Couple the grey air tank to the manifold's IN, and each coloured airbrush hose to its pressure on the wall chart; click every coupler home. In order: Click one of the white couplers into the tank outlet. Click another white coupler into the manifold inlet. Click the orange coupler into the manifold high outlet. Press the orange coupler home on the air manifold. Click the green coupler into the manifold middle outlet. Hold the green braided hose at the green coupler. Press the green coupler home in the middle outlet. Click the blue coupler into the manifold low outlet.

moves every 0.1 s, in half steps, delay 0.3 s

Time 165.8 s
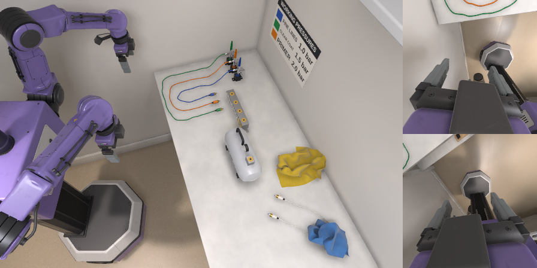C562 R429706350500600500499500400094e400640272 L420723461500600500499500400094e376628402

hold
B500500495
B500500482
L500500498 B500500464
R501500496 B500500448
L503498495 B500500437
B500500431
R499500498 B500500431
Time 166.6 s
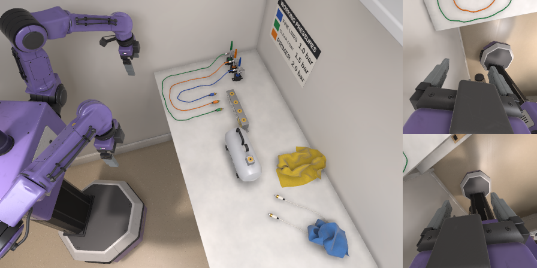C562 R429706345500600500493500400094e397640269 L428723456500600500493500400094e379628401

L500500500 B500500437
B500500449
B500500464
L500500502 B500500481
L497500503 B504500495
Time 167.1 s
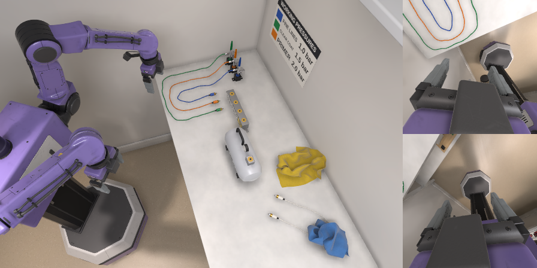C562 R428706323500600500470500405094e379640258 L453723431500600500470500405094e392628390

R501500504 L497500505 B513500501
B526500502
B538500501
B548500501
B557500501
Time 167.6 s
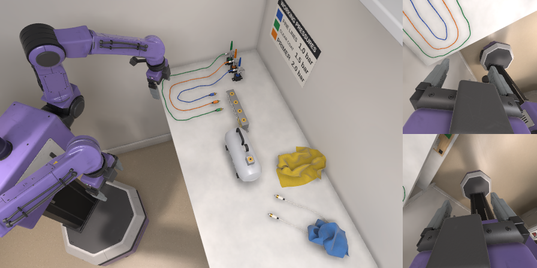C562 R429706318501600500465500406094e375640254 L460722426500600500465500406094e397628385

B563500501
B567500501
B568500500
B567500500
B564500500
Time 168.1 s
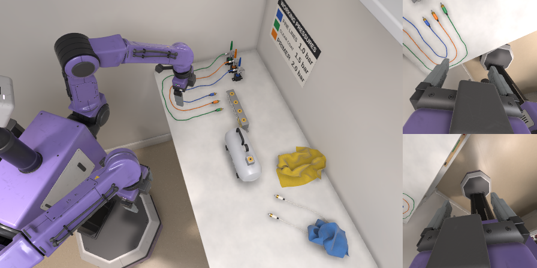C562 R457706308500600500465500406094e400640246 L486723416500600500465500406094e421628377

B558500501
B550500501
B540500501
B529500500
B516500500
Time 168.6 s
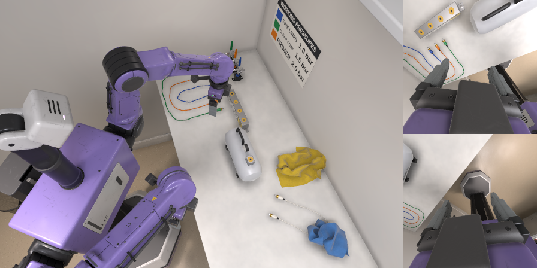C562 R488707297500600500465500406094e431640234 L518723404500600500465500406094e453628365

B505500502
B500500507
B499500517
B500500527
R504500501 L504502501 B500500537
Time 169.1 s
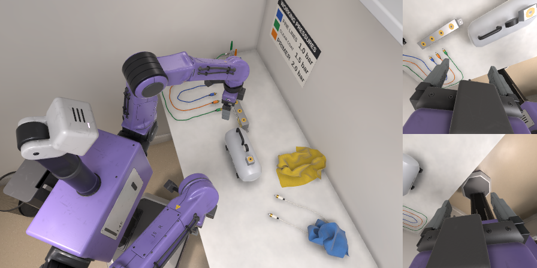C562 R498707293500600500466500406094e444640230 L527723401500600500466500406094e465628361

L501502502 B500500545
B500500554
B500500561
R498500501 B500500567
L500500502 B500500572
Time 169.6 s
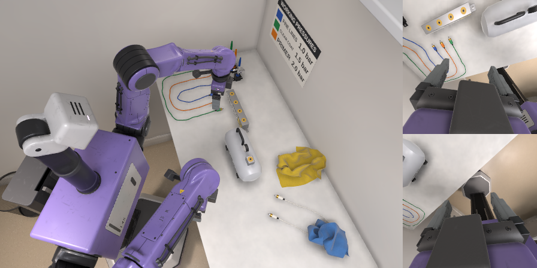C562 R499706304500600500477500403094e452640234 L515723415500600500477500403094e460628366

B500500577
R500500502 B500500581
B500500584
B500500586
L498500500 B500500586
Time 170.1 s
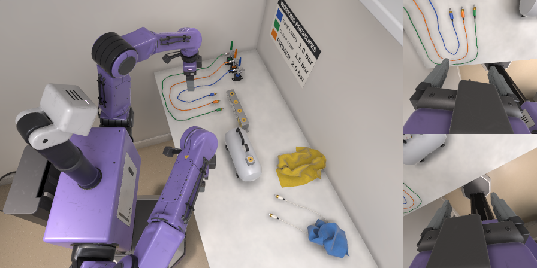C562 R498706328500600500503500400094e470640247 L485723439500600500503500400094e445628377

B500500585
B500500582
B500500579
B500500575
B500500570
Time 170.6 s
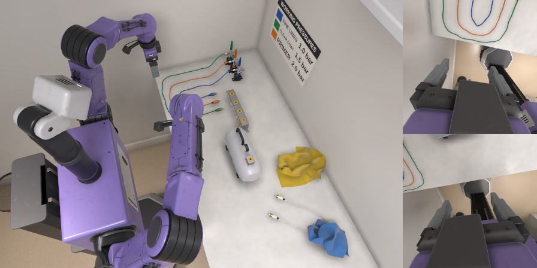C562 R489706354500600500533500406094e487640269 L443723456500600500533500406094e424628385

B500500563
L502498499 B500500556
B500500548
B500500540
R502500499 L502500499 B500500530
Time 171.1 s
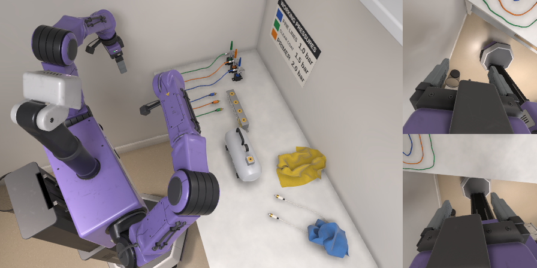C562 R476706373500600500556500417094e496640290 L406723460500600500556500417094e404628386

B500500521
R503500497 B500500511
L504500499
hold
hold
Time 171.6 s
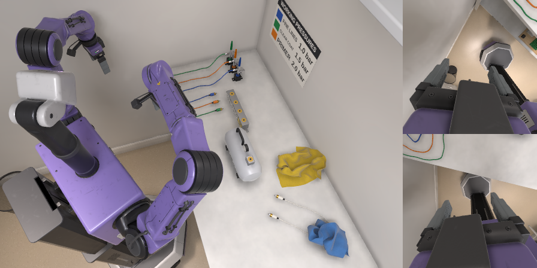C562 R469706380500600500565500424094e498640302 L389723458500600500565500424094e395628385

hold
hold
R519506488
R544512474
R575522455
R597528441
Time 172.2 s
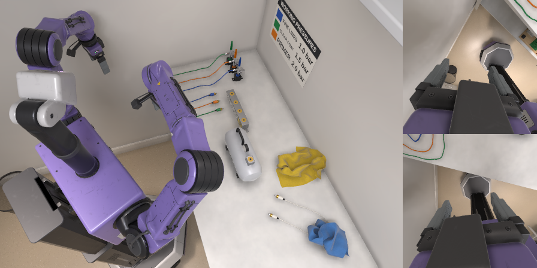C562 R469706380500600500565500424094e499640302 L389723458500600500565500424094e395628384

R612532431e551516418
R620536424e548520413
R624536423e543524410
R624538423e540530411
R626538424500504498500e534532414
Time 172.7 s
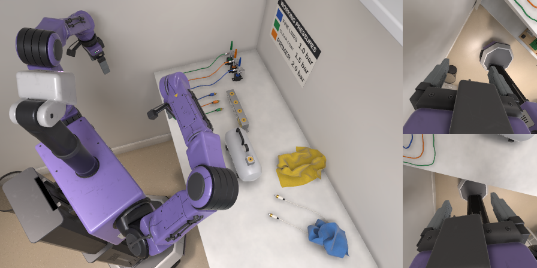C562 R486711370500600500565501424094e509643288 L389723458500600500565500424094e394628385

R626538424500512498500
R626538424501526496500
R626538424503542495500
R623538425505554495500
R623538427508562494500
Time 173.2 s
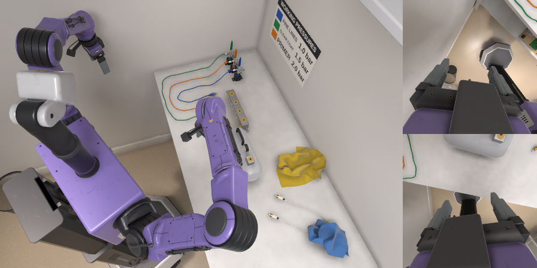C562 R510719356500600501564501423094e516648273 L389723458500600500565500424094e394628385

R622538429507568496500
R622538429510574494500
R621538429509578496500
R620538431511580497500
R618538432513582497500
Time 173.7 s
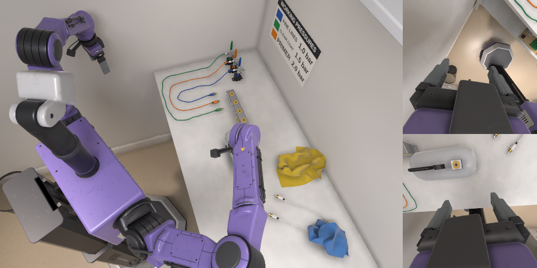C562 R538728340503600505527504404094e520659254 L389723458500600500565500424094e394628385

R618538432515584498500
R615536434516588500500
R615536434518588500500
R613536435520590501500
R612538437520590503500
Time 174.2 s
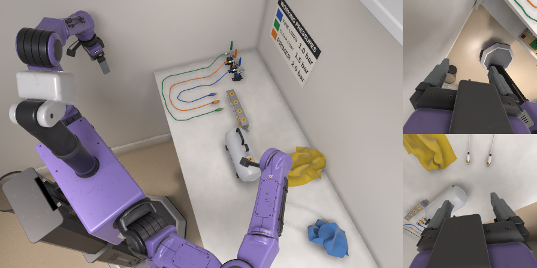C562 R560735327508599510477512404094e521667246 L389723458500600500565500424094e394628385

R610538437521592505500
R610538438523594506500
R608536438527594507500
R606538439529594507500
R605538441529594509500
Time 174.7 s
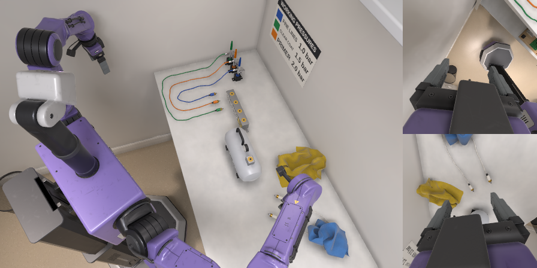C562 R583743314514597517424522439094e522677241 L389723458500600500565500424094e394628385

R603540443530594512500
R600540444532594512500
R597540448534594514500
R588540452534588514500
R576538459532580514500
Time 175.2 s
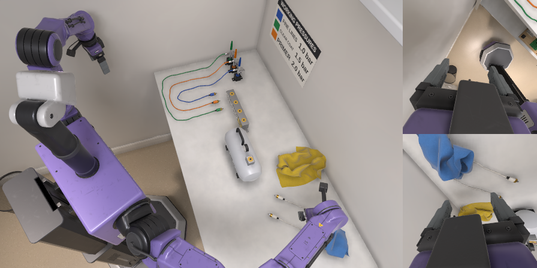C562 R604751302521595524402521504094e525682243 L389723458500600500565500424094e394628384

R557538471525560508500
R542534479515540506500
R525524490508520502500
hold
hold
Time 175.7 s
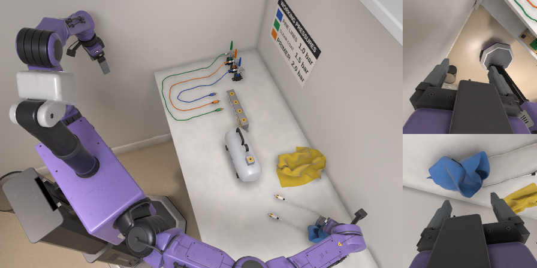C562 R621760292527591530421503561094e530688250 L389723458500600500565500424094e394628384

hold
hold
hold
hold
hold
hold
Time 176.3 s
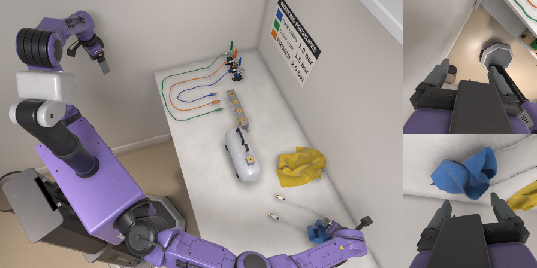C562 R625763291529591531427500568094e531690253 L389723458500600500565500424094e395628385

R500516500
R500536500
R500554500
R500560502
R500556500
R500544500
R500528500
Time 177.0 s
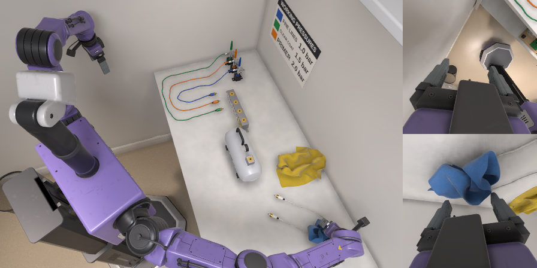C562 R625769291529591531427500568094e532692254 L389723458500600500565500424094e395628385

R500516500
hold
hold
hold
R500500500500500500460
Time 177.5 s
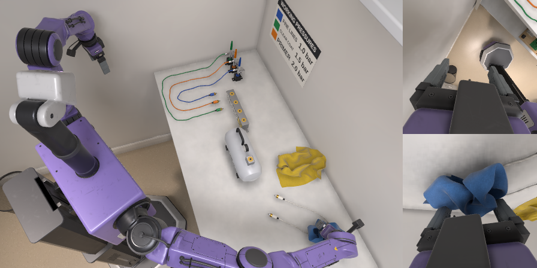C562 R625777291529591531427500568094e533697256 L389723458500600500565500424094e395628385

R500500500500500500460
R500500500500500500460
R500498500500500500460
R500498500500500500460
R500500500500500500478
hold
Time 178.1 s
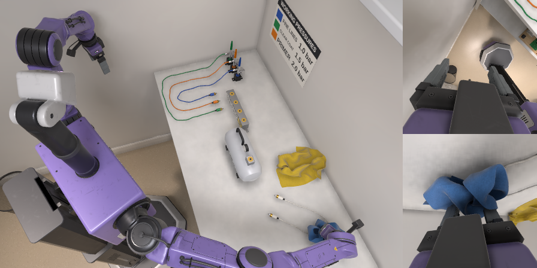C562 R625777291529591531427500568051e533697256 L389723458500600500565500424094e395628385

R500500500
R500496500
R500486500
R500474498
R503458495
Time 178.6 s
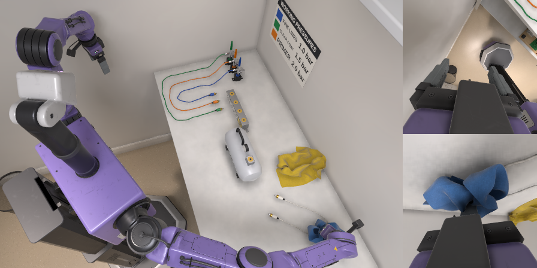C562 R625777291529591531427500568000e533697256 L389723458500600500565500424094e395628385

R505444489
R510436484
R515434479
R518438478
R515444479
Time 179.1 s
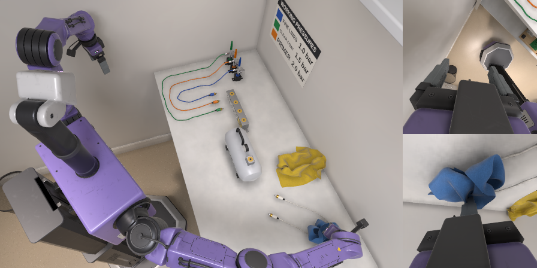C562 R626768290529591531427500568000e532693254 L389723458500600500565500424094e395628385

R512454484
R507462489
R503476495
hold
hold
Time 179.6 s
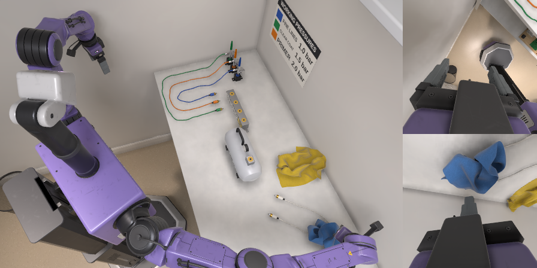C562 R629758286529591531427500568000e532691255 L389723458500600500565500424094e395628385

hold
R482500491500490502540
R461500484499478504540
R432502485501460506540
R410502496502444509517
R397504516504432509500e470496445
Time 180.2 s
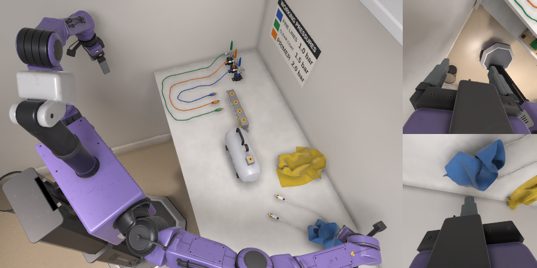C562 R628756285528591531426500567007e532690254 L389723458500600500565500424094e395628385

R393504533506426510500
R392506552508424508500
R394508562513422507500
R400510572517424506500
R405512577521426505500
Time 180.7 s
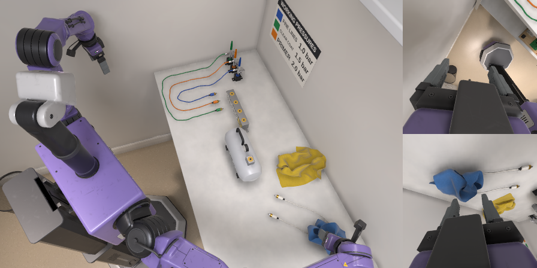C562 R611756286510591540406495535054e526689242 L389723458500600500565500424094e395628385

R411514585524428504500
R418518591526428502500
R428522600528432503500
R440528603531436501500
R463536600529448501500
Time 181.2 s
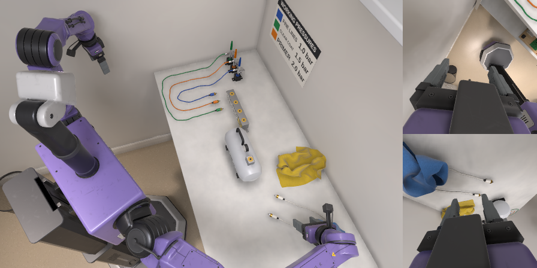C562 R591758300483586548402491481054e525690241 L389723458500600500565500424094e395628384

R481540592522462501500
R502540575514478501500
R511534556
R513522532
R507512514
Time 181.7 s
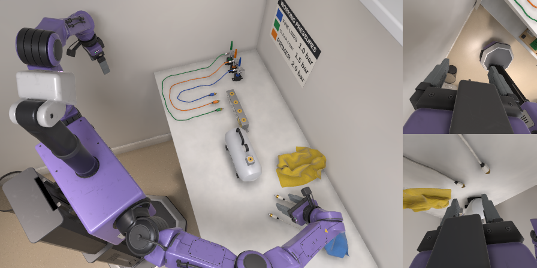C562 R580765320461576552419498441054e532692255 L389723458500600500565500424094e395628384

hold
hold
hold
hold
R500514502500500500492
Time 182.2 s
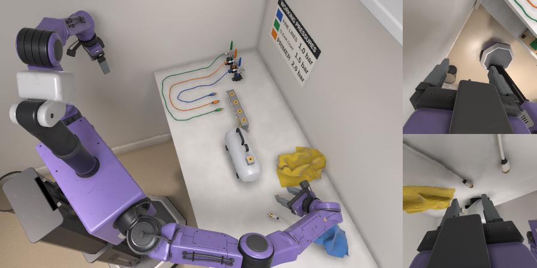C562 R581769327458574552422500437054e535696265 L389723458500600500565500424094e395628384

R500528502
R500542502
R501548502
R500546502
R500538502
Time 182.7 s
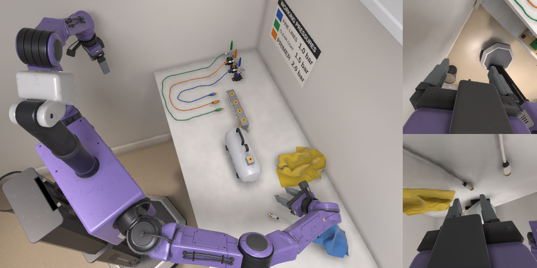C562 R581772328458574552422500437046e535697265 L389723458500600500565500424094e395628385

R500526500
hold
hold
hold
R500504500500498500500
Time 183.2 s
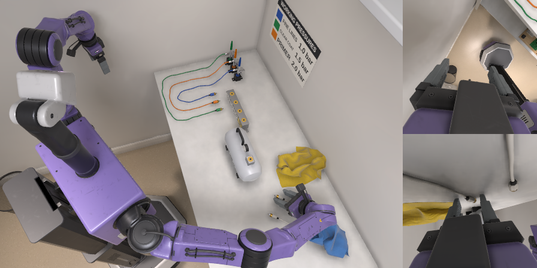C562 R581780328458574552422500437046e535702269 L389723458500600500565500424094e395628384

R500504500500498500460
R500504500500498500460
R500504500498500500462
hold
hold
hold
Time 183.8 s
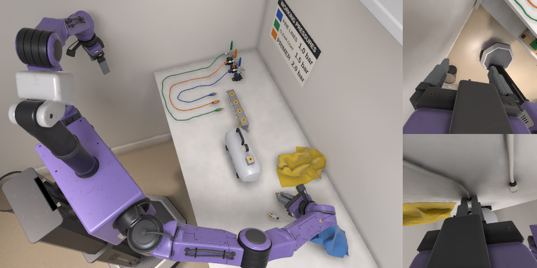C562 R581780328457574552422500437012e535702269 L389723458500600500565500424094e395628385

R500484500
R498458501500500500500
R497422503
R493394504
R487376511494510507500
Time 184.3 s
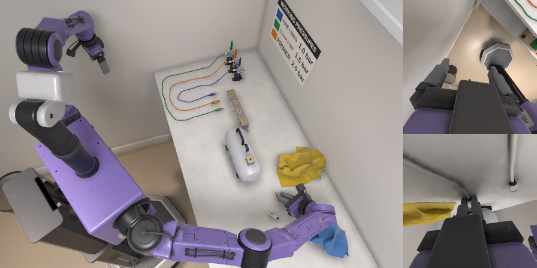C562 R581779328458574552422500437012e535702269 L389723458500600500565500424094e395628385

R482372514487522518500e486434466
R479382518476544531500e486438472
R477396519466560545500
R477414519460572552500
R477426519457578557500
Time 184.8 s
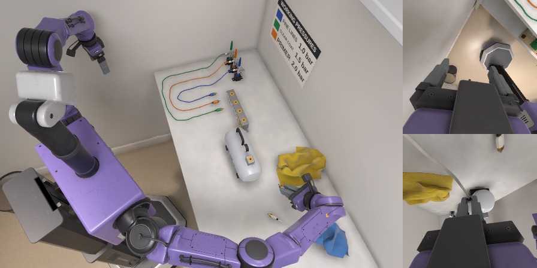C562 R579754330458575552416490447012e533688260 L389723458500600500565500424094e395628385

R479436519455582557500
R478444521453582558500
R478448521453582558500
R476452521455582559500
R476456521455582559500e489464503
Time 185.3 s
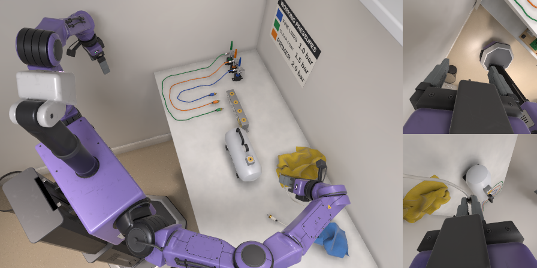C562 R575739334458574552413452499012e531681258 L389723458500600500565500424094e395628384

R477460519455582559500
R476464521454580561500
R476466521454580561500
R476468523454580561500
R476470523454580561500
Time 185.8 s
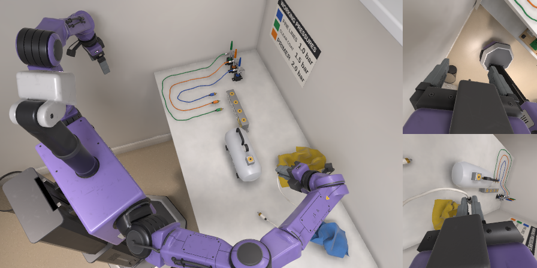C562 R570730338458574552457433560012e529674258 L389723458500600500565500424094e395628384

R473472524454580561500
R470474523454580563500
R469476527452580562500e490476508
R463480532454576561500e496490501
R448490545464560553500e503506497
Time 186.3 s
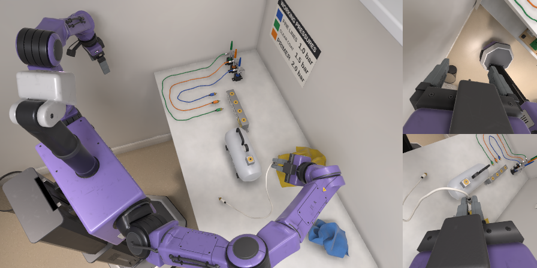C562 R564724343456573553527455585012e527668260 L389723458500600500565500424094e395628384

R434504558477540544500e507516498
R435530556491520529500
R450552545498508516500e516530504
R469560525e516536500
R485554513e513532497
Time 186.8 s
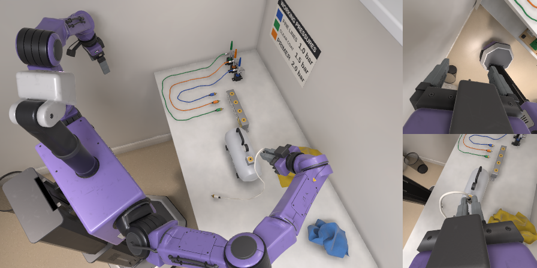C562 R554722351452570553572496569012e526666260 L389723458500600500565500424094e395628385

R495534503
hold
R500504500
hold
R500500500500500502500
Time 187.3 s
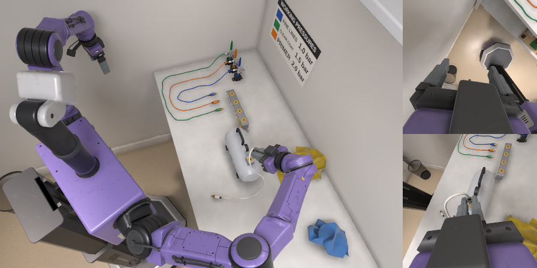C562 R549732356450567554573500568012e529672261 L389723458500600500565500424094e395628385

hold
hold
hold
R498510500
R498522500
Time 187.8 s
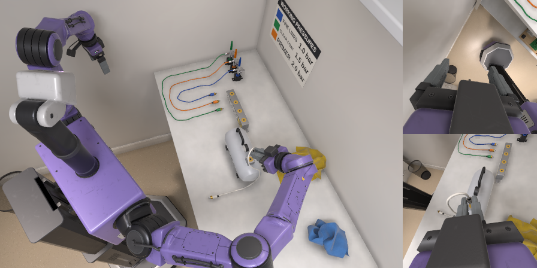C562 R549732356449567554573500568012e529672261 L389723458500600500565500424094e395628385

R498532500
R500534498
R500534498
R500532498
R500528500
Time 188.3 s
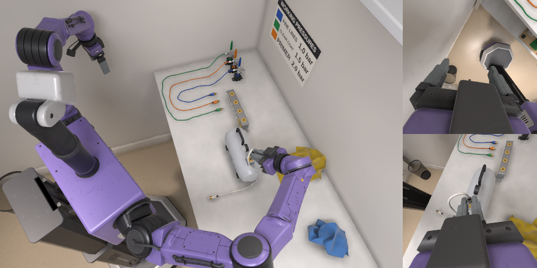C562 R549735356449567554573500568012e530673261 L389723458500600500565500424094e395628385

R500526500
R500528500499502498500
R502532500497502497500
R504538499
R506544499495500497500
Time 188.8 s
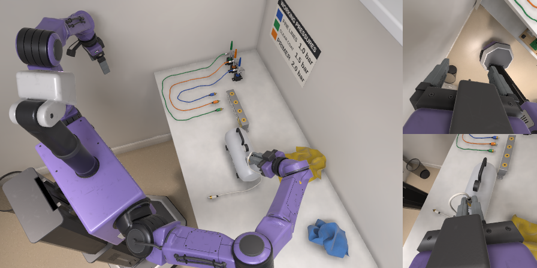C562 R549742356449567554573500568012e531676262 L389723458500600500565500424094e395628385

R506544499
hold
hold
hold
R504520499
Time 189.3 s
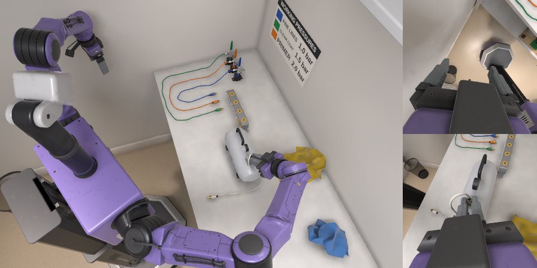C562 R549744356450567555574500568012e531677263 L388723458500600500565500424094e395628385

R502512499495500497500
R502502499496500499500
R500494500500500500500
hold
R498492500
hold
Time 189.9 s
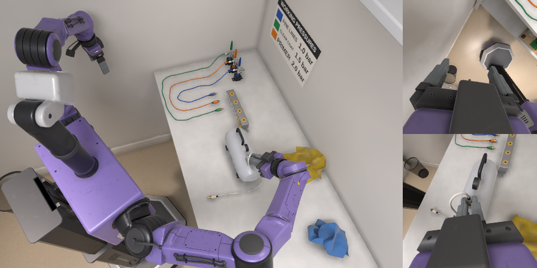C562 R549745356450568554574500568012e531677263 L389723458500600500565500424094e394628385

hold
hold
R500492498501500502516
hold
R499496498
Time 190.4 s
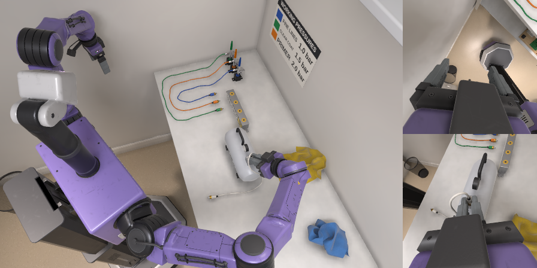C562 R549745356450568554574500568012e531677262 L389723458500600500565500424094e395628384

hold
R503492495
R510468486
R511440472503494497500
R506420458507484489500
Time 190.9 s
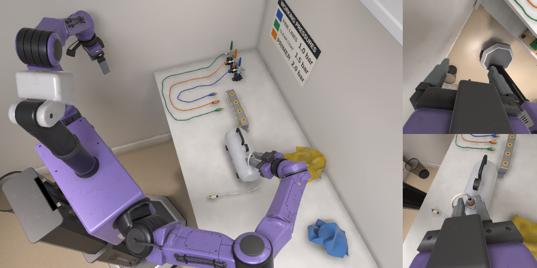C562 R549743356450567555574500568028e531677262 L389723458500600500565500424094e395628385

R497420452518466478516
R485438453529442466500
R475460459538422456500
R467480465543412451500
R464492471547408452500
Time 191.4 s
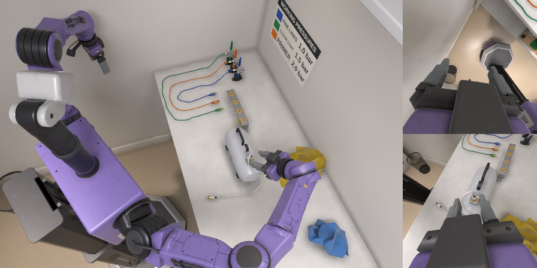C562 R550731349449568553565491575044e528674257 L389723458500600500565500424094e395628385

R462500472550408457500
R462506472551406459500
R461512474553406461500
R461516476554404464500
R458518477556404466500
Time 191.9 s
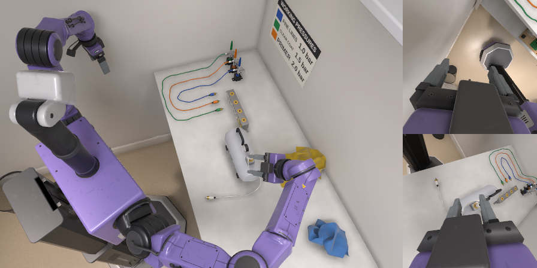C562 R542727341441571540494448585044e527676251 L389723458500600500565500424094e395628385

R458522479557404469500
R458526479558406473500
R457528481560406476500
R457532481559406479500
R457534481560404482500
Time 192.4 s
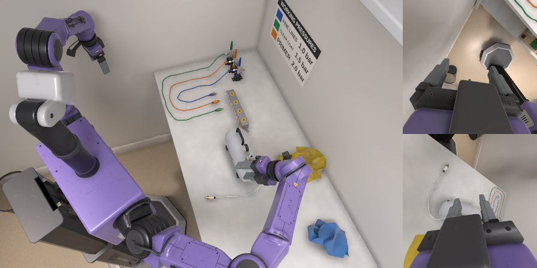C562 R535731337437572527439431540044e528678251 L389723458500600500565500424094e395628385

R459538482562404484500
R457542483563406489500
R457546483564406493500
R457550483565406495500
R459554484565406497500
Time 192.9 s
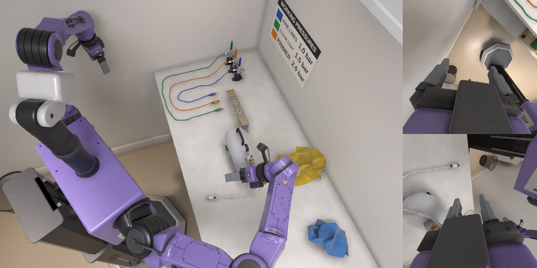C562 R525739333432572512431443455044e529681251 L389723458500600500565500424094e395628385

R459562484564408499500
R458570486565410504500
R460580486558420506500
R466588489546436505500
R473586491530458503500
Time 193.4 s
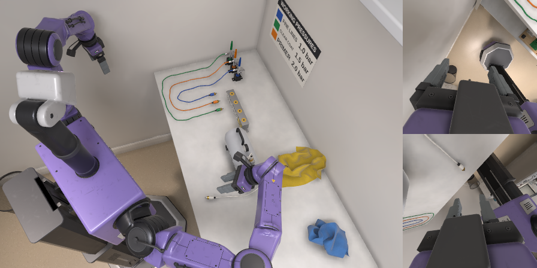C562 R517749330430571500474474407044e530684254 L389723458500600500565500424094e395628385

R483578496516478502500
R492558498
hold
hold
R499502498
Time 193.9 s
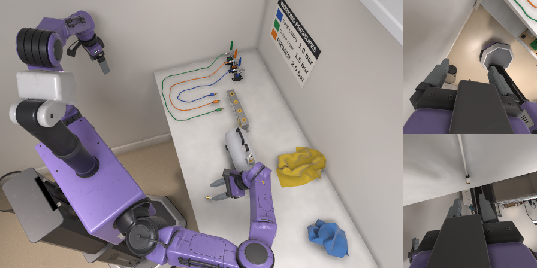C562 R511766328428569492511500401044e533689259 L389723458500600500565500424094e395628385

hold
hold
R500500500
hold
R498508501500504500492
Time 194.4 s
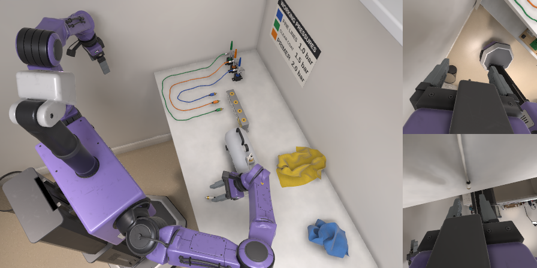C562 R511769327429570492511500401044e533690260 L389723458500600500565500424094e395628385

R490520500500512500500
R486534497500518500500
R484544496500518500500
R488546497500514500500
R494542499
R498532500
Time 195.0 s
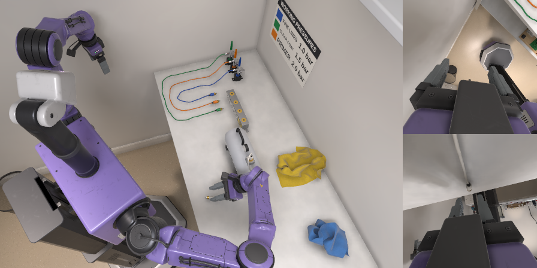C562 R510772328428570496506500400036e533692259 L389723458500600500565500424094e395628385

R500518500
R500508500
hold
R500504500500500500464
hold
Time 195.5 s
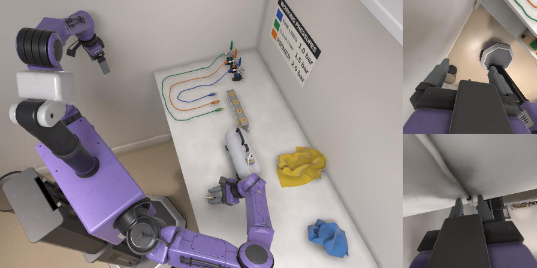C562 R508780327428569500500500400036e533695259 L389723458500600500565500424094e395628385

hold
hold
hold
hold
R500482500
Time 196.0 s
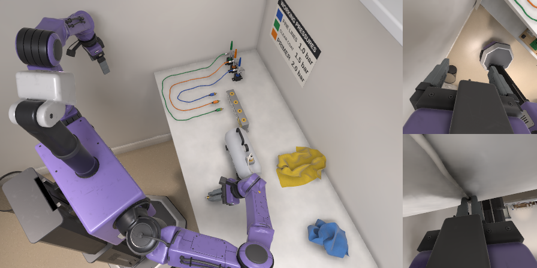C562 R508780327428569500500500400012e533695259 L389723458500600500565500424094e395628385

R500456502
R502420509
R504394516
R510376527500500498500
R515370541501500494500e493450502
R522372555502500484500
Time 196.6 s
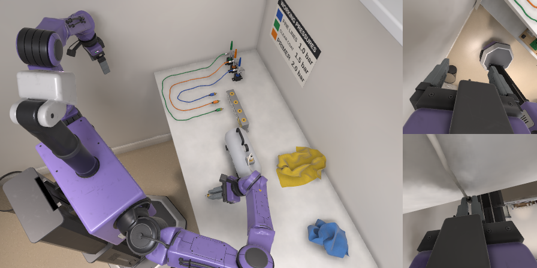C562 R509769328428570500500500400012e532692256 L389723458500600500565500424094e395628385

R527378566502498474500
R532388580505498464500
R538400590507498456500
R542414597508498450500
R547426602507498446500
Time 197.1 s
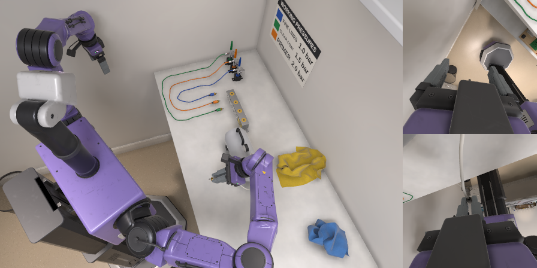C562 R513746338436577501500501400012e531683257 L389723458500600500565500424094e395628384

R548438607508498444500
R551448609508498442500
R553458612507498440500
R554468614507498438500
R554478614506496435500
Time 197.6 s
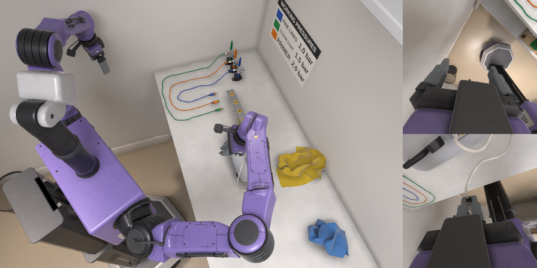C562 R522729358467594504504505400012e529669272 L389723458500600500565500424094e395628384

R556488615506496435500
R556500615504496435500
R557512613504496435500
R555526610504496435500
R554538608503496437500
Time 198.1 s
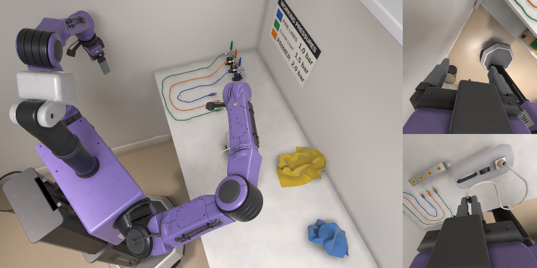C562 R532723382511599507509507401012e522659293 L389723458500600500565500424094e395628384

R551558603503496439500
R546574596502496443500
R539596584499496452500
R531612567501498463500
R522616546499498477500
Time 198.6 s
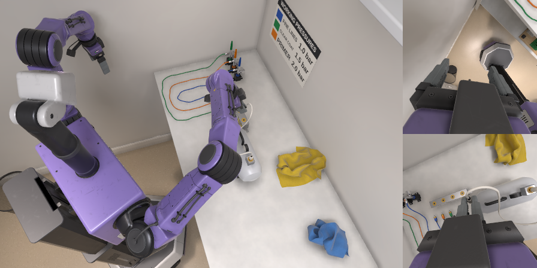C562 R543730405552585510513503401012e512660316 L389723458500600500565500424094e395628384

R514608528
R507586514
R503566505
R502540500
hold
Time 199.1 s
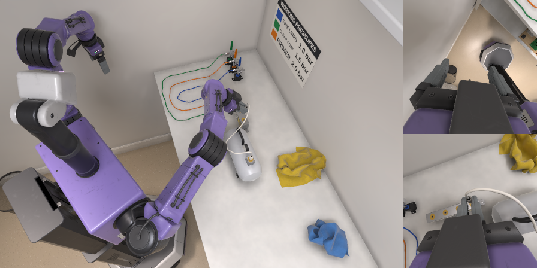C562 R548751417568572510514500401012e505677334 L389723458500600500565500424094e395628384

hold
hold
R500500498
hold
R500510500
R500526500
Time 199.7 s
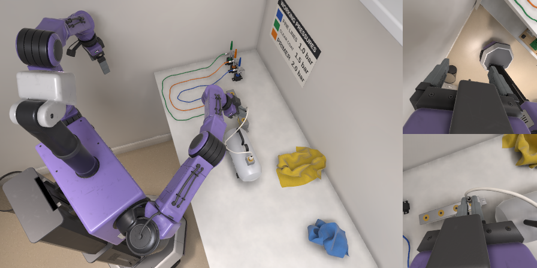C562 R549758417568572510515500401012e504683336 L389723458500600500565500424094e394628384

R500540500
R500542500
R500536500
R500530498
R500528500
R502530500500500502500
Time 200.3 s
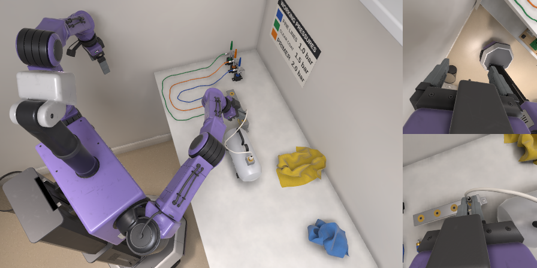C562 R549764417568572510515500401012e504686337 L389723458500600500565500424094e394628384

R501536502499500504500
R501550502500500508500
R503556503
R501554502498498510500
hold
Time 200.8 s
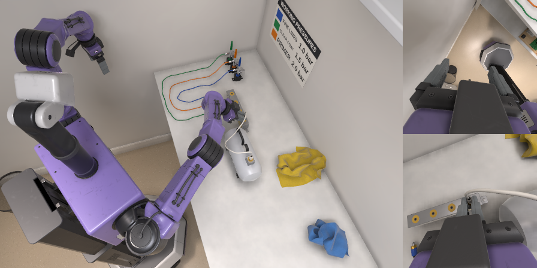C562 R549768417569572510514501401012e504690338 L388723458500600500565500424094e395628384

hold
R501536502
R501524502498500508500
R500512500499500506500
R500500500499500504500
R498496500500498502500
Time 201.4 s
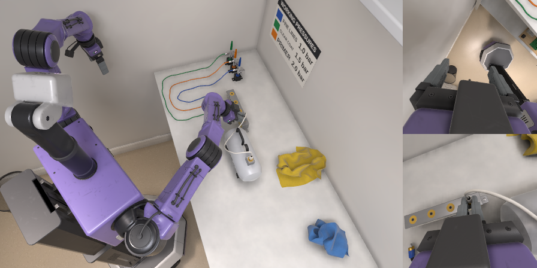C562 R549770417569571510514501401012e503693338 L388723457500600500565500424094e395628385

R498494500
hold
hold
hold
R500494500500500498516
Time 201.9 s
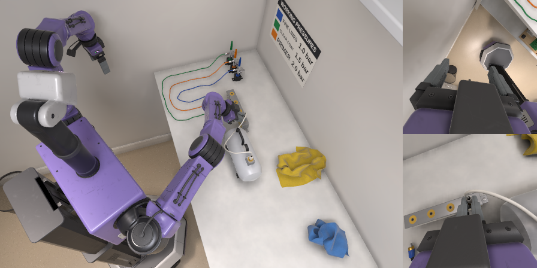C562 R549770417568572510514500401012e504691338 L389723458500600500565500424094e395628384

hold
hold
hold
R498500500
R485486494
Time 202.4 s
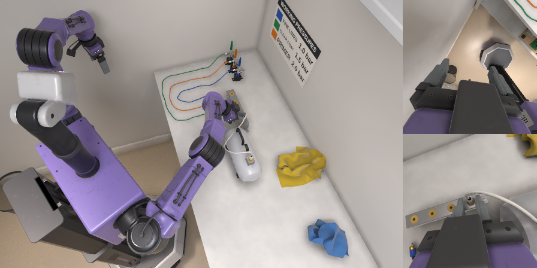C562 R549769417569572511515501401028e504690338 L389723458500600500565500424094e395628384

R468468486
R449448471
R434436457500500500532
R426428443
R419424435e489394460
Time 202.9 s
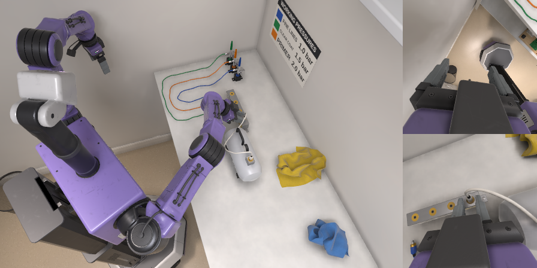C562 R547767417569572511515501401028e504687337 L389723458500600500565500424094e394628384

R419422428
R418422424
R418424422
R419424420
R419426420
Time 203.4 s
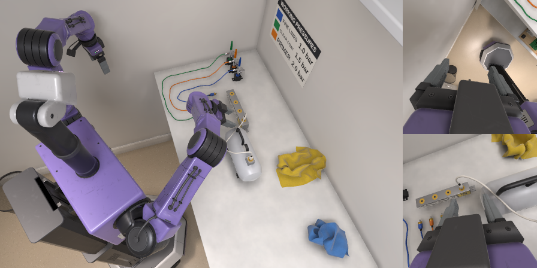C562 R532752406569572512515501401060e503667330 L389723458500600500565500424094e395628384

R421426421
R426432424
R435440430
R448452444
R461464457
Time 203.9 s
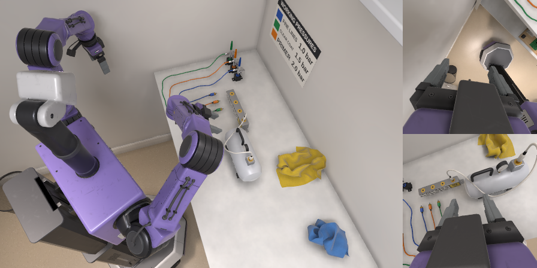C562 R514735388569572512515501401060e499647315 L389723458500600500565500424094e395628384

R478478474
R489490487
hold
hold
hold
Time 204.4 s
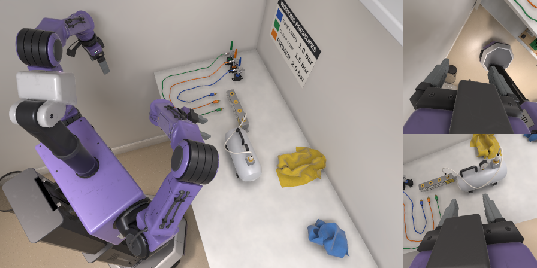C562 R505727378569572511515501401060e497641308 L389723458500600500565500424094e395628384

B500500496
B500500483
B500500464
R503500497 L504500499 B500500447
L507498498 B500500437
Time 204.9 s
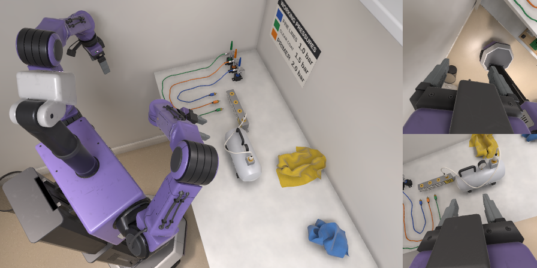C562 R505726377569572510514501401060e496641308 L390723458500600500565500424094e395628384

B500500433
R500500498500502500500 B500500437
B500500447
B500500463
R498500501500500500500 B500500482
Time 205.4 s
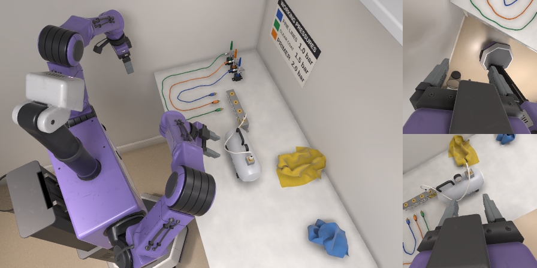C562 R516726356569572496494501400060e494641292 L420723459500600500548500412094e408628386

L498502501
R497500503 L495500503
hold
hold
L500500498
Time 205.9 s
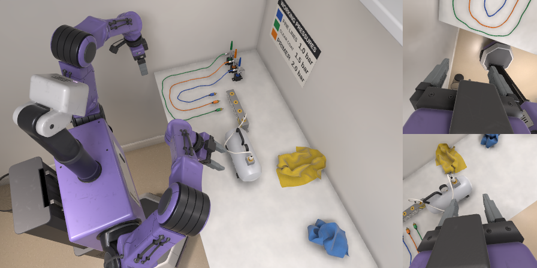C562 R519726347569572489484501401060e491641283 L433723458500600500540500408094e417628386

hold
hold
hold
L507502514499486496460e517504508
L516504529499468489460e533512518
L535512542498446481473e560520525
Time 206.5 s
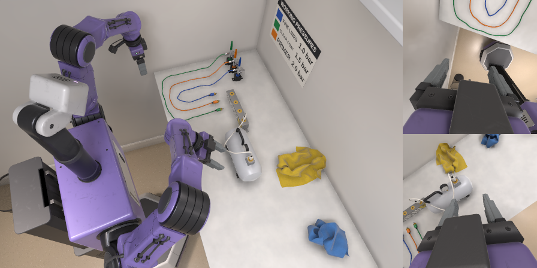C562 R519727347569572490484501401060e491641283 L433723458500600500540500408094e416628386

L553518544497430477500e572528526
L570526540495420472500e565528530
L580530534489414469500e543526533
L589534524485412468500
L592536519481410467500
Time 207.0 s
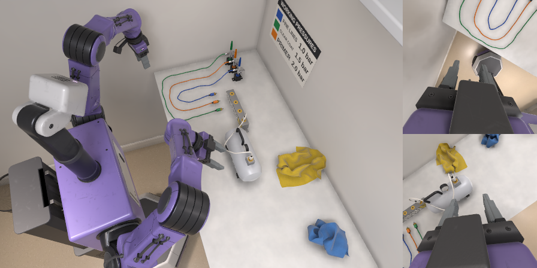C562 R519726347569572490484501401060e491641283 L437725463508600500562495422049e424631389

L596538511477412468500
L599540508473414467500
L600540502469416466500
L601542498465418467500e512518536
L600544494463420466500e512520536
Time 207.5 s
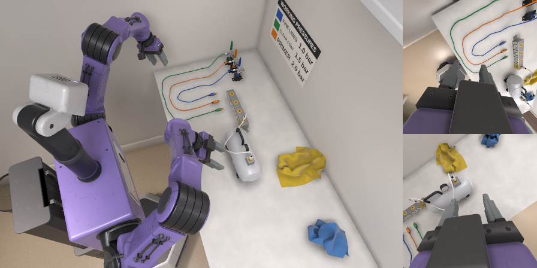C562 R519726347569572490484501401060e491641283 L455732469530595502592472474049e431636396

L601544492459422467500e511522540
L602546488455424466500e504524544
L603546484453426466500e501526548
L602548480451428465500e490530557
L600548477447432466500e486534565
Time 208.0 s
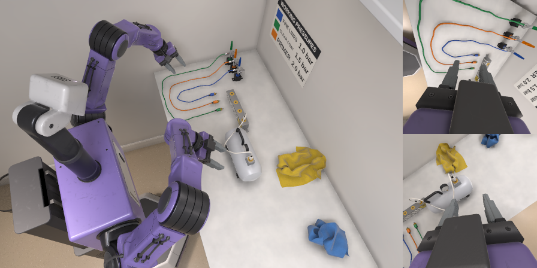C562 R519726347569572490484501401060e491641283 L476741469550587503580453537049e434640404

L600550471445434466500
L597552466443438465500
L594556459440440467500
L590556454440446467500e500566566
L579558447447456473500e512566550
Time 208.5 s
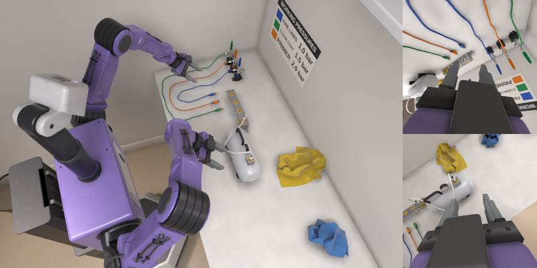C562 R519726347569572490484501401060e491641283 L499752465569572505532464588049e432649419

L563556444458466477500e522560534
L542550445475480486500
L523540448
L509524465
L503510480
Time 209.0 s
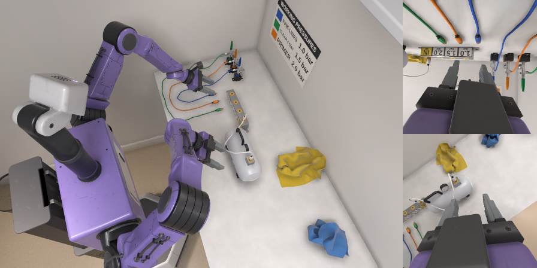C562 R519727347569572490484501401060e491641283 L515764457580560506497495600049e434660428

hold
hold
hold
L502512499500500500492
L504526499
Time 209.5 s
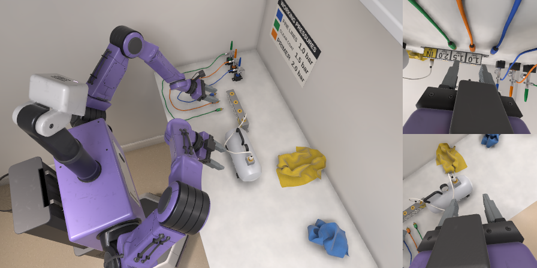C562 R519727347569572490484501401060e491641283 L518769450582557506493500600049e437663429

L504542499
L502548499500502500500
L502544499
L500536498
L500524500
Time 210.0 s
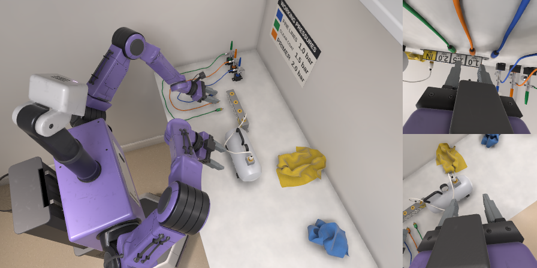C562 R519727347569572490484501401060e491641283 L518772450582557506493500600041e439666429

hold
hold
hold
L500502498500500500460
hold
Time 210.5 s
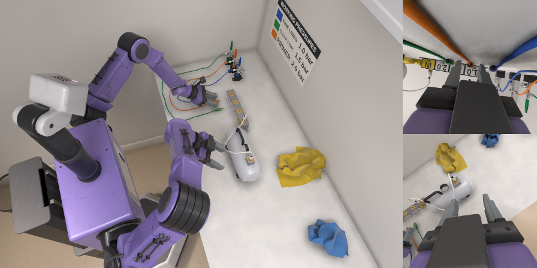C562 R519726347569572490484501401060e491641283 L519779450582557505493500600041e441672431

hold
L500502498
hold
hold
L502480499
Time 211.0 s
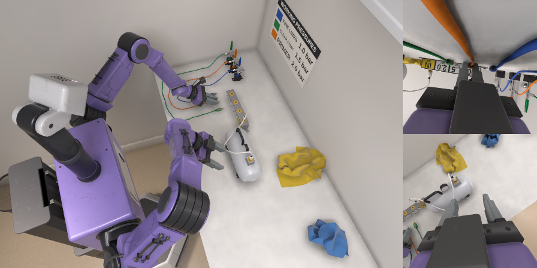C562 R519726347569572490484501401060e491641283 L519779450582557505493500600012e441672431

L510456494
L526426486e495444472
L541410475498498501500
L554414466478488505500
L559428463455474507500
L552450465431462512500
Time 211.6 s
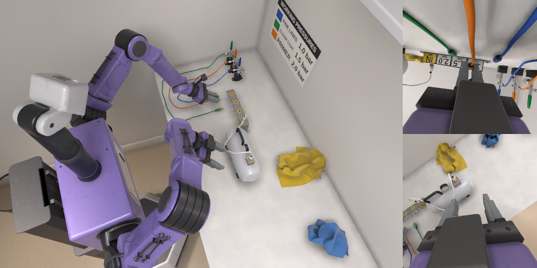C562 R519727347569572489484501401060e491641283 L521772448582557505494500600012e440668430

L545466470416452514500
L535478476411446517500
L529480482411440519500
L523482489412438522500
L522484487414438524500
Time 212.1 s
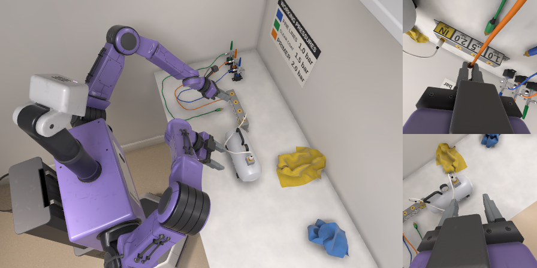C562 R519727347569572490484501401060e491641283 L532760440577564499471537588012e433663431

L523490481415436526500
L524494477417436529500
L522496477418434531500
L521498481422432534500e542498481
L519500482425430537500e547492477
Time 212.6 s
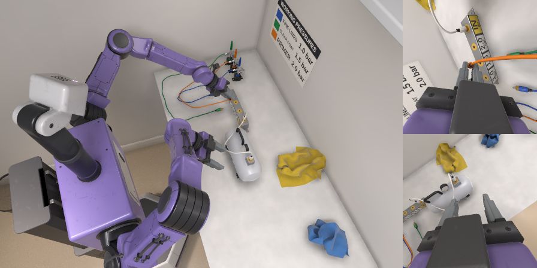C562 R519726347569572490484501401060e491641283 L537757438569572489433568530012e424679442

L519502482426428540500e550494473
L519506482430428541500
L516508483432428541500e546512478
L514510487441434539500e537516482
L511514488450444535500e532524487
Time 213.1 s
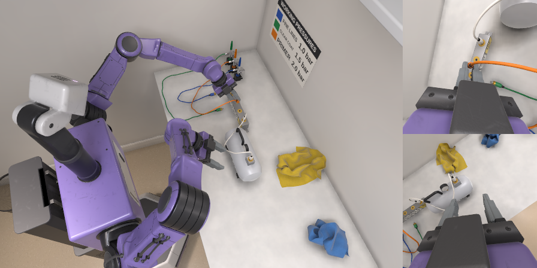C562 R519727347569572490484501401060e491641283 L542757434558579478422545457012e433679439

L508518492465460524500e523522491
L506520493479474518500e516522494
L503516497490486508500
hold
hold
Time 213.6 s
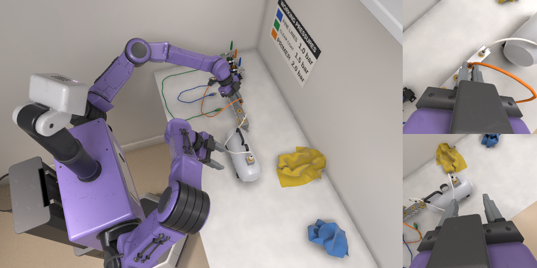C562 R519726347569572490484501401060e491641283 L544760431549582470443504418012e441682435

L500500500500500500500
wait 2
L500510500
L498520500
L498528500
L500528500
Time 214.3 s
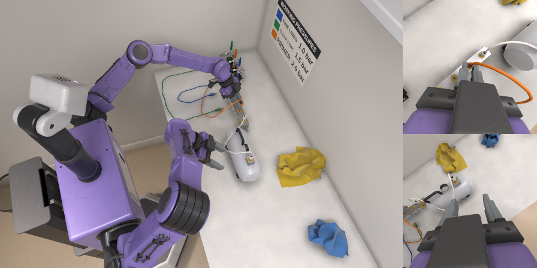C562 R519727347569572490484501401060e491641283 L545761431548582469446500416012e442684435

L500528500
L500526500
L500528500500500502500
L501532502501500502500
L503540503503500505500
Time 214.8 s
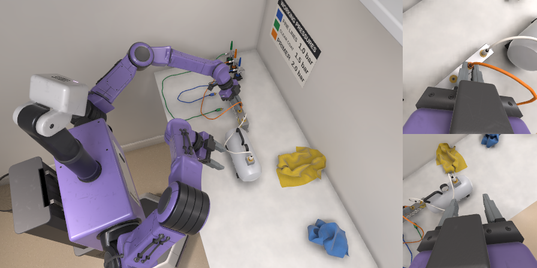C562 R519727347569572490484501401060e491641283 L544766431548582469446500416012e442687435

L503548505
L503548505502500507500
L501546504
hold
L501536504
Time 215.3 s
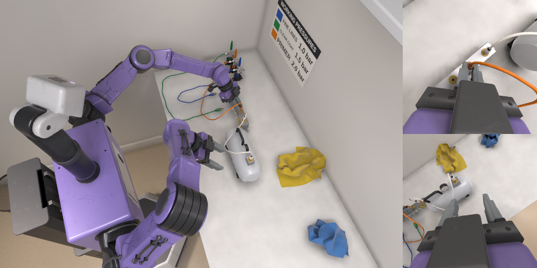C562 R518726346569572490484501401060e491641283 L545769431548582469446500416012e444690434

L501528504
L500518502501498504500
L500508502500498502500
L498500500
L498498500500500500500
hold
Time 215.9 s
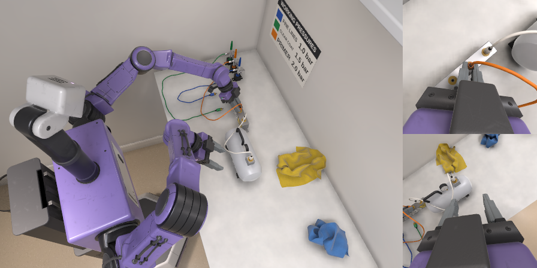C562 R518726346569572490484501401060e491641283 L545770431548582469446500416012e444691434

hold
hold
L498498500500500500516
hold
hold
hold
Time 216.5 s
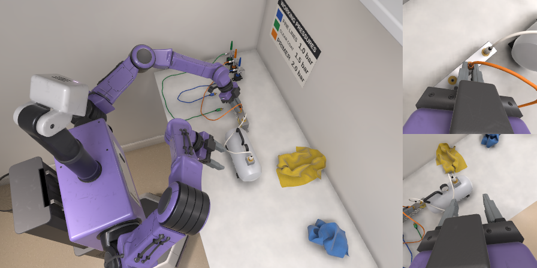C562 R519726347569572490484501401060e491641283 L545770431548582469446500416012e443690435

L500496500
L493480504
L481458512
L467428519502502499500
L455408524507508496516
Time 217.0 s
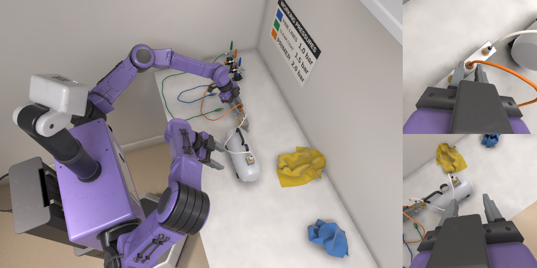C562 R519726347569572490484501401060e491641283 L544770431548582469446500416028e443689435

L451404523524526485500
L449412522541544477500
L456430518557560471500
L461448515565566469500e435460513
L469464511571570470500
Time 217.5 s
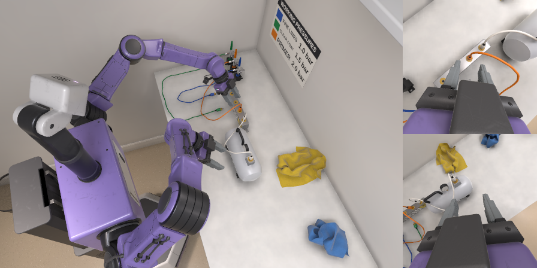C562 R519727347569572490484501401060e491641283 L538756435549582471443505418044e434680439

L471476507573570473500
L476486504574568475500
L479492503575568479500
L481500503577568482500
L481506503578566486500
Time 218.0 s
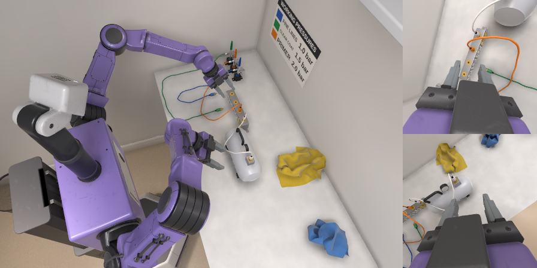C562 R519726347569572490484501401060e491641283 L530745438556581485420548464044e420672441

L483514502579566489500
L484520500580564491500e509454473
L486528499580564495500
L486536499581562497500
L486550499582562502500
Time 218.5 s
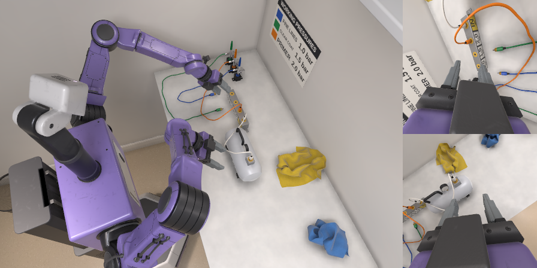C562 R519727347569572490484501401060e491641283 L525745439563578500427558535044e415667440

L486562499580558503500
L490574498567546504500
L494580499549534502500
L496576499529520501500
L498566500
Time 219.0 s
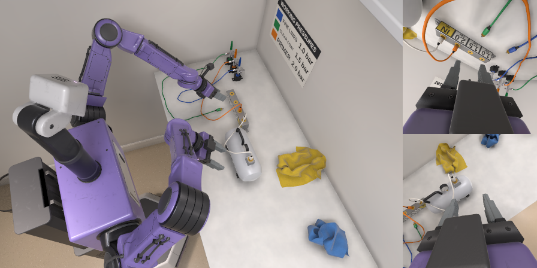C562 R519727347569572490484501401060e491641283 L522754438567573515456521587044e419663437

L498542500
hold
hold
hold
hold
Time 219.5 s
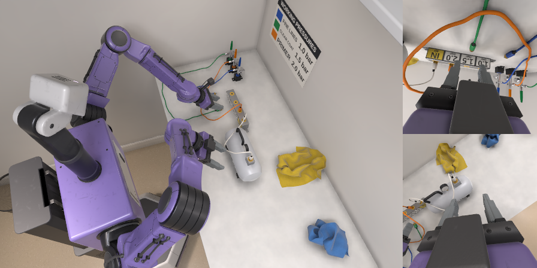C562 R519727347569572490484501401060e491641283 L521769438568570521471500596044e423674441

L500514498500500500492
L500528498
L500542500
L502546500
L500542500
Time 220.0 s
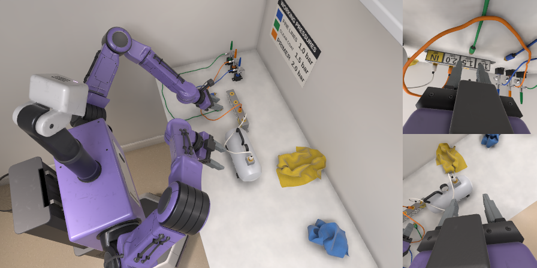C562 R519727347569572490484501401060e491641283 L521770438569570521471500596036e423675442

L500536500
L500524500
hold
hold
L500502500
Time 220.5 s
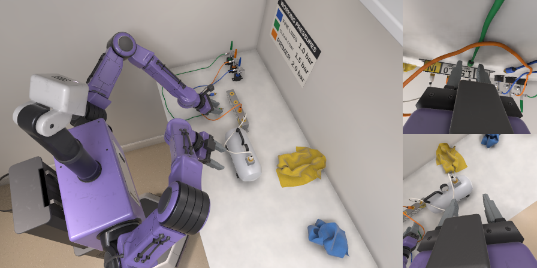C562 R519727347569572490484501401060e491641283 L522779438569570521471500596036e425682443

hold
L500502500500500500464
hold
hold
hold
hold
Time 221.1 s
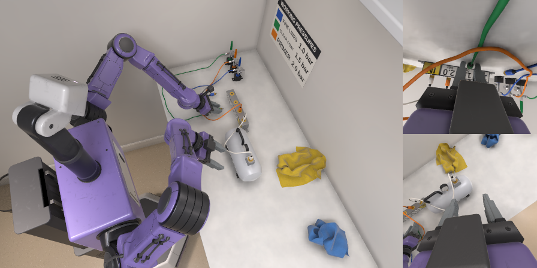C562 R519726347569572490484501401060e491641283 L521780438569570521471500596013e425684443

hold
L502480500
L506460501496498499500
L511440505483484494500
L515436508467466490500
L518442509448446485500
L518452509434434482500
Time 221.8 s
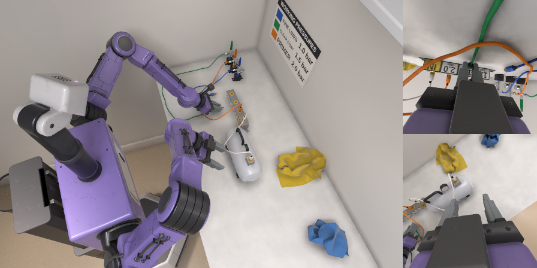C562 R519727347569572490484501401060e491641283 L522776438569570521470501595012e425682443

L518462509427426478500
L518468509425424477500e478526513
L517472508423424479500e483524510
L517474508421428478500
L519476507418430480500
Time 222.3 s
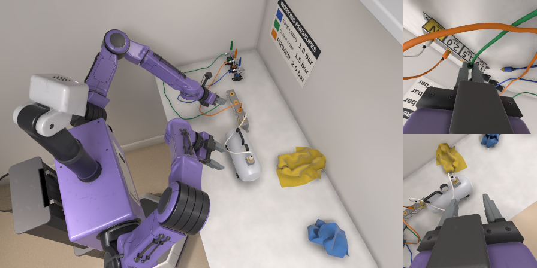C562 R519727347569572490484501401060e491641283 L526766440569570521438541567012e420681444

L519478507417432484500
L519478505415434487500
L519480507414434489500
L519482505413436493500
L520482503413438495500
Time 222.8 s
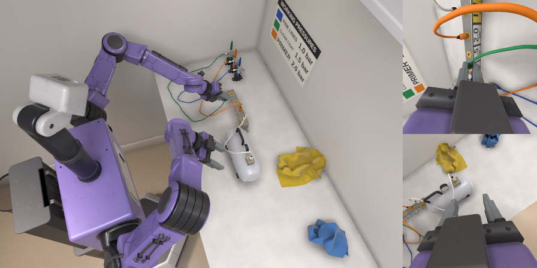C562 R519727347569572490484501401060e491641283 L529760442569571516429570495012e416686446

L522482503414442499500
L523484506414448506500
L528486505421470511500
L534486504428494515500
L534494502441516512500
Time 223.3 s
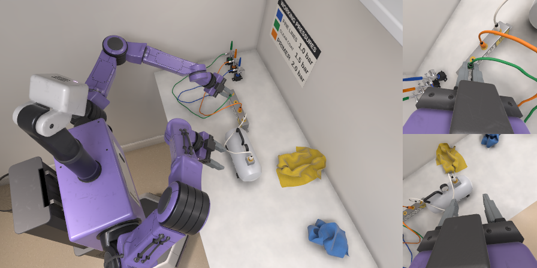C562 R519727347569572490484501401060e491641283 L534757443567574501450547427012e416690447

L529502499454526509500
L519512497468524504500
L513518497481516502500
L507516498490508500500
L502510499
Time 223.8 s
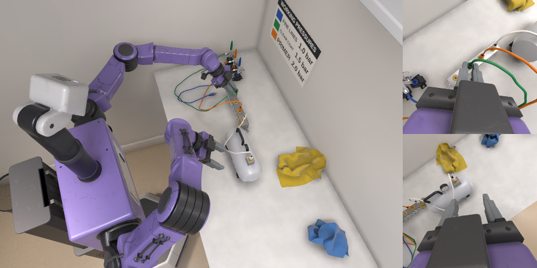C562 R519727347569572490484501401060e491641283 L540756444559574468448505415012e425697445

hold
hold
hold
L500518502
L500534502
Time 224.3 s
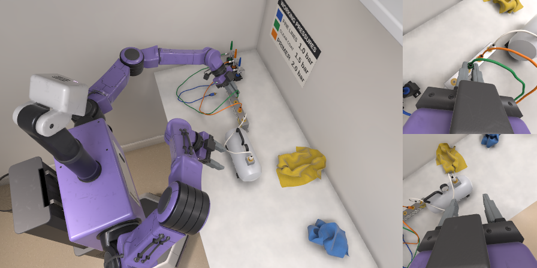C562 R519727347569572490484501401060e491641283 L541758443557572460443500418012e431701443

L500544502
L500540500
L500532500
L498528500
L500528502501500502500
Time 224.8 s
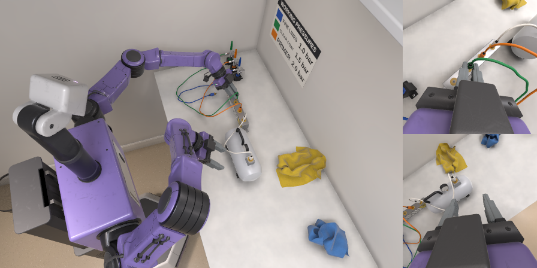C562 R519727347569572490484501401060e491641283 L541763444557572460443500418012e431703442

L500532502503500505500
L501544504
L502554507504500507500
L502554507
hold
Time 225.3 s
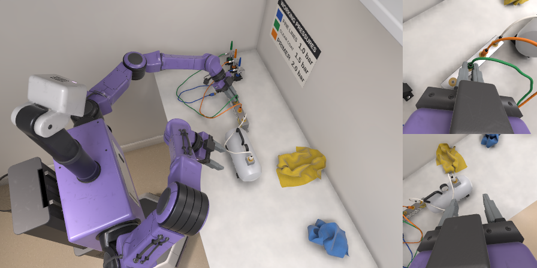C562 R519726347569572490484501401060e491641283 L541768444557572460443500418012e433706441

L501544506
L501538506
L501528506
L499516504503498505500
L500506502501498502500
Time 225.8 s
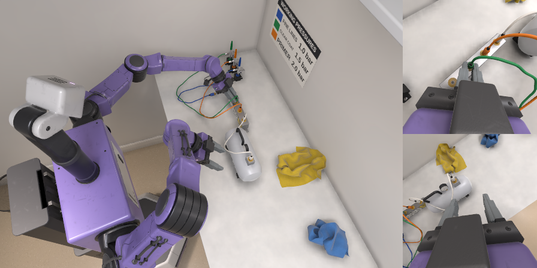C562 R518726346569572490484501401060e491641283 L541770444557572460443500418012e434707440

L498496500500498500500
hold
L498494500
hold
hold
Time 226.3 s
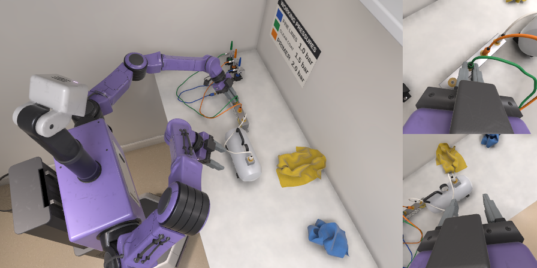C562 R519727347569572490484501401060e491641283 L541770444557572461443500418012e433706441

L498494500500500500510
L498494500500500500507
hold
hold
L502498500
L507482498
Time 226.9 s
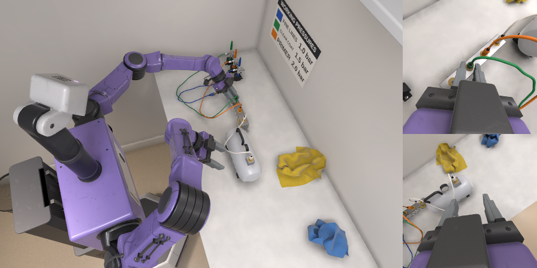C562 R519726347569572490484501401060e491641283 L541769444557572461444500417019e432706441

L510464492
L513458489
L514464487
L510478492
hold
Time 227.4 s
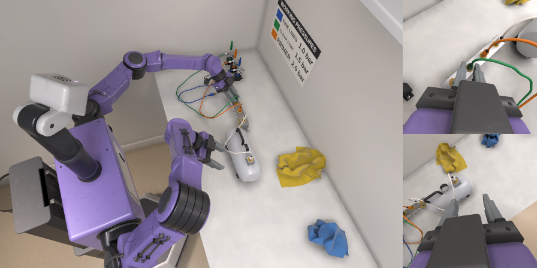C562 R519727347569572490484501401060e491641283 L542767444557572461444500417019e433705441

L502498499
hold
L500498498500500500481
hold
hold
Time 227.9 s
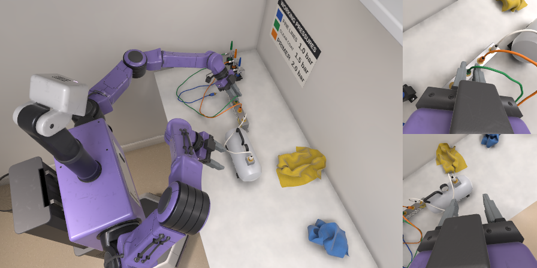C562 R519727347569572490484501401060e491641283 L543762442557572461444500417019e433703441

hold
L502504500
L504512501
L504522501500500502500
L504532501
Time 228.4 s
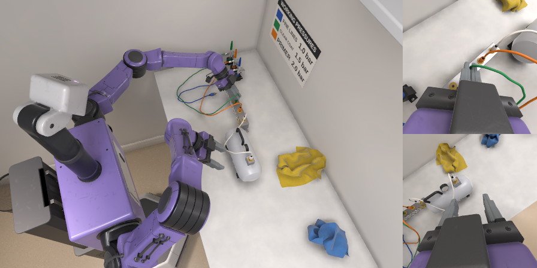C562 R519727347569572490484501401060e491641283 L544762442557572461444500417005e433703441

L503540503
L503548503501500504500
L501550504
hold
L499550504502502507500
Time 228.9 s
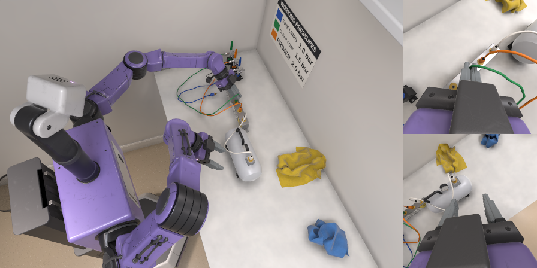C562 R518726346569572490484501401060e491641283 L544762442558571461444500417004e435704440

L499548506
L509510506500500502500
hold
hold
hold
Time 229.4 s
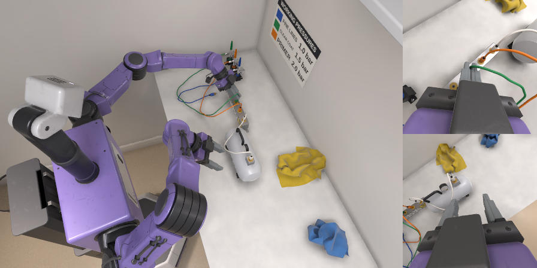C562 R518726346569572490484501401060e491641283 L544762442558571460443500418005e435704440

R504502501
L506508501
L504506501
hold
L502504500
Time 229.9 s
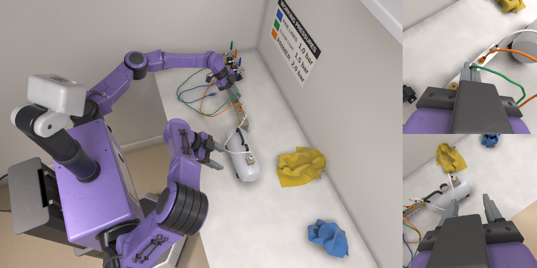C562 R518726347569572490484501401060e491641283 L544763443557571459443499418005e435704440

L500504500
hold
L500504498502500499500
L501504494
L501508494
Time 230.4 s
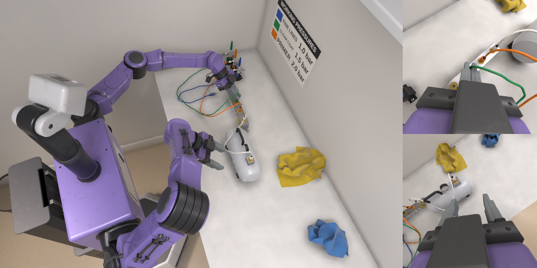C562 R519727347569572490484501401060e491641283 L543762443558571460444499417005e434704441

L501514496502500500500
L503520497
L503526497
L504530499
L504532499
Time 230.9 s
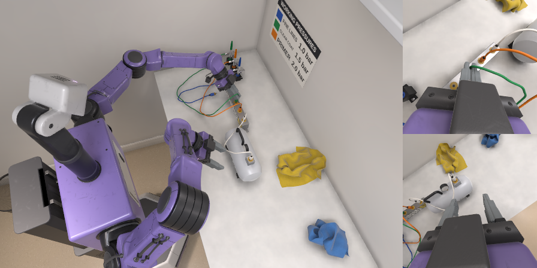C562 R519727347569572490484501401060e491641283 L543762442558571461444501417004e433703441

hold
hold
hold
hold
L505534497
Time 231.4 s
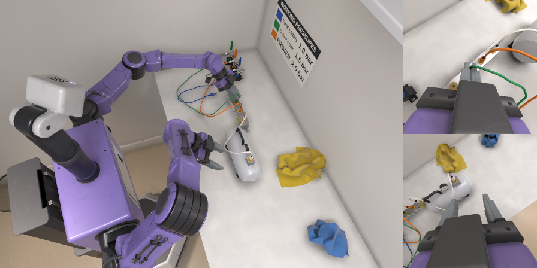C562 R518726346569572490484501401060e491641283 L543762442559570461444501417004e433704441

L507534496
L507536496
L508536494
hold
hold
L507534496
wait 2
L509536498
L510538500503502503500
L512538501
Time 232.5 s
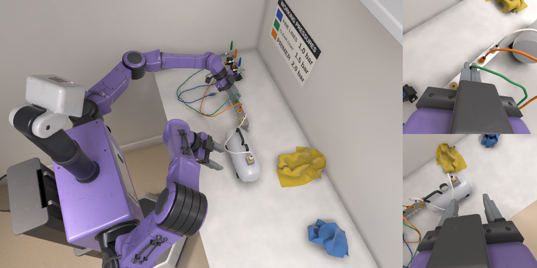C562 R518726346569572490484501401060e491641283 L543762442559571461444502417004e434704441

L514540503505500503500
L514542501507500506500
L516542502508500508500
L516542502510500511500
L516542500510500511500
L518542500508498510500
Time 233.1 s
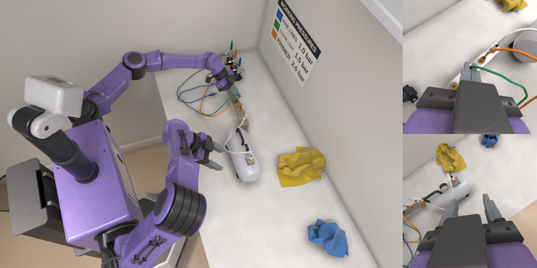C562 R518726346569572490484501401060e491641283 L543762442559571462444503417004e434704441

L516542500506500508500
L516542500503500505500
L514540501500500500500
L514540501499500498500
hold
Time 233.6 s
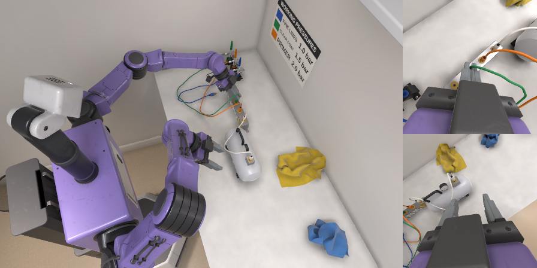C562 R517726346569571490484501401060e491641283 L544763442555576465444503417004e436702440

hold
hold
L510528500
L506518501
L504510501
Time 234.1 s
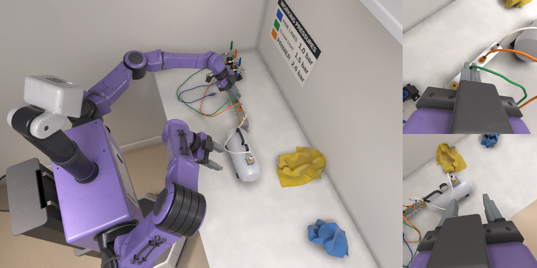C562 R518726346569572490484501401060e491641283 L544763442557574464444503418004e436703440

L502502499
L503500497
L505498495
L505500495500500498500
R500500500 L508502494
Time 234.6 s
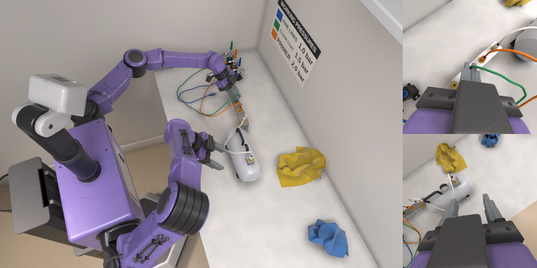C562 R519727347569572489484501401060e491641283 L543763442556575464443503418004e434702441

L507506496
L509510496
R502502499 L511516497
L513520497
L515526499
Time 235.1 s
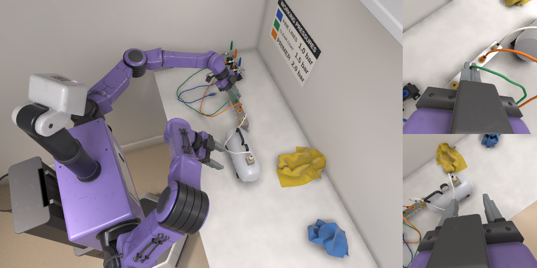C562 R518726347569572490484501401060e491641283 L543763442556575465444503418004e434701441

L515532499
L515534499
L516536502
hold
hold
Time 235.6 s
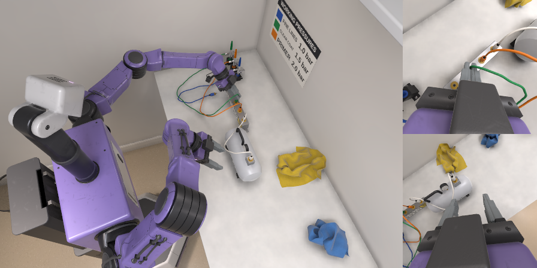C562 R518726346569572490484501401060e491641283 L543763442557574464444503417004e435702440

hold
L510526502502500500500
L503516503500500498500
R511506505 L500508502499500496500
L498502501497500495500
L498498501497500495500
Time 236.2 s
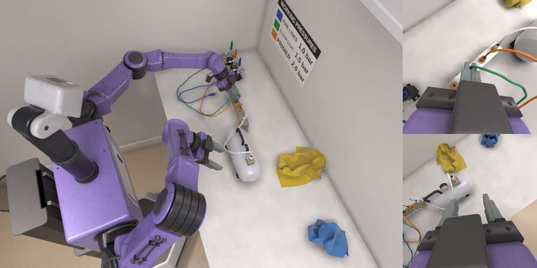C562 R518726346569572490484501401060e491641283 L544763442557574464443503418004e435703440

L495498503496498493500
R500500502 L495498505
L495500505498500493500
L497506503
L501512502499500498500
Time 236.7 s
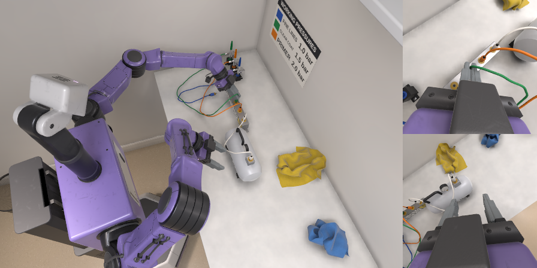C562 R519727347569572489484501401060e491641283 L543762442559571462443503418004e432703442

L503516503
L506522501501500502500
R502502500 L508526502
R504502501 L512532501
L512534501
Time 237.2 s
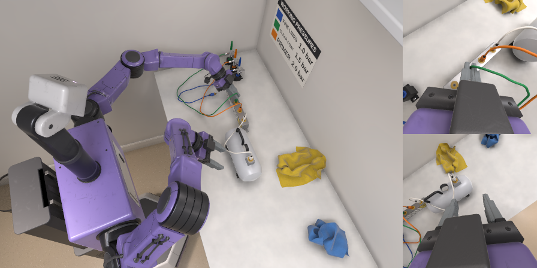C562 R519726347569572490484501401060e491641283 L543762443562568461444504417004e431704442

L510536502
hold
hold
hold
L506524501504500507500
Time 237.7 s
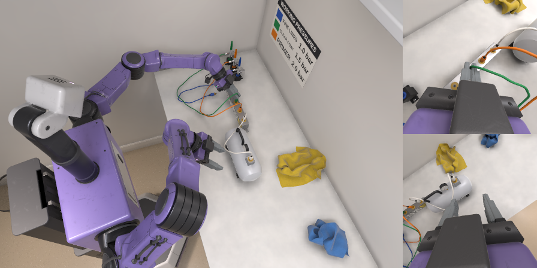C562 R518726346569572490484501401060e491641283 L543762443562568461444504417004e432705441

L504514501
L502506499504500507500
L500498498505500505500
L500490498
L499482498
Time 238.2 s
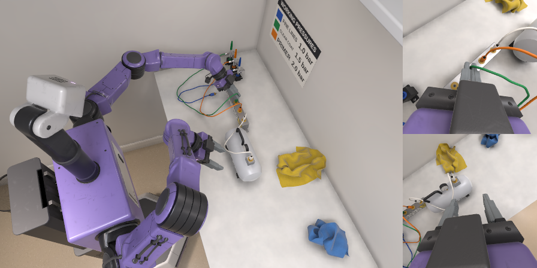C562 R519726347569572490484501401060e491641283 L543762443560570462443503418004e432704442

L501480496
L503474497
L503470497
L501466496499500498500
hold
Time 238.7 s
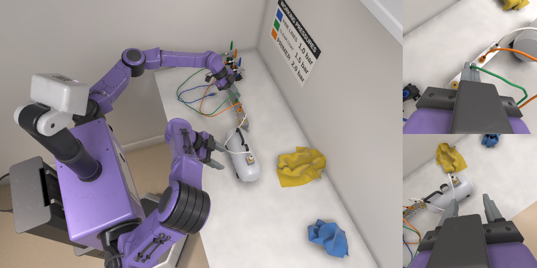C562 R519727347569572489484500401060e491641283 L543761443558573463443503418003e432702442

L500468498
hold
hold
hold
L498482500
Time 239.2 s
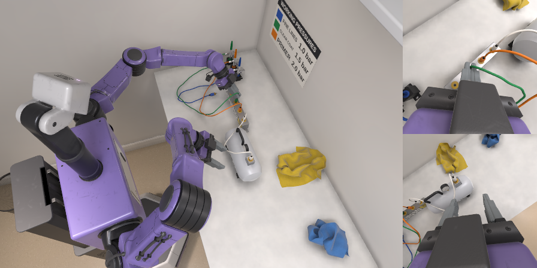C562 R520727348568572489484500401060e491641283 L543761443557573463443502418003e432701442

L498492500
L498500500
L500504500
L500504498
L500504498500500498519
hold
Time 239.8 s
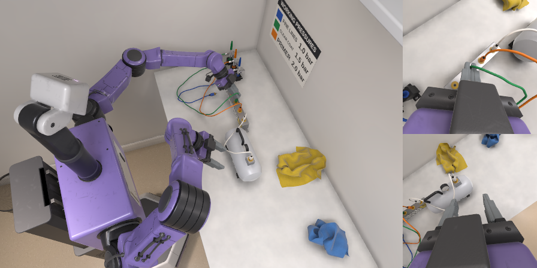C562 R519727347569572489484501401060e491641283 L543761443558572463443503418003e432702442

hold
hold
hold
hold
hold
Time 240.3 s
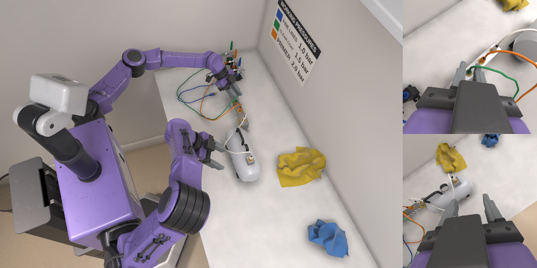C562 R519727347569572490484501401060e491641283 L544761442559572463443504418022e432702442

hold
hold
hold
L500512502498498501500
L498526501495498503500
L498536500495500503500
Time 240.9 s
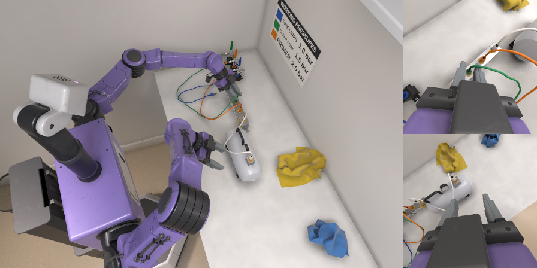C562 R519727347569572490484501401060e491641283 L543762442559572463443504418022e432702442

L499534498
L499524498
L499514498
hold
L500502500
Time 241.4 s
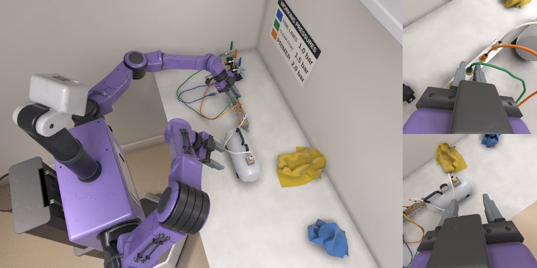C562 R519727347569572490484501401060e491641283 L543767443558572461444501417022e434705441

hold
L500500500500500500478
hold
hold
hold
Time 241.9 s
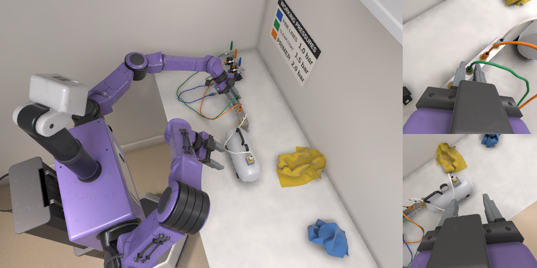C562 R519727347569572490484501401060e491641283 L543768443558572461443501418022e434706441

L502502500
L504506501502500500500
L506510501
L508516502504500501500
L510518502
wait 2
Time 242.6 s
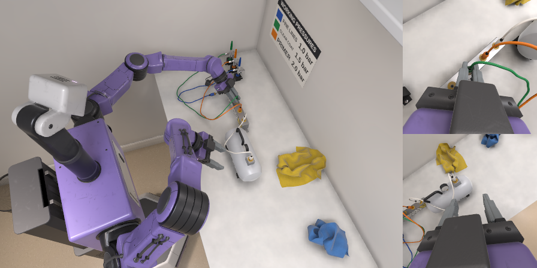C562 R519726347569572490484501401060e491641283 L543768442558572461443501418012e434706440

hold
L509520504504488501500
L509520504504476501500
L511522507504464501500
L511522507502458500500
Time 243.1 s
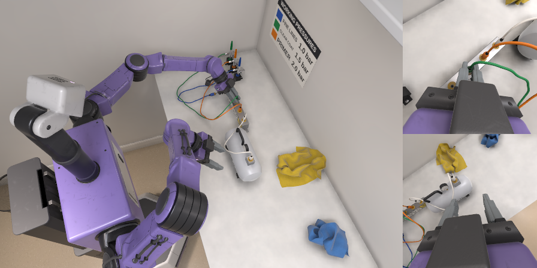C562 R518726347569572490484501401060e491641283 L543769442557572462443501418012e435706440

L511522507502458500500
L511520507502458500500
L511520507500464500500
L509520506500470500500
R507504504 L509520506500480500500
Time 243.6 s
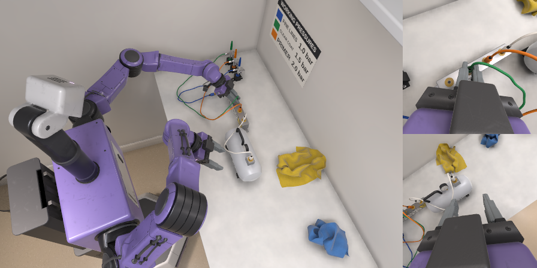C562 R518726346569572490484501401060e491641283 L543769443565573478466502406012e430703443

hold
hold
hold
hold
L511526507499498504500
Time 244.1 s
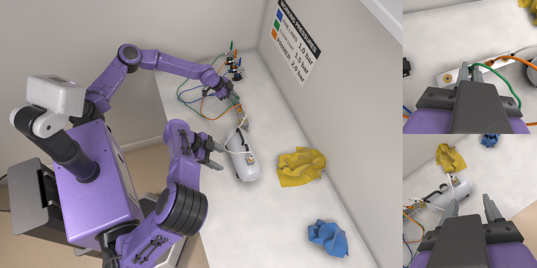C562 R518726346569572490484501401060e491641283 L543769443568572489481502402012e429697443

L515532508497500505500
L517536508497502505500
L517540508499508506500
L517542508501520504500
L517544506503534505500
L517544506503544503500
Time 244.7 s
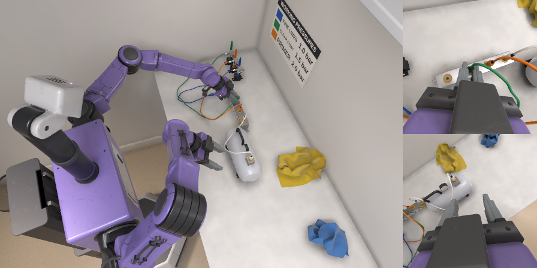C562 R518726346569572490484501401060e491641283 L543769443567573487481500402012e430698443

L515544506503548503500
L515544506504548501500
L513544505504546501500
L513542505504540501500
L515542506506528501500
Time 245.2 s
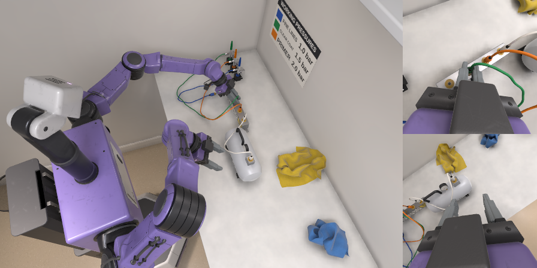C562 R518726346569572490484501401060e491641283 L544769442560573469456498410013e433705441

L515542508506504501500
L516542510506478501500
L518542513506460501500
L517542514505452503500
L517542514503450503500
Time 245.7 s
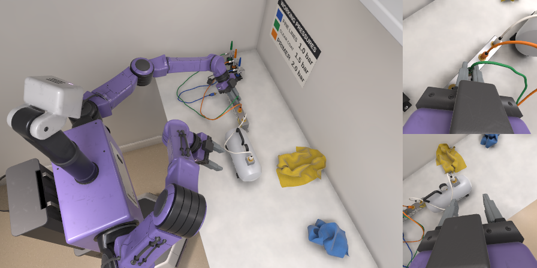C562 R518726346569572490484501401060e491641283 L544769442553573457439498421012e441708436

L515540514503450503500
L511532513502460500500
L508524510502472499500
L502516507500486498500
L499510504500494498500
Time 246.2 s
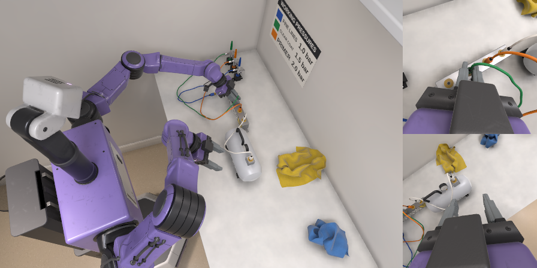C562 R517726346569571490484501401060e491641283 L544769442564573477467499406012e433704441

L499508504500498498500
L499508504500498498500
hold
R501500502 L499508504
hold
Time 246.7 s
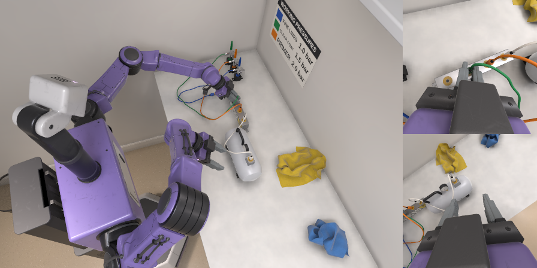C562 R519727347569572490484501401060e491641283 L544769443567572482475500403012e429701443

hold
L499506504502500500510
R500502502 L499502504502500500507
L497496503
L498488500
hold
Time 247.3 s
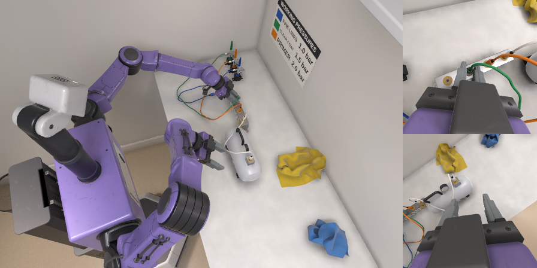C562 R519726347569572490484501401060e491641283 L544770443568572483475500403019e428701444

hold
hold
L500502500500500500481
hold
R500500498
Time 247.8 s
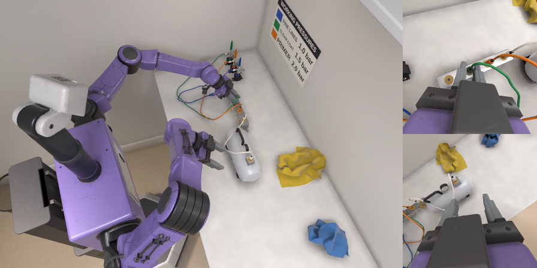C562 R519727347569572490484501401060e491641283 L543768443568572483475501403019e428700444

hold
L501502502
L505512503500500502500
L509522504501500504500
L515530508501502506500
L517538508502508507500
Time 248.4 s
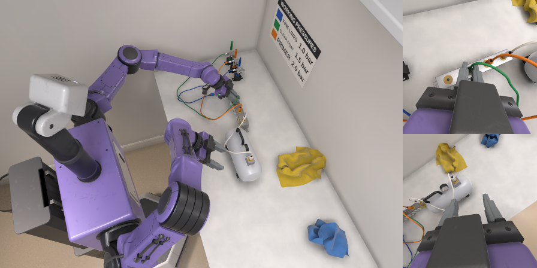C562 R519727347569572490484501401060e491641283 L543768443568572483475501403012e428700444

L517542508502522507500
L517544508503534505500
L517544506503542503500
L515544506504546501500
L515544506504548501500
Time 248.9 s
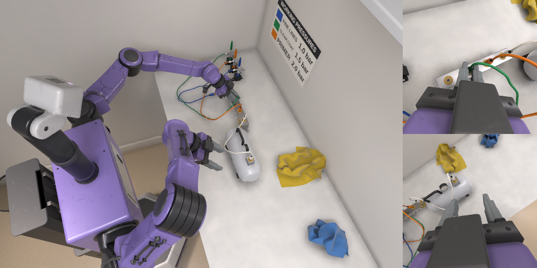C562 R517726346569572490484501401060e491641283 L543768443565573479470499404012e431702442

L515544506506544501500
L517544508506516501500
L518544511506486501500
L518544513506464501500
L519542513506454501500
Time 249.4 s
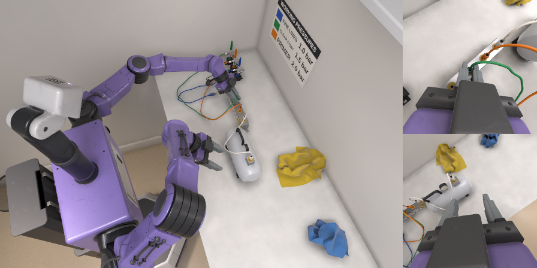C562 R517726346569572490484501401060e491641283 L543768442554573459441497419012e439707437

L519542515506450501500
L519542515503454503500
L518542513501480502500
L516542510501510502500
L515542508503534503500
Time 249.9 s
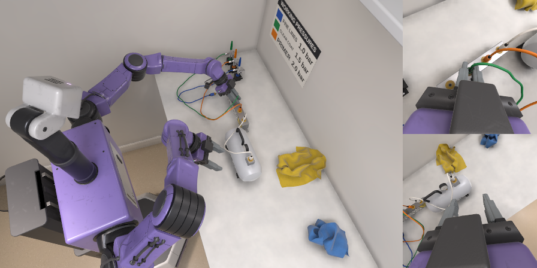C562 R517726346569571490484501401060e491641283 L544769442561574471458499409013e434705441

L515538508504542501500
L511530507504536499500
L507518506503524495500
R510506509 L503510505503512495500
L499504506501506494500
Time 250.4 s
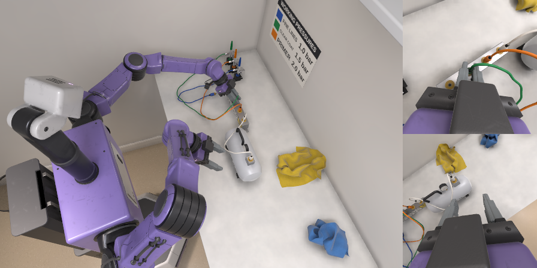C562 R518726346569572490484501401060e491641283 L544769442559574467453498412012e435706440

hold
L499504506501500496500
L499504506
hold
hold
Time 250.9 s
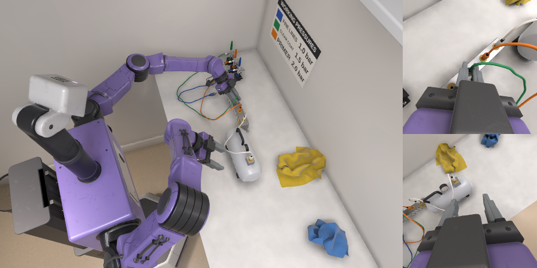C562 R519727347569572490484501401060e491641283 L544769442557572460443499418012e435707440

hold
L499504506502498500516
hold
L500502502502500500500
hold
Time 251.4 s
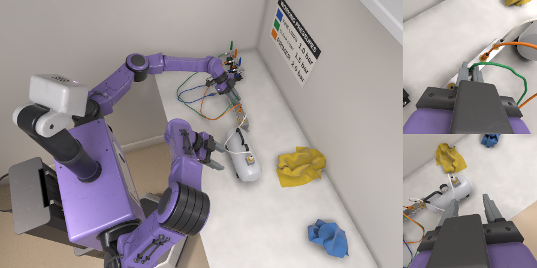C562 R519727347569572490484501401060e491641283 L544769442558571460443500418014e435707440

L493490502
L479476511
L463466524510508494500
L453462532529520482500
L451466533550534471516
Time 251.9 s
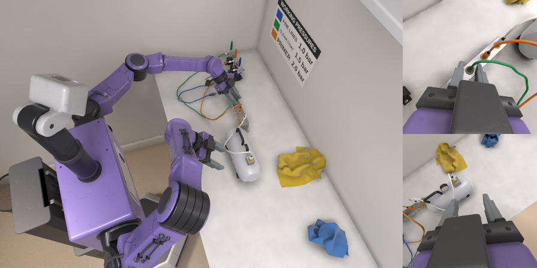C562 R519727347569572490484501401060e491641283 L543769443558572461444501417028e434707440

L454472530567544463500
L458478527576550461500
L463484526579554462500
L465488524582554467500
L468494523585552472500
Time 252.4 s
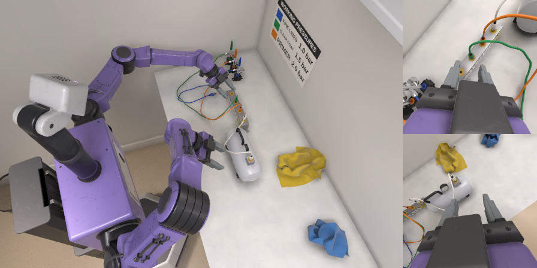C562 R519727347569572490484501401060e491641283 L533762449563572471432533434044e422702446

L468496521587552474500
L470498521588550478500
L470500521589550483500
L472500520590548485500
L473504518591548489500
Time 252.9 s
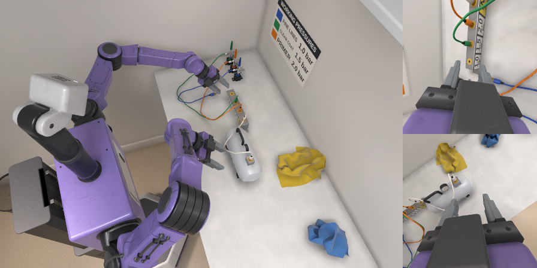C562 R519727347569572490484501401060e491641283 L526760454571570489430571496044e408700449

L473506518591548491500
L473512518594546496500
L475514519593544500500
L477518517590540504500
L480522516583536506500
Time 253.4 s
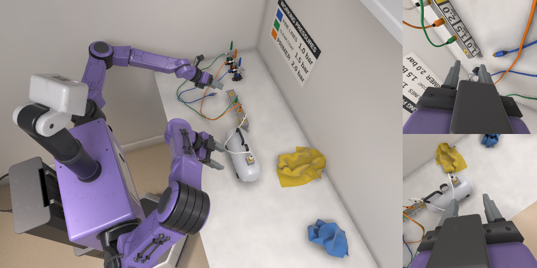C562 R519727347569572490484501401060e491641283 L520761459576564509449551569044e398699449

L483530512566528506500
L485536509544518505500
L490536506
L495524503508504500500
hold
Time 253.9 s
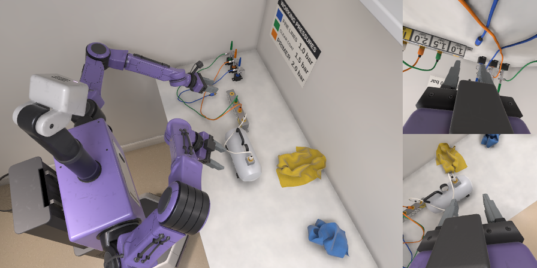C562 R519727347569572490484501401060e491641283 L516765461578558523467506594044e396700449

hold
hold
L500512500500498500492
L500526500
L500540500
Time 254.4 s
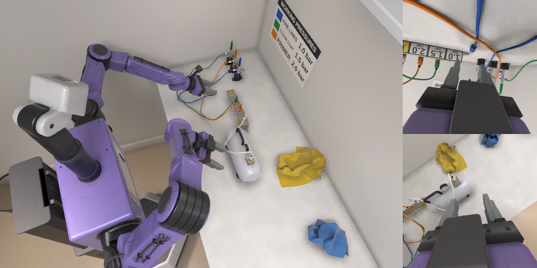C562 R519727347569572490484501401060e491641283 L515769462579557525470500595044e396702449

L500544500
L500542500
L500536500
L500524500
L500512500
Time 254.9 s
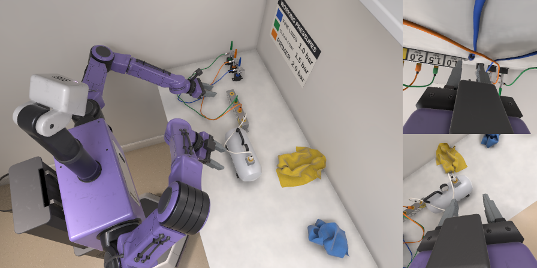C562 R519727347569572490484501401060e491641283 L515775462578557525469500595036e398704449

hold
hold
hold
L500502500500500500464
hold
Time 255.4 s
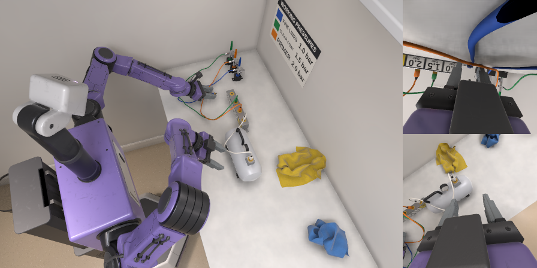C562 R519727347569572490484501401060e491641283 L515779462578557526469500595036e399706449

hold
hold
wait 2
L502480499
L507458498496498501500
L515436498478488499500
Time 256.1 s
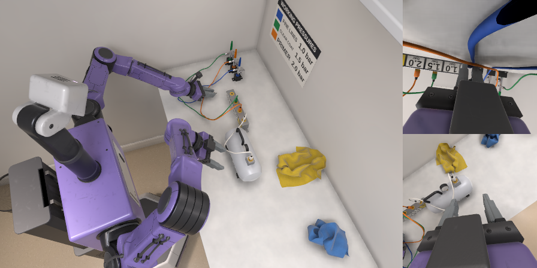C562 R519727347569572490484501401060e491641283 L515779462579556526469500595012e399706449

L522430495456474495500
L527436492432460493500
L529446491416450492500e515486499
L531456493407444494500
L529464491404440495500
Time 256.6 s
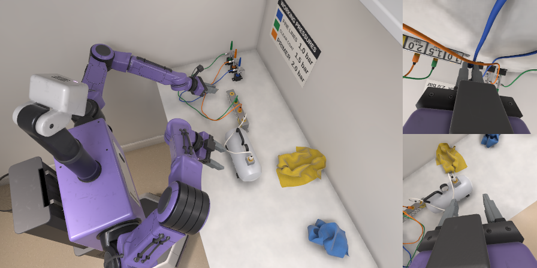C562 R519727347569572490484501401060e491641283 L518768462577560523458520589012e399701449

L529470491406438497500
L529474491407436502500
L529476491408434504500
L529478491410432507500
L527484490413430510500
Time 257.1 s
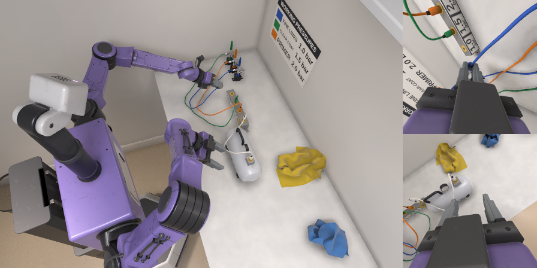C562 R519727347569572490484501401060e491641283 L523761460573568513434563541012e403700449

L527486490415428512500
L527490492416426514500
L527492492418424517500
L527496490419424519500
L525500490423424520500
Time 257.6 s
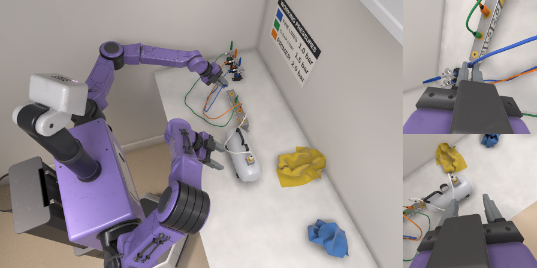C562 R519727347569572490484501401060e491641283 L529758459565576501430561462012e411699448

L523506491431430520500
L520510495444440519500
L516518496462460513500
L511524497478476507500
L506520499
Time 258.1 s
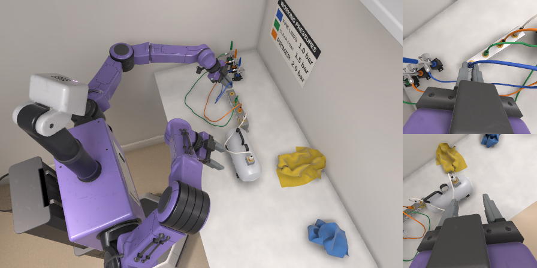C562 R519727347569572490484501401060e491641283 L535758457557581489462515409012e421699446

hold
L500502500
hold
hold
L500500500
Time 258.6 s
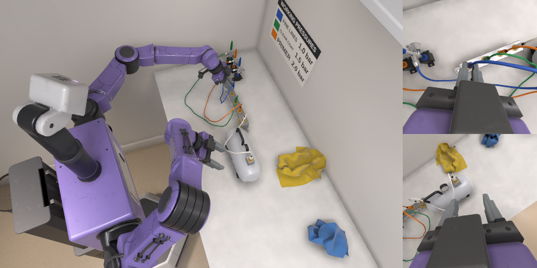C562 R519727347569572490484501401060e491641283 L537761457555582486475501403012e426700444

hold
hold
L500510500
L500520500
L500528500
L500528500
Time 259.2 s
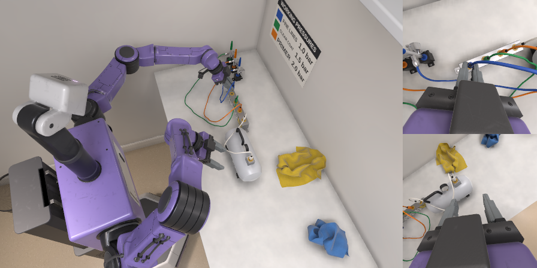C562 R519727347569572490484501401060e491641283 L536761457555582486475501403012e426700445

L500526500
L500524500500500502500
L502528500
L501532502501500504500
L502542507
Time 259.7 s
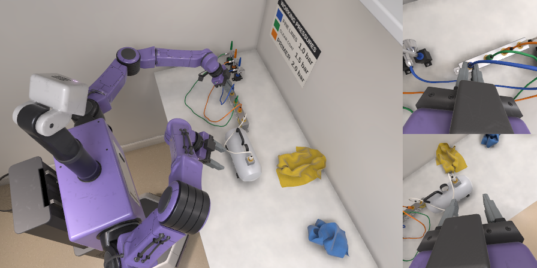C562 R519727347569572490484501401060e491641283 L537767457555582486475501403012e427702444

L504550509502500507500
L504550509
hold
hold
hold
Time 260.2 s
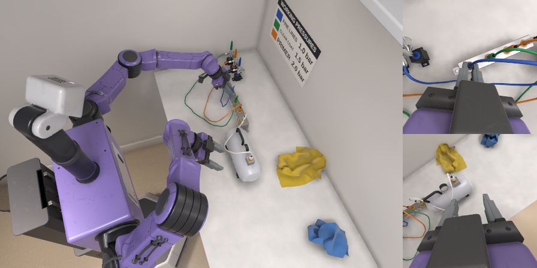C562 R518726346569572490484501401060e491641283 L537770457555582486475500403012e429704443

L502530507501498506500
L501518504501498504500
L501508502501498502500
L500500500500498500500
L500498500
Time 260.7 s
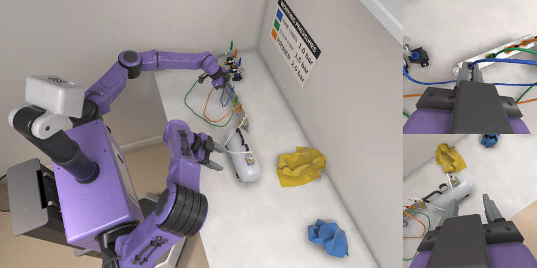C562 R518726346569572490484501401060e491641283 L537770456555582486475500403012e429705443

hold
L500496500
hold
hold
L500496500500500500516
hold
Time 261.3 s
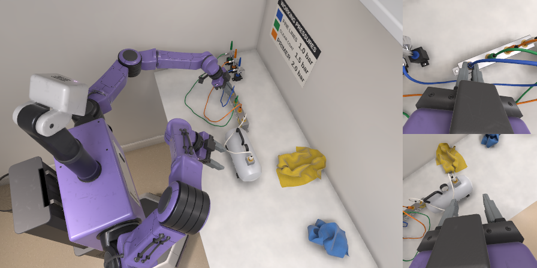C562 R519727347569572490484501401060e491641283 L537770456555582486475500403012e428704444

L498498500
L487490503
L474474506
L454448511
L438428516500500500532
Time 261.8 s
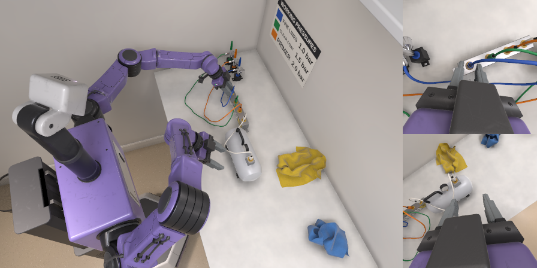C562 R519727347569572490484501401060e491641283 L537769457555582486475500403028e428704444

L427412519
L423406520
L425408519
L432414516
L443430513
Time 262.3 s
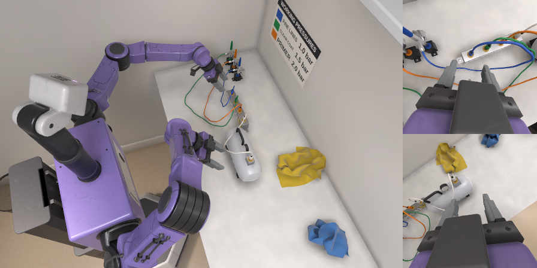C562 R519727347569572490484501401060e491641283 L524755460555582487476501403060e413697448

L456444510
L471464507
hold
hold
hold
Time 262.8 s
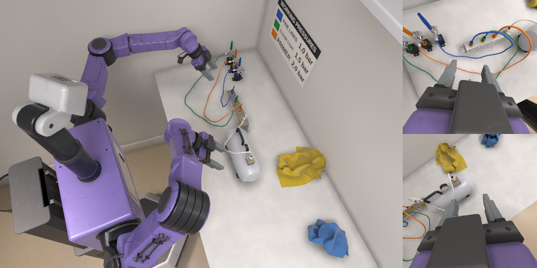C562 R519727347569572490484501401060e491641283 L513741462555582487476501403060e402694449

hold
hold
hold
hold
hold
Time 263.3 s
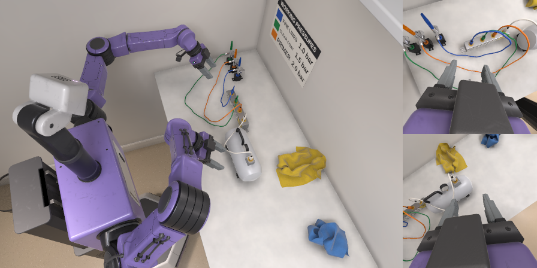C562 R519727347569572490484501401060e491641283 L512740463555582486475500403060e401694449

hold
hold
hold
hold
hold
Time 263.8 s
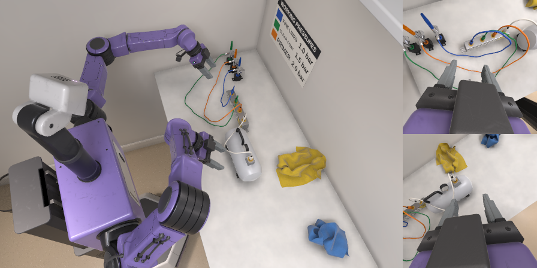C562 R519727347569572490484501401060e491641283 L512740463555582486475500403060e401694449

done
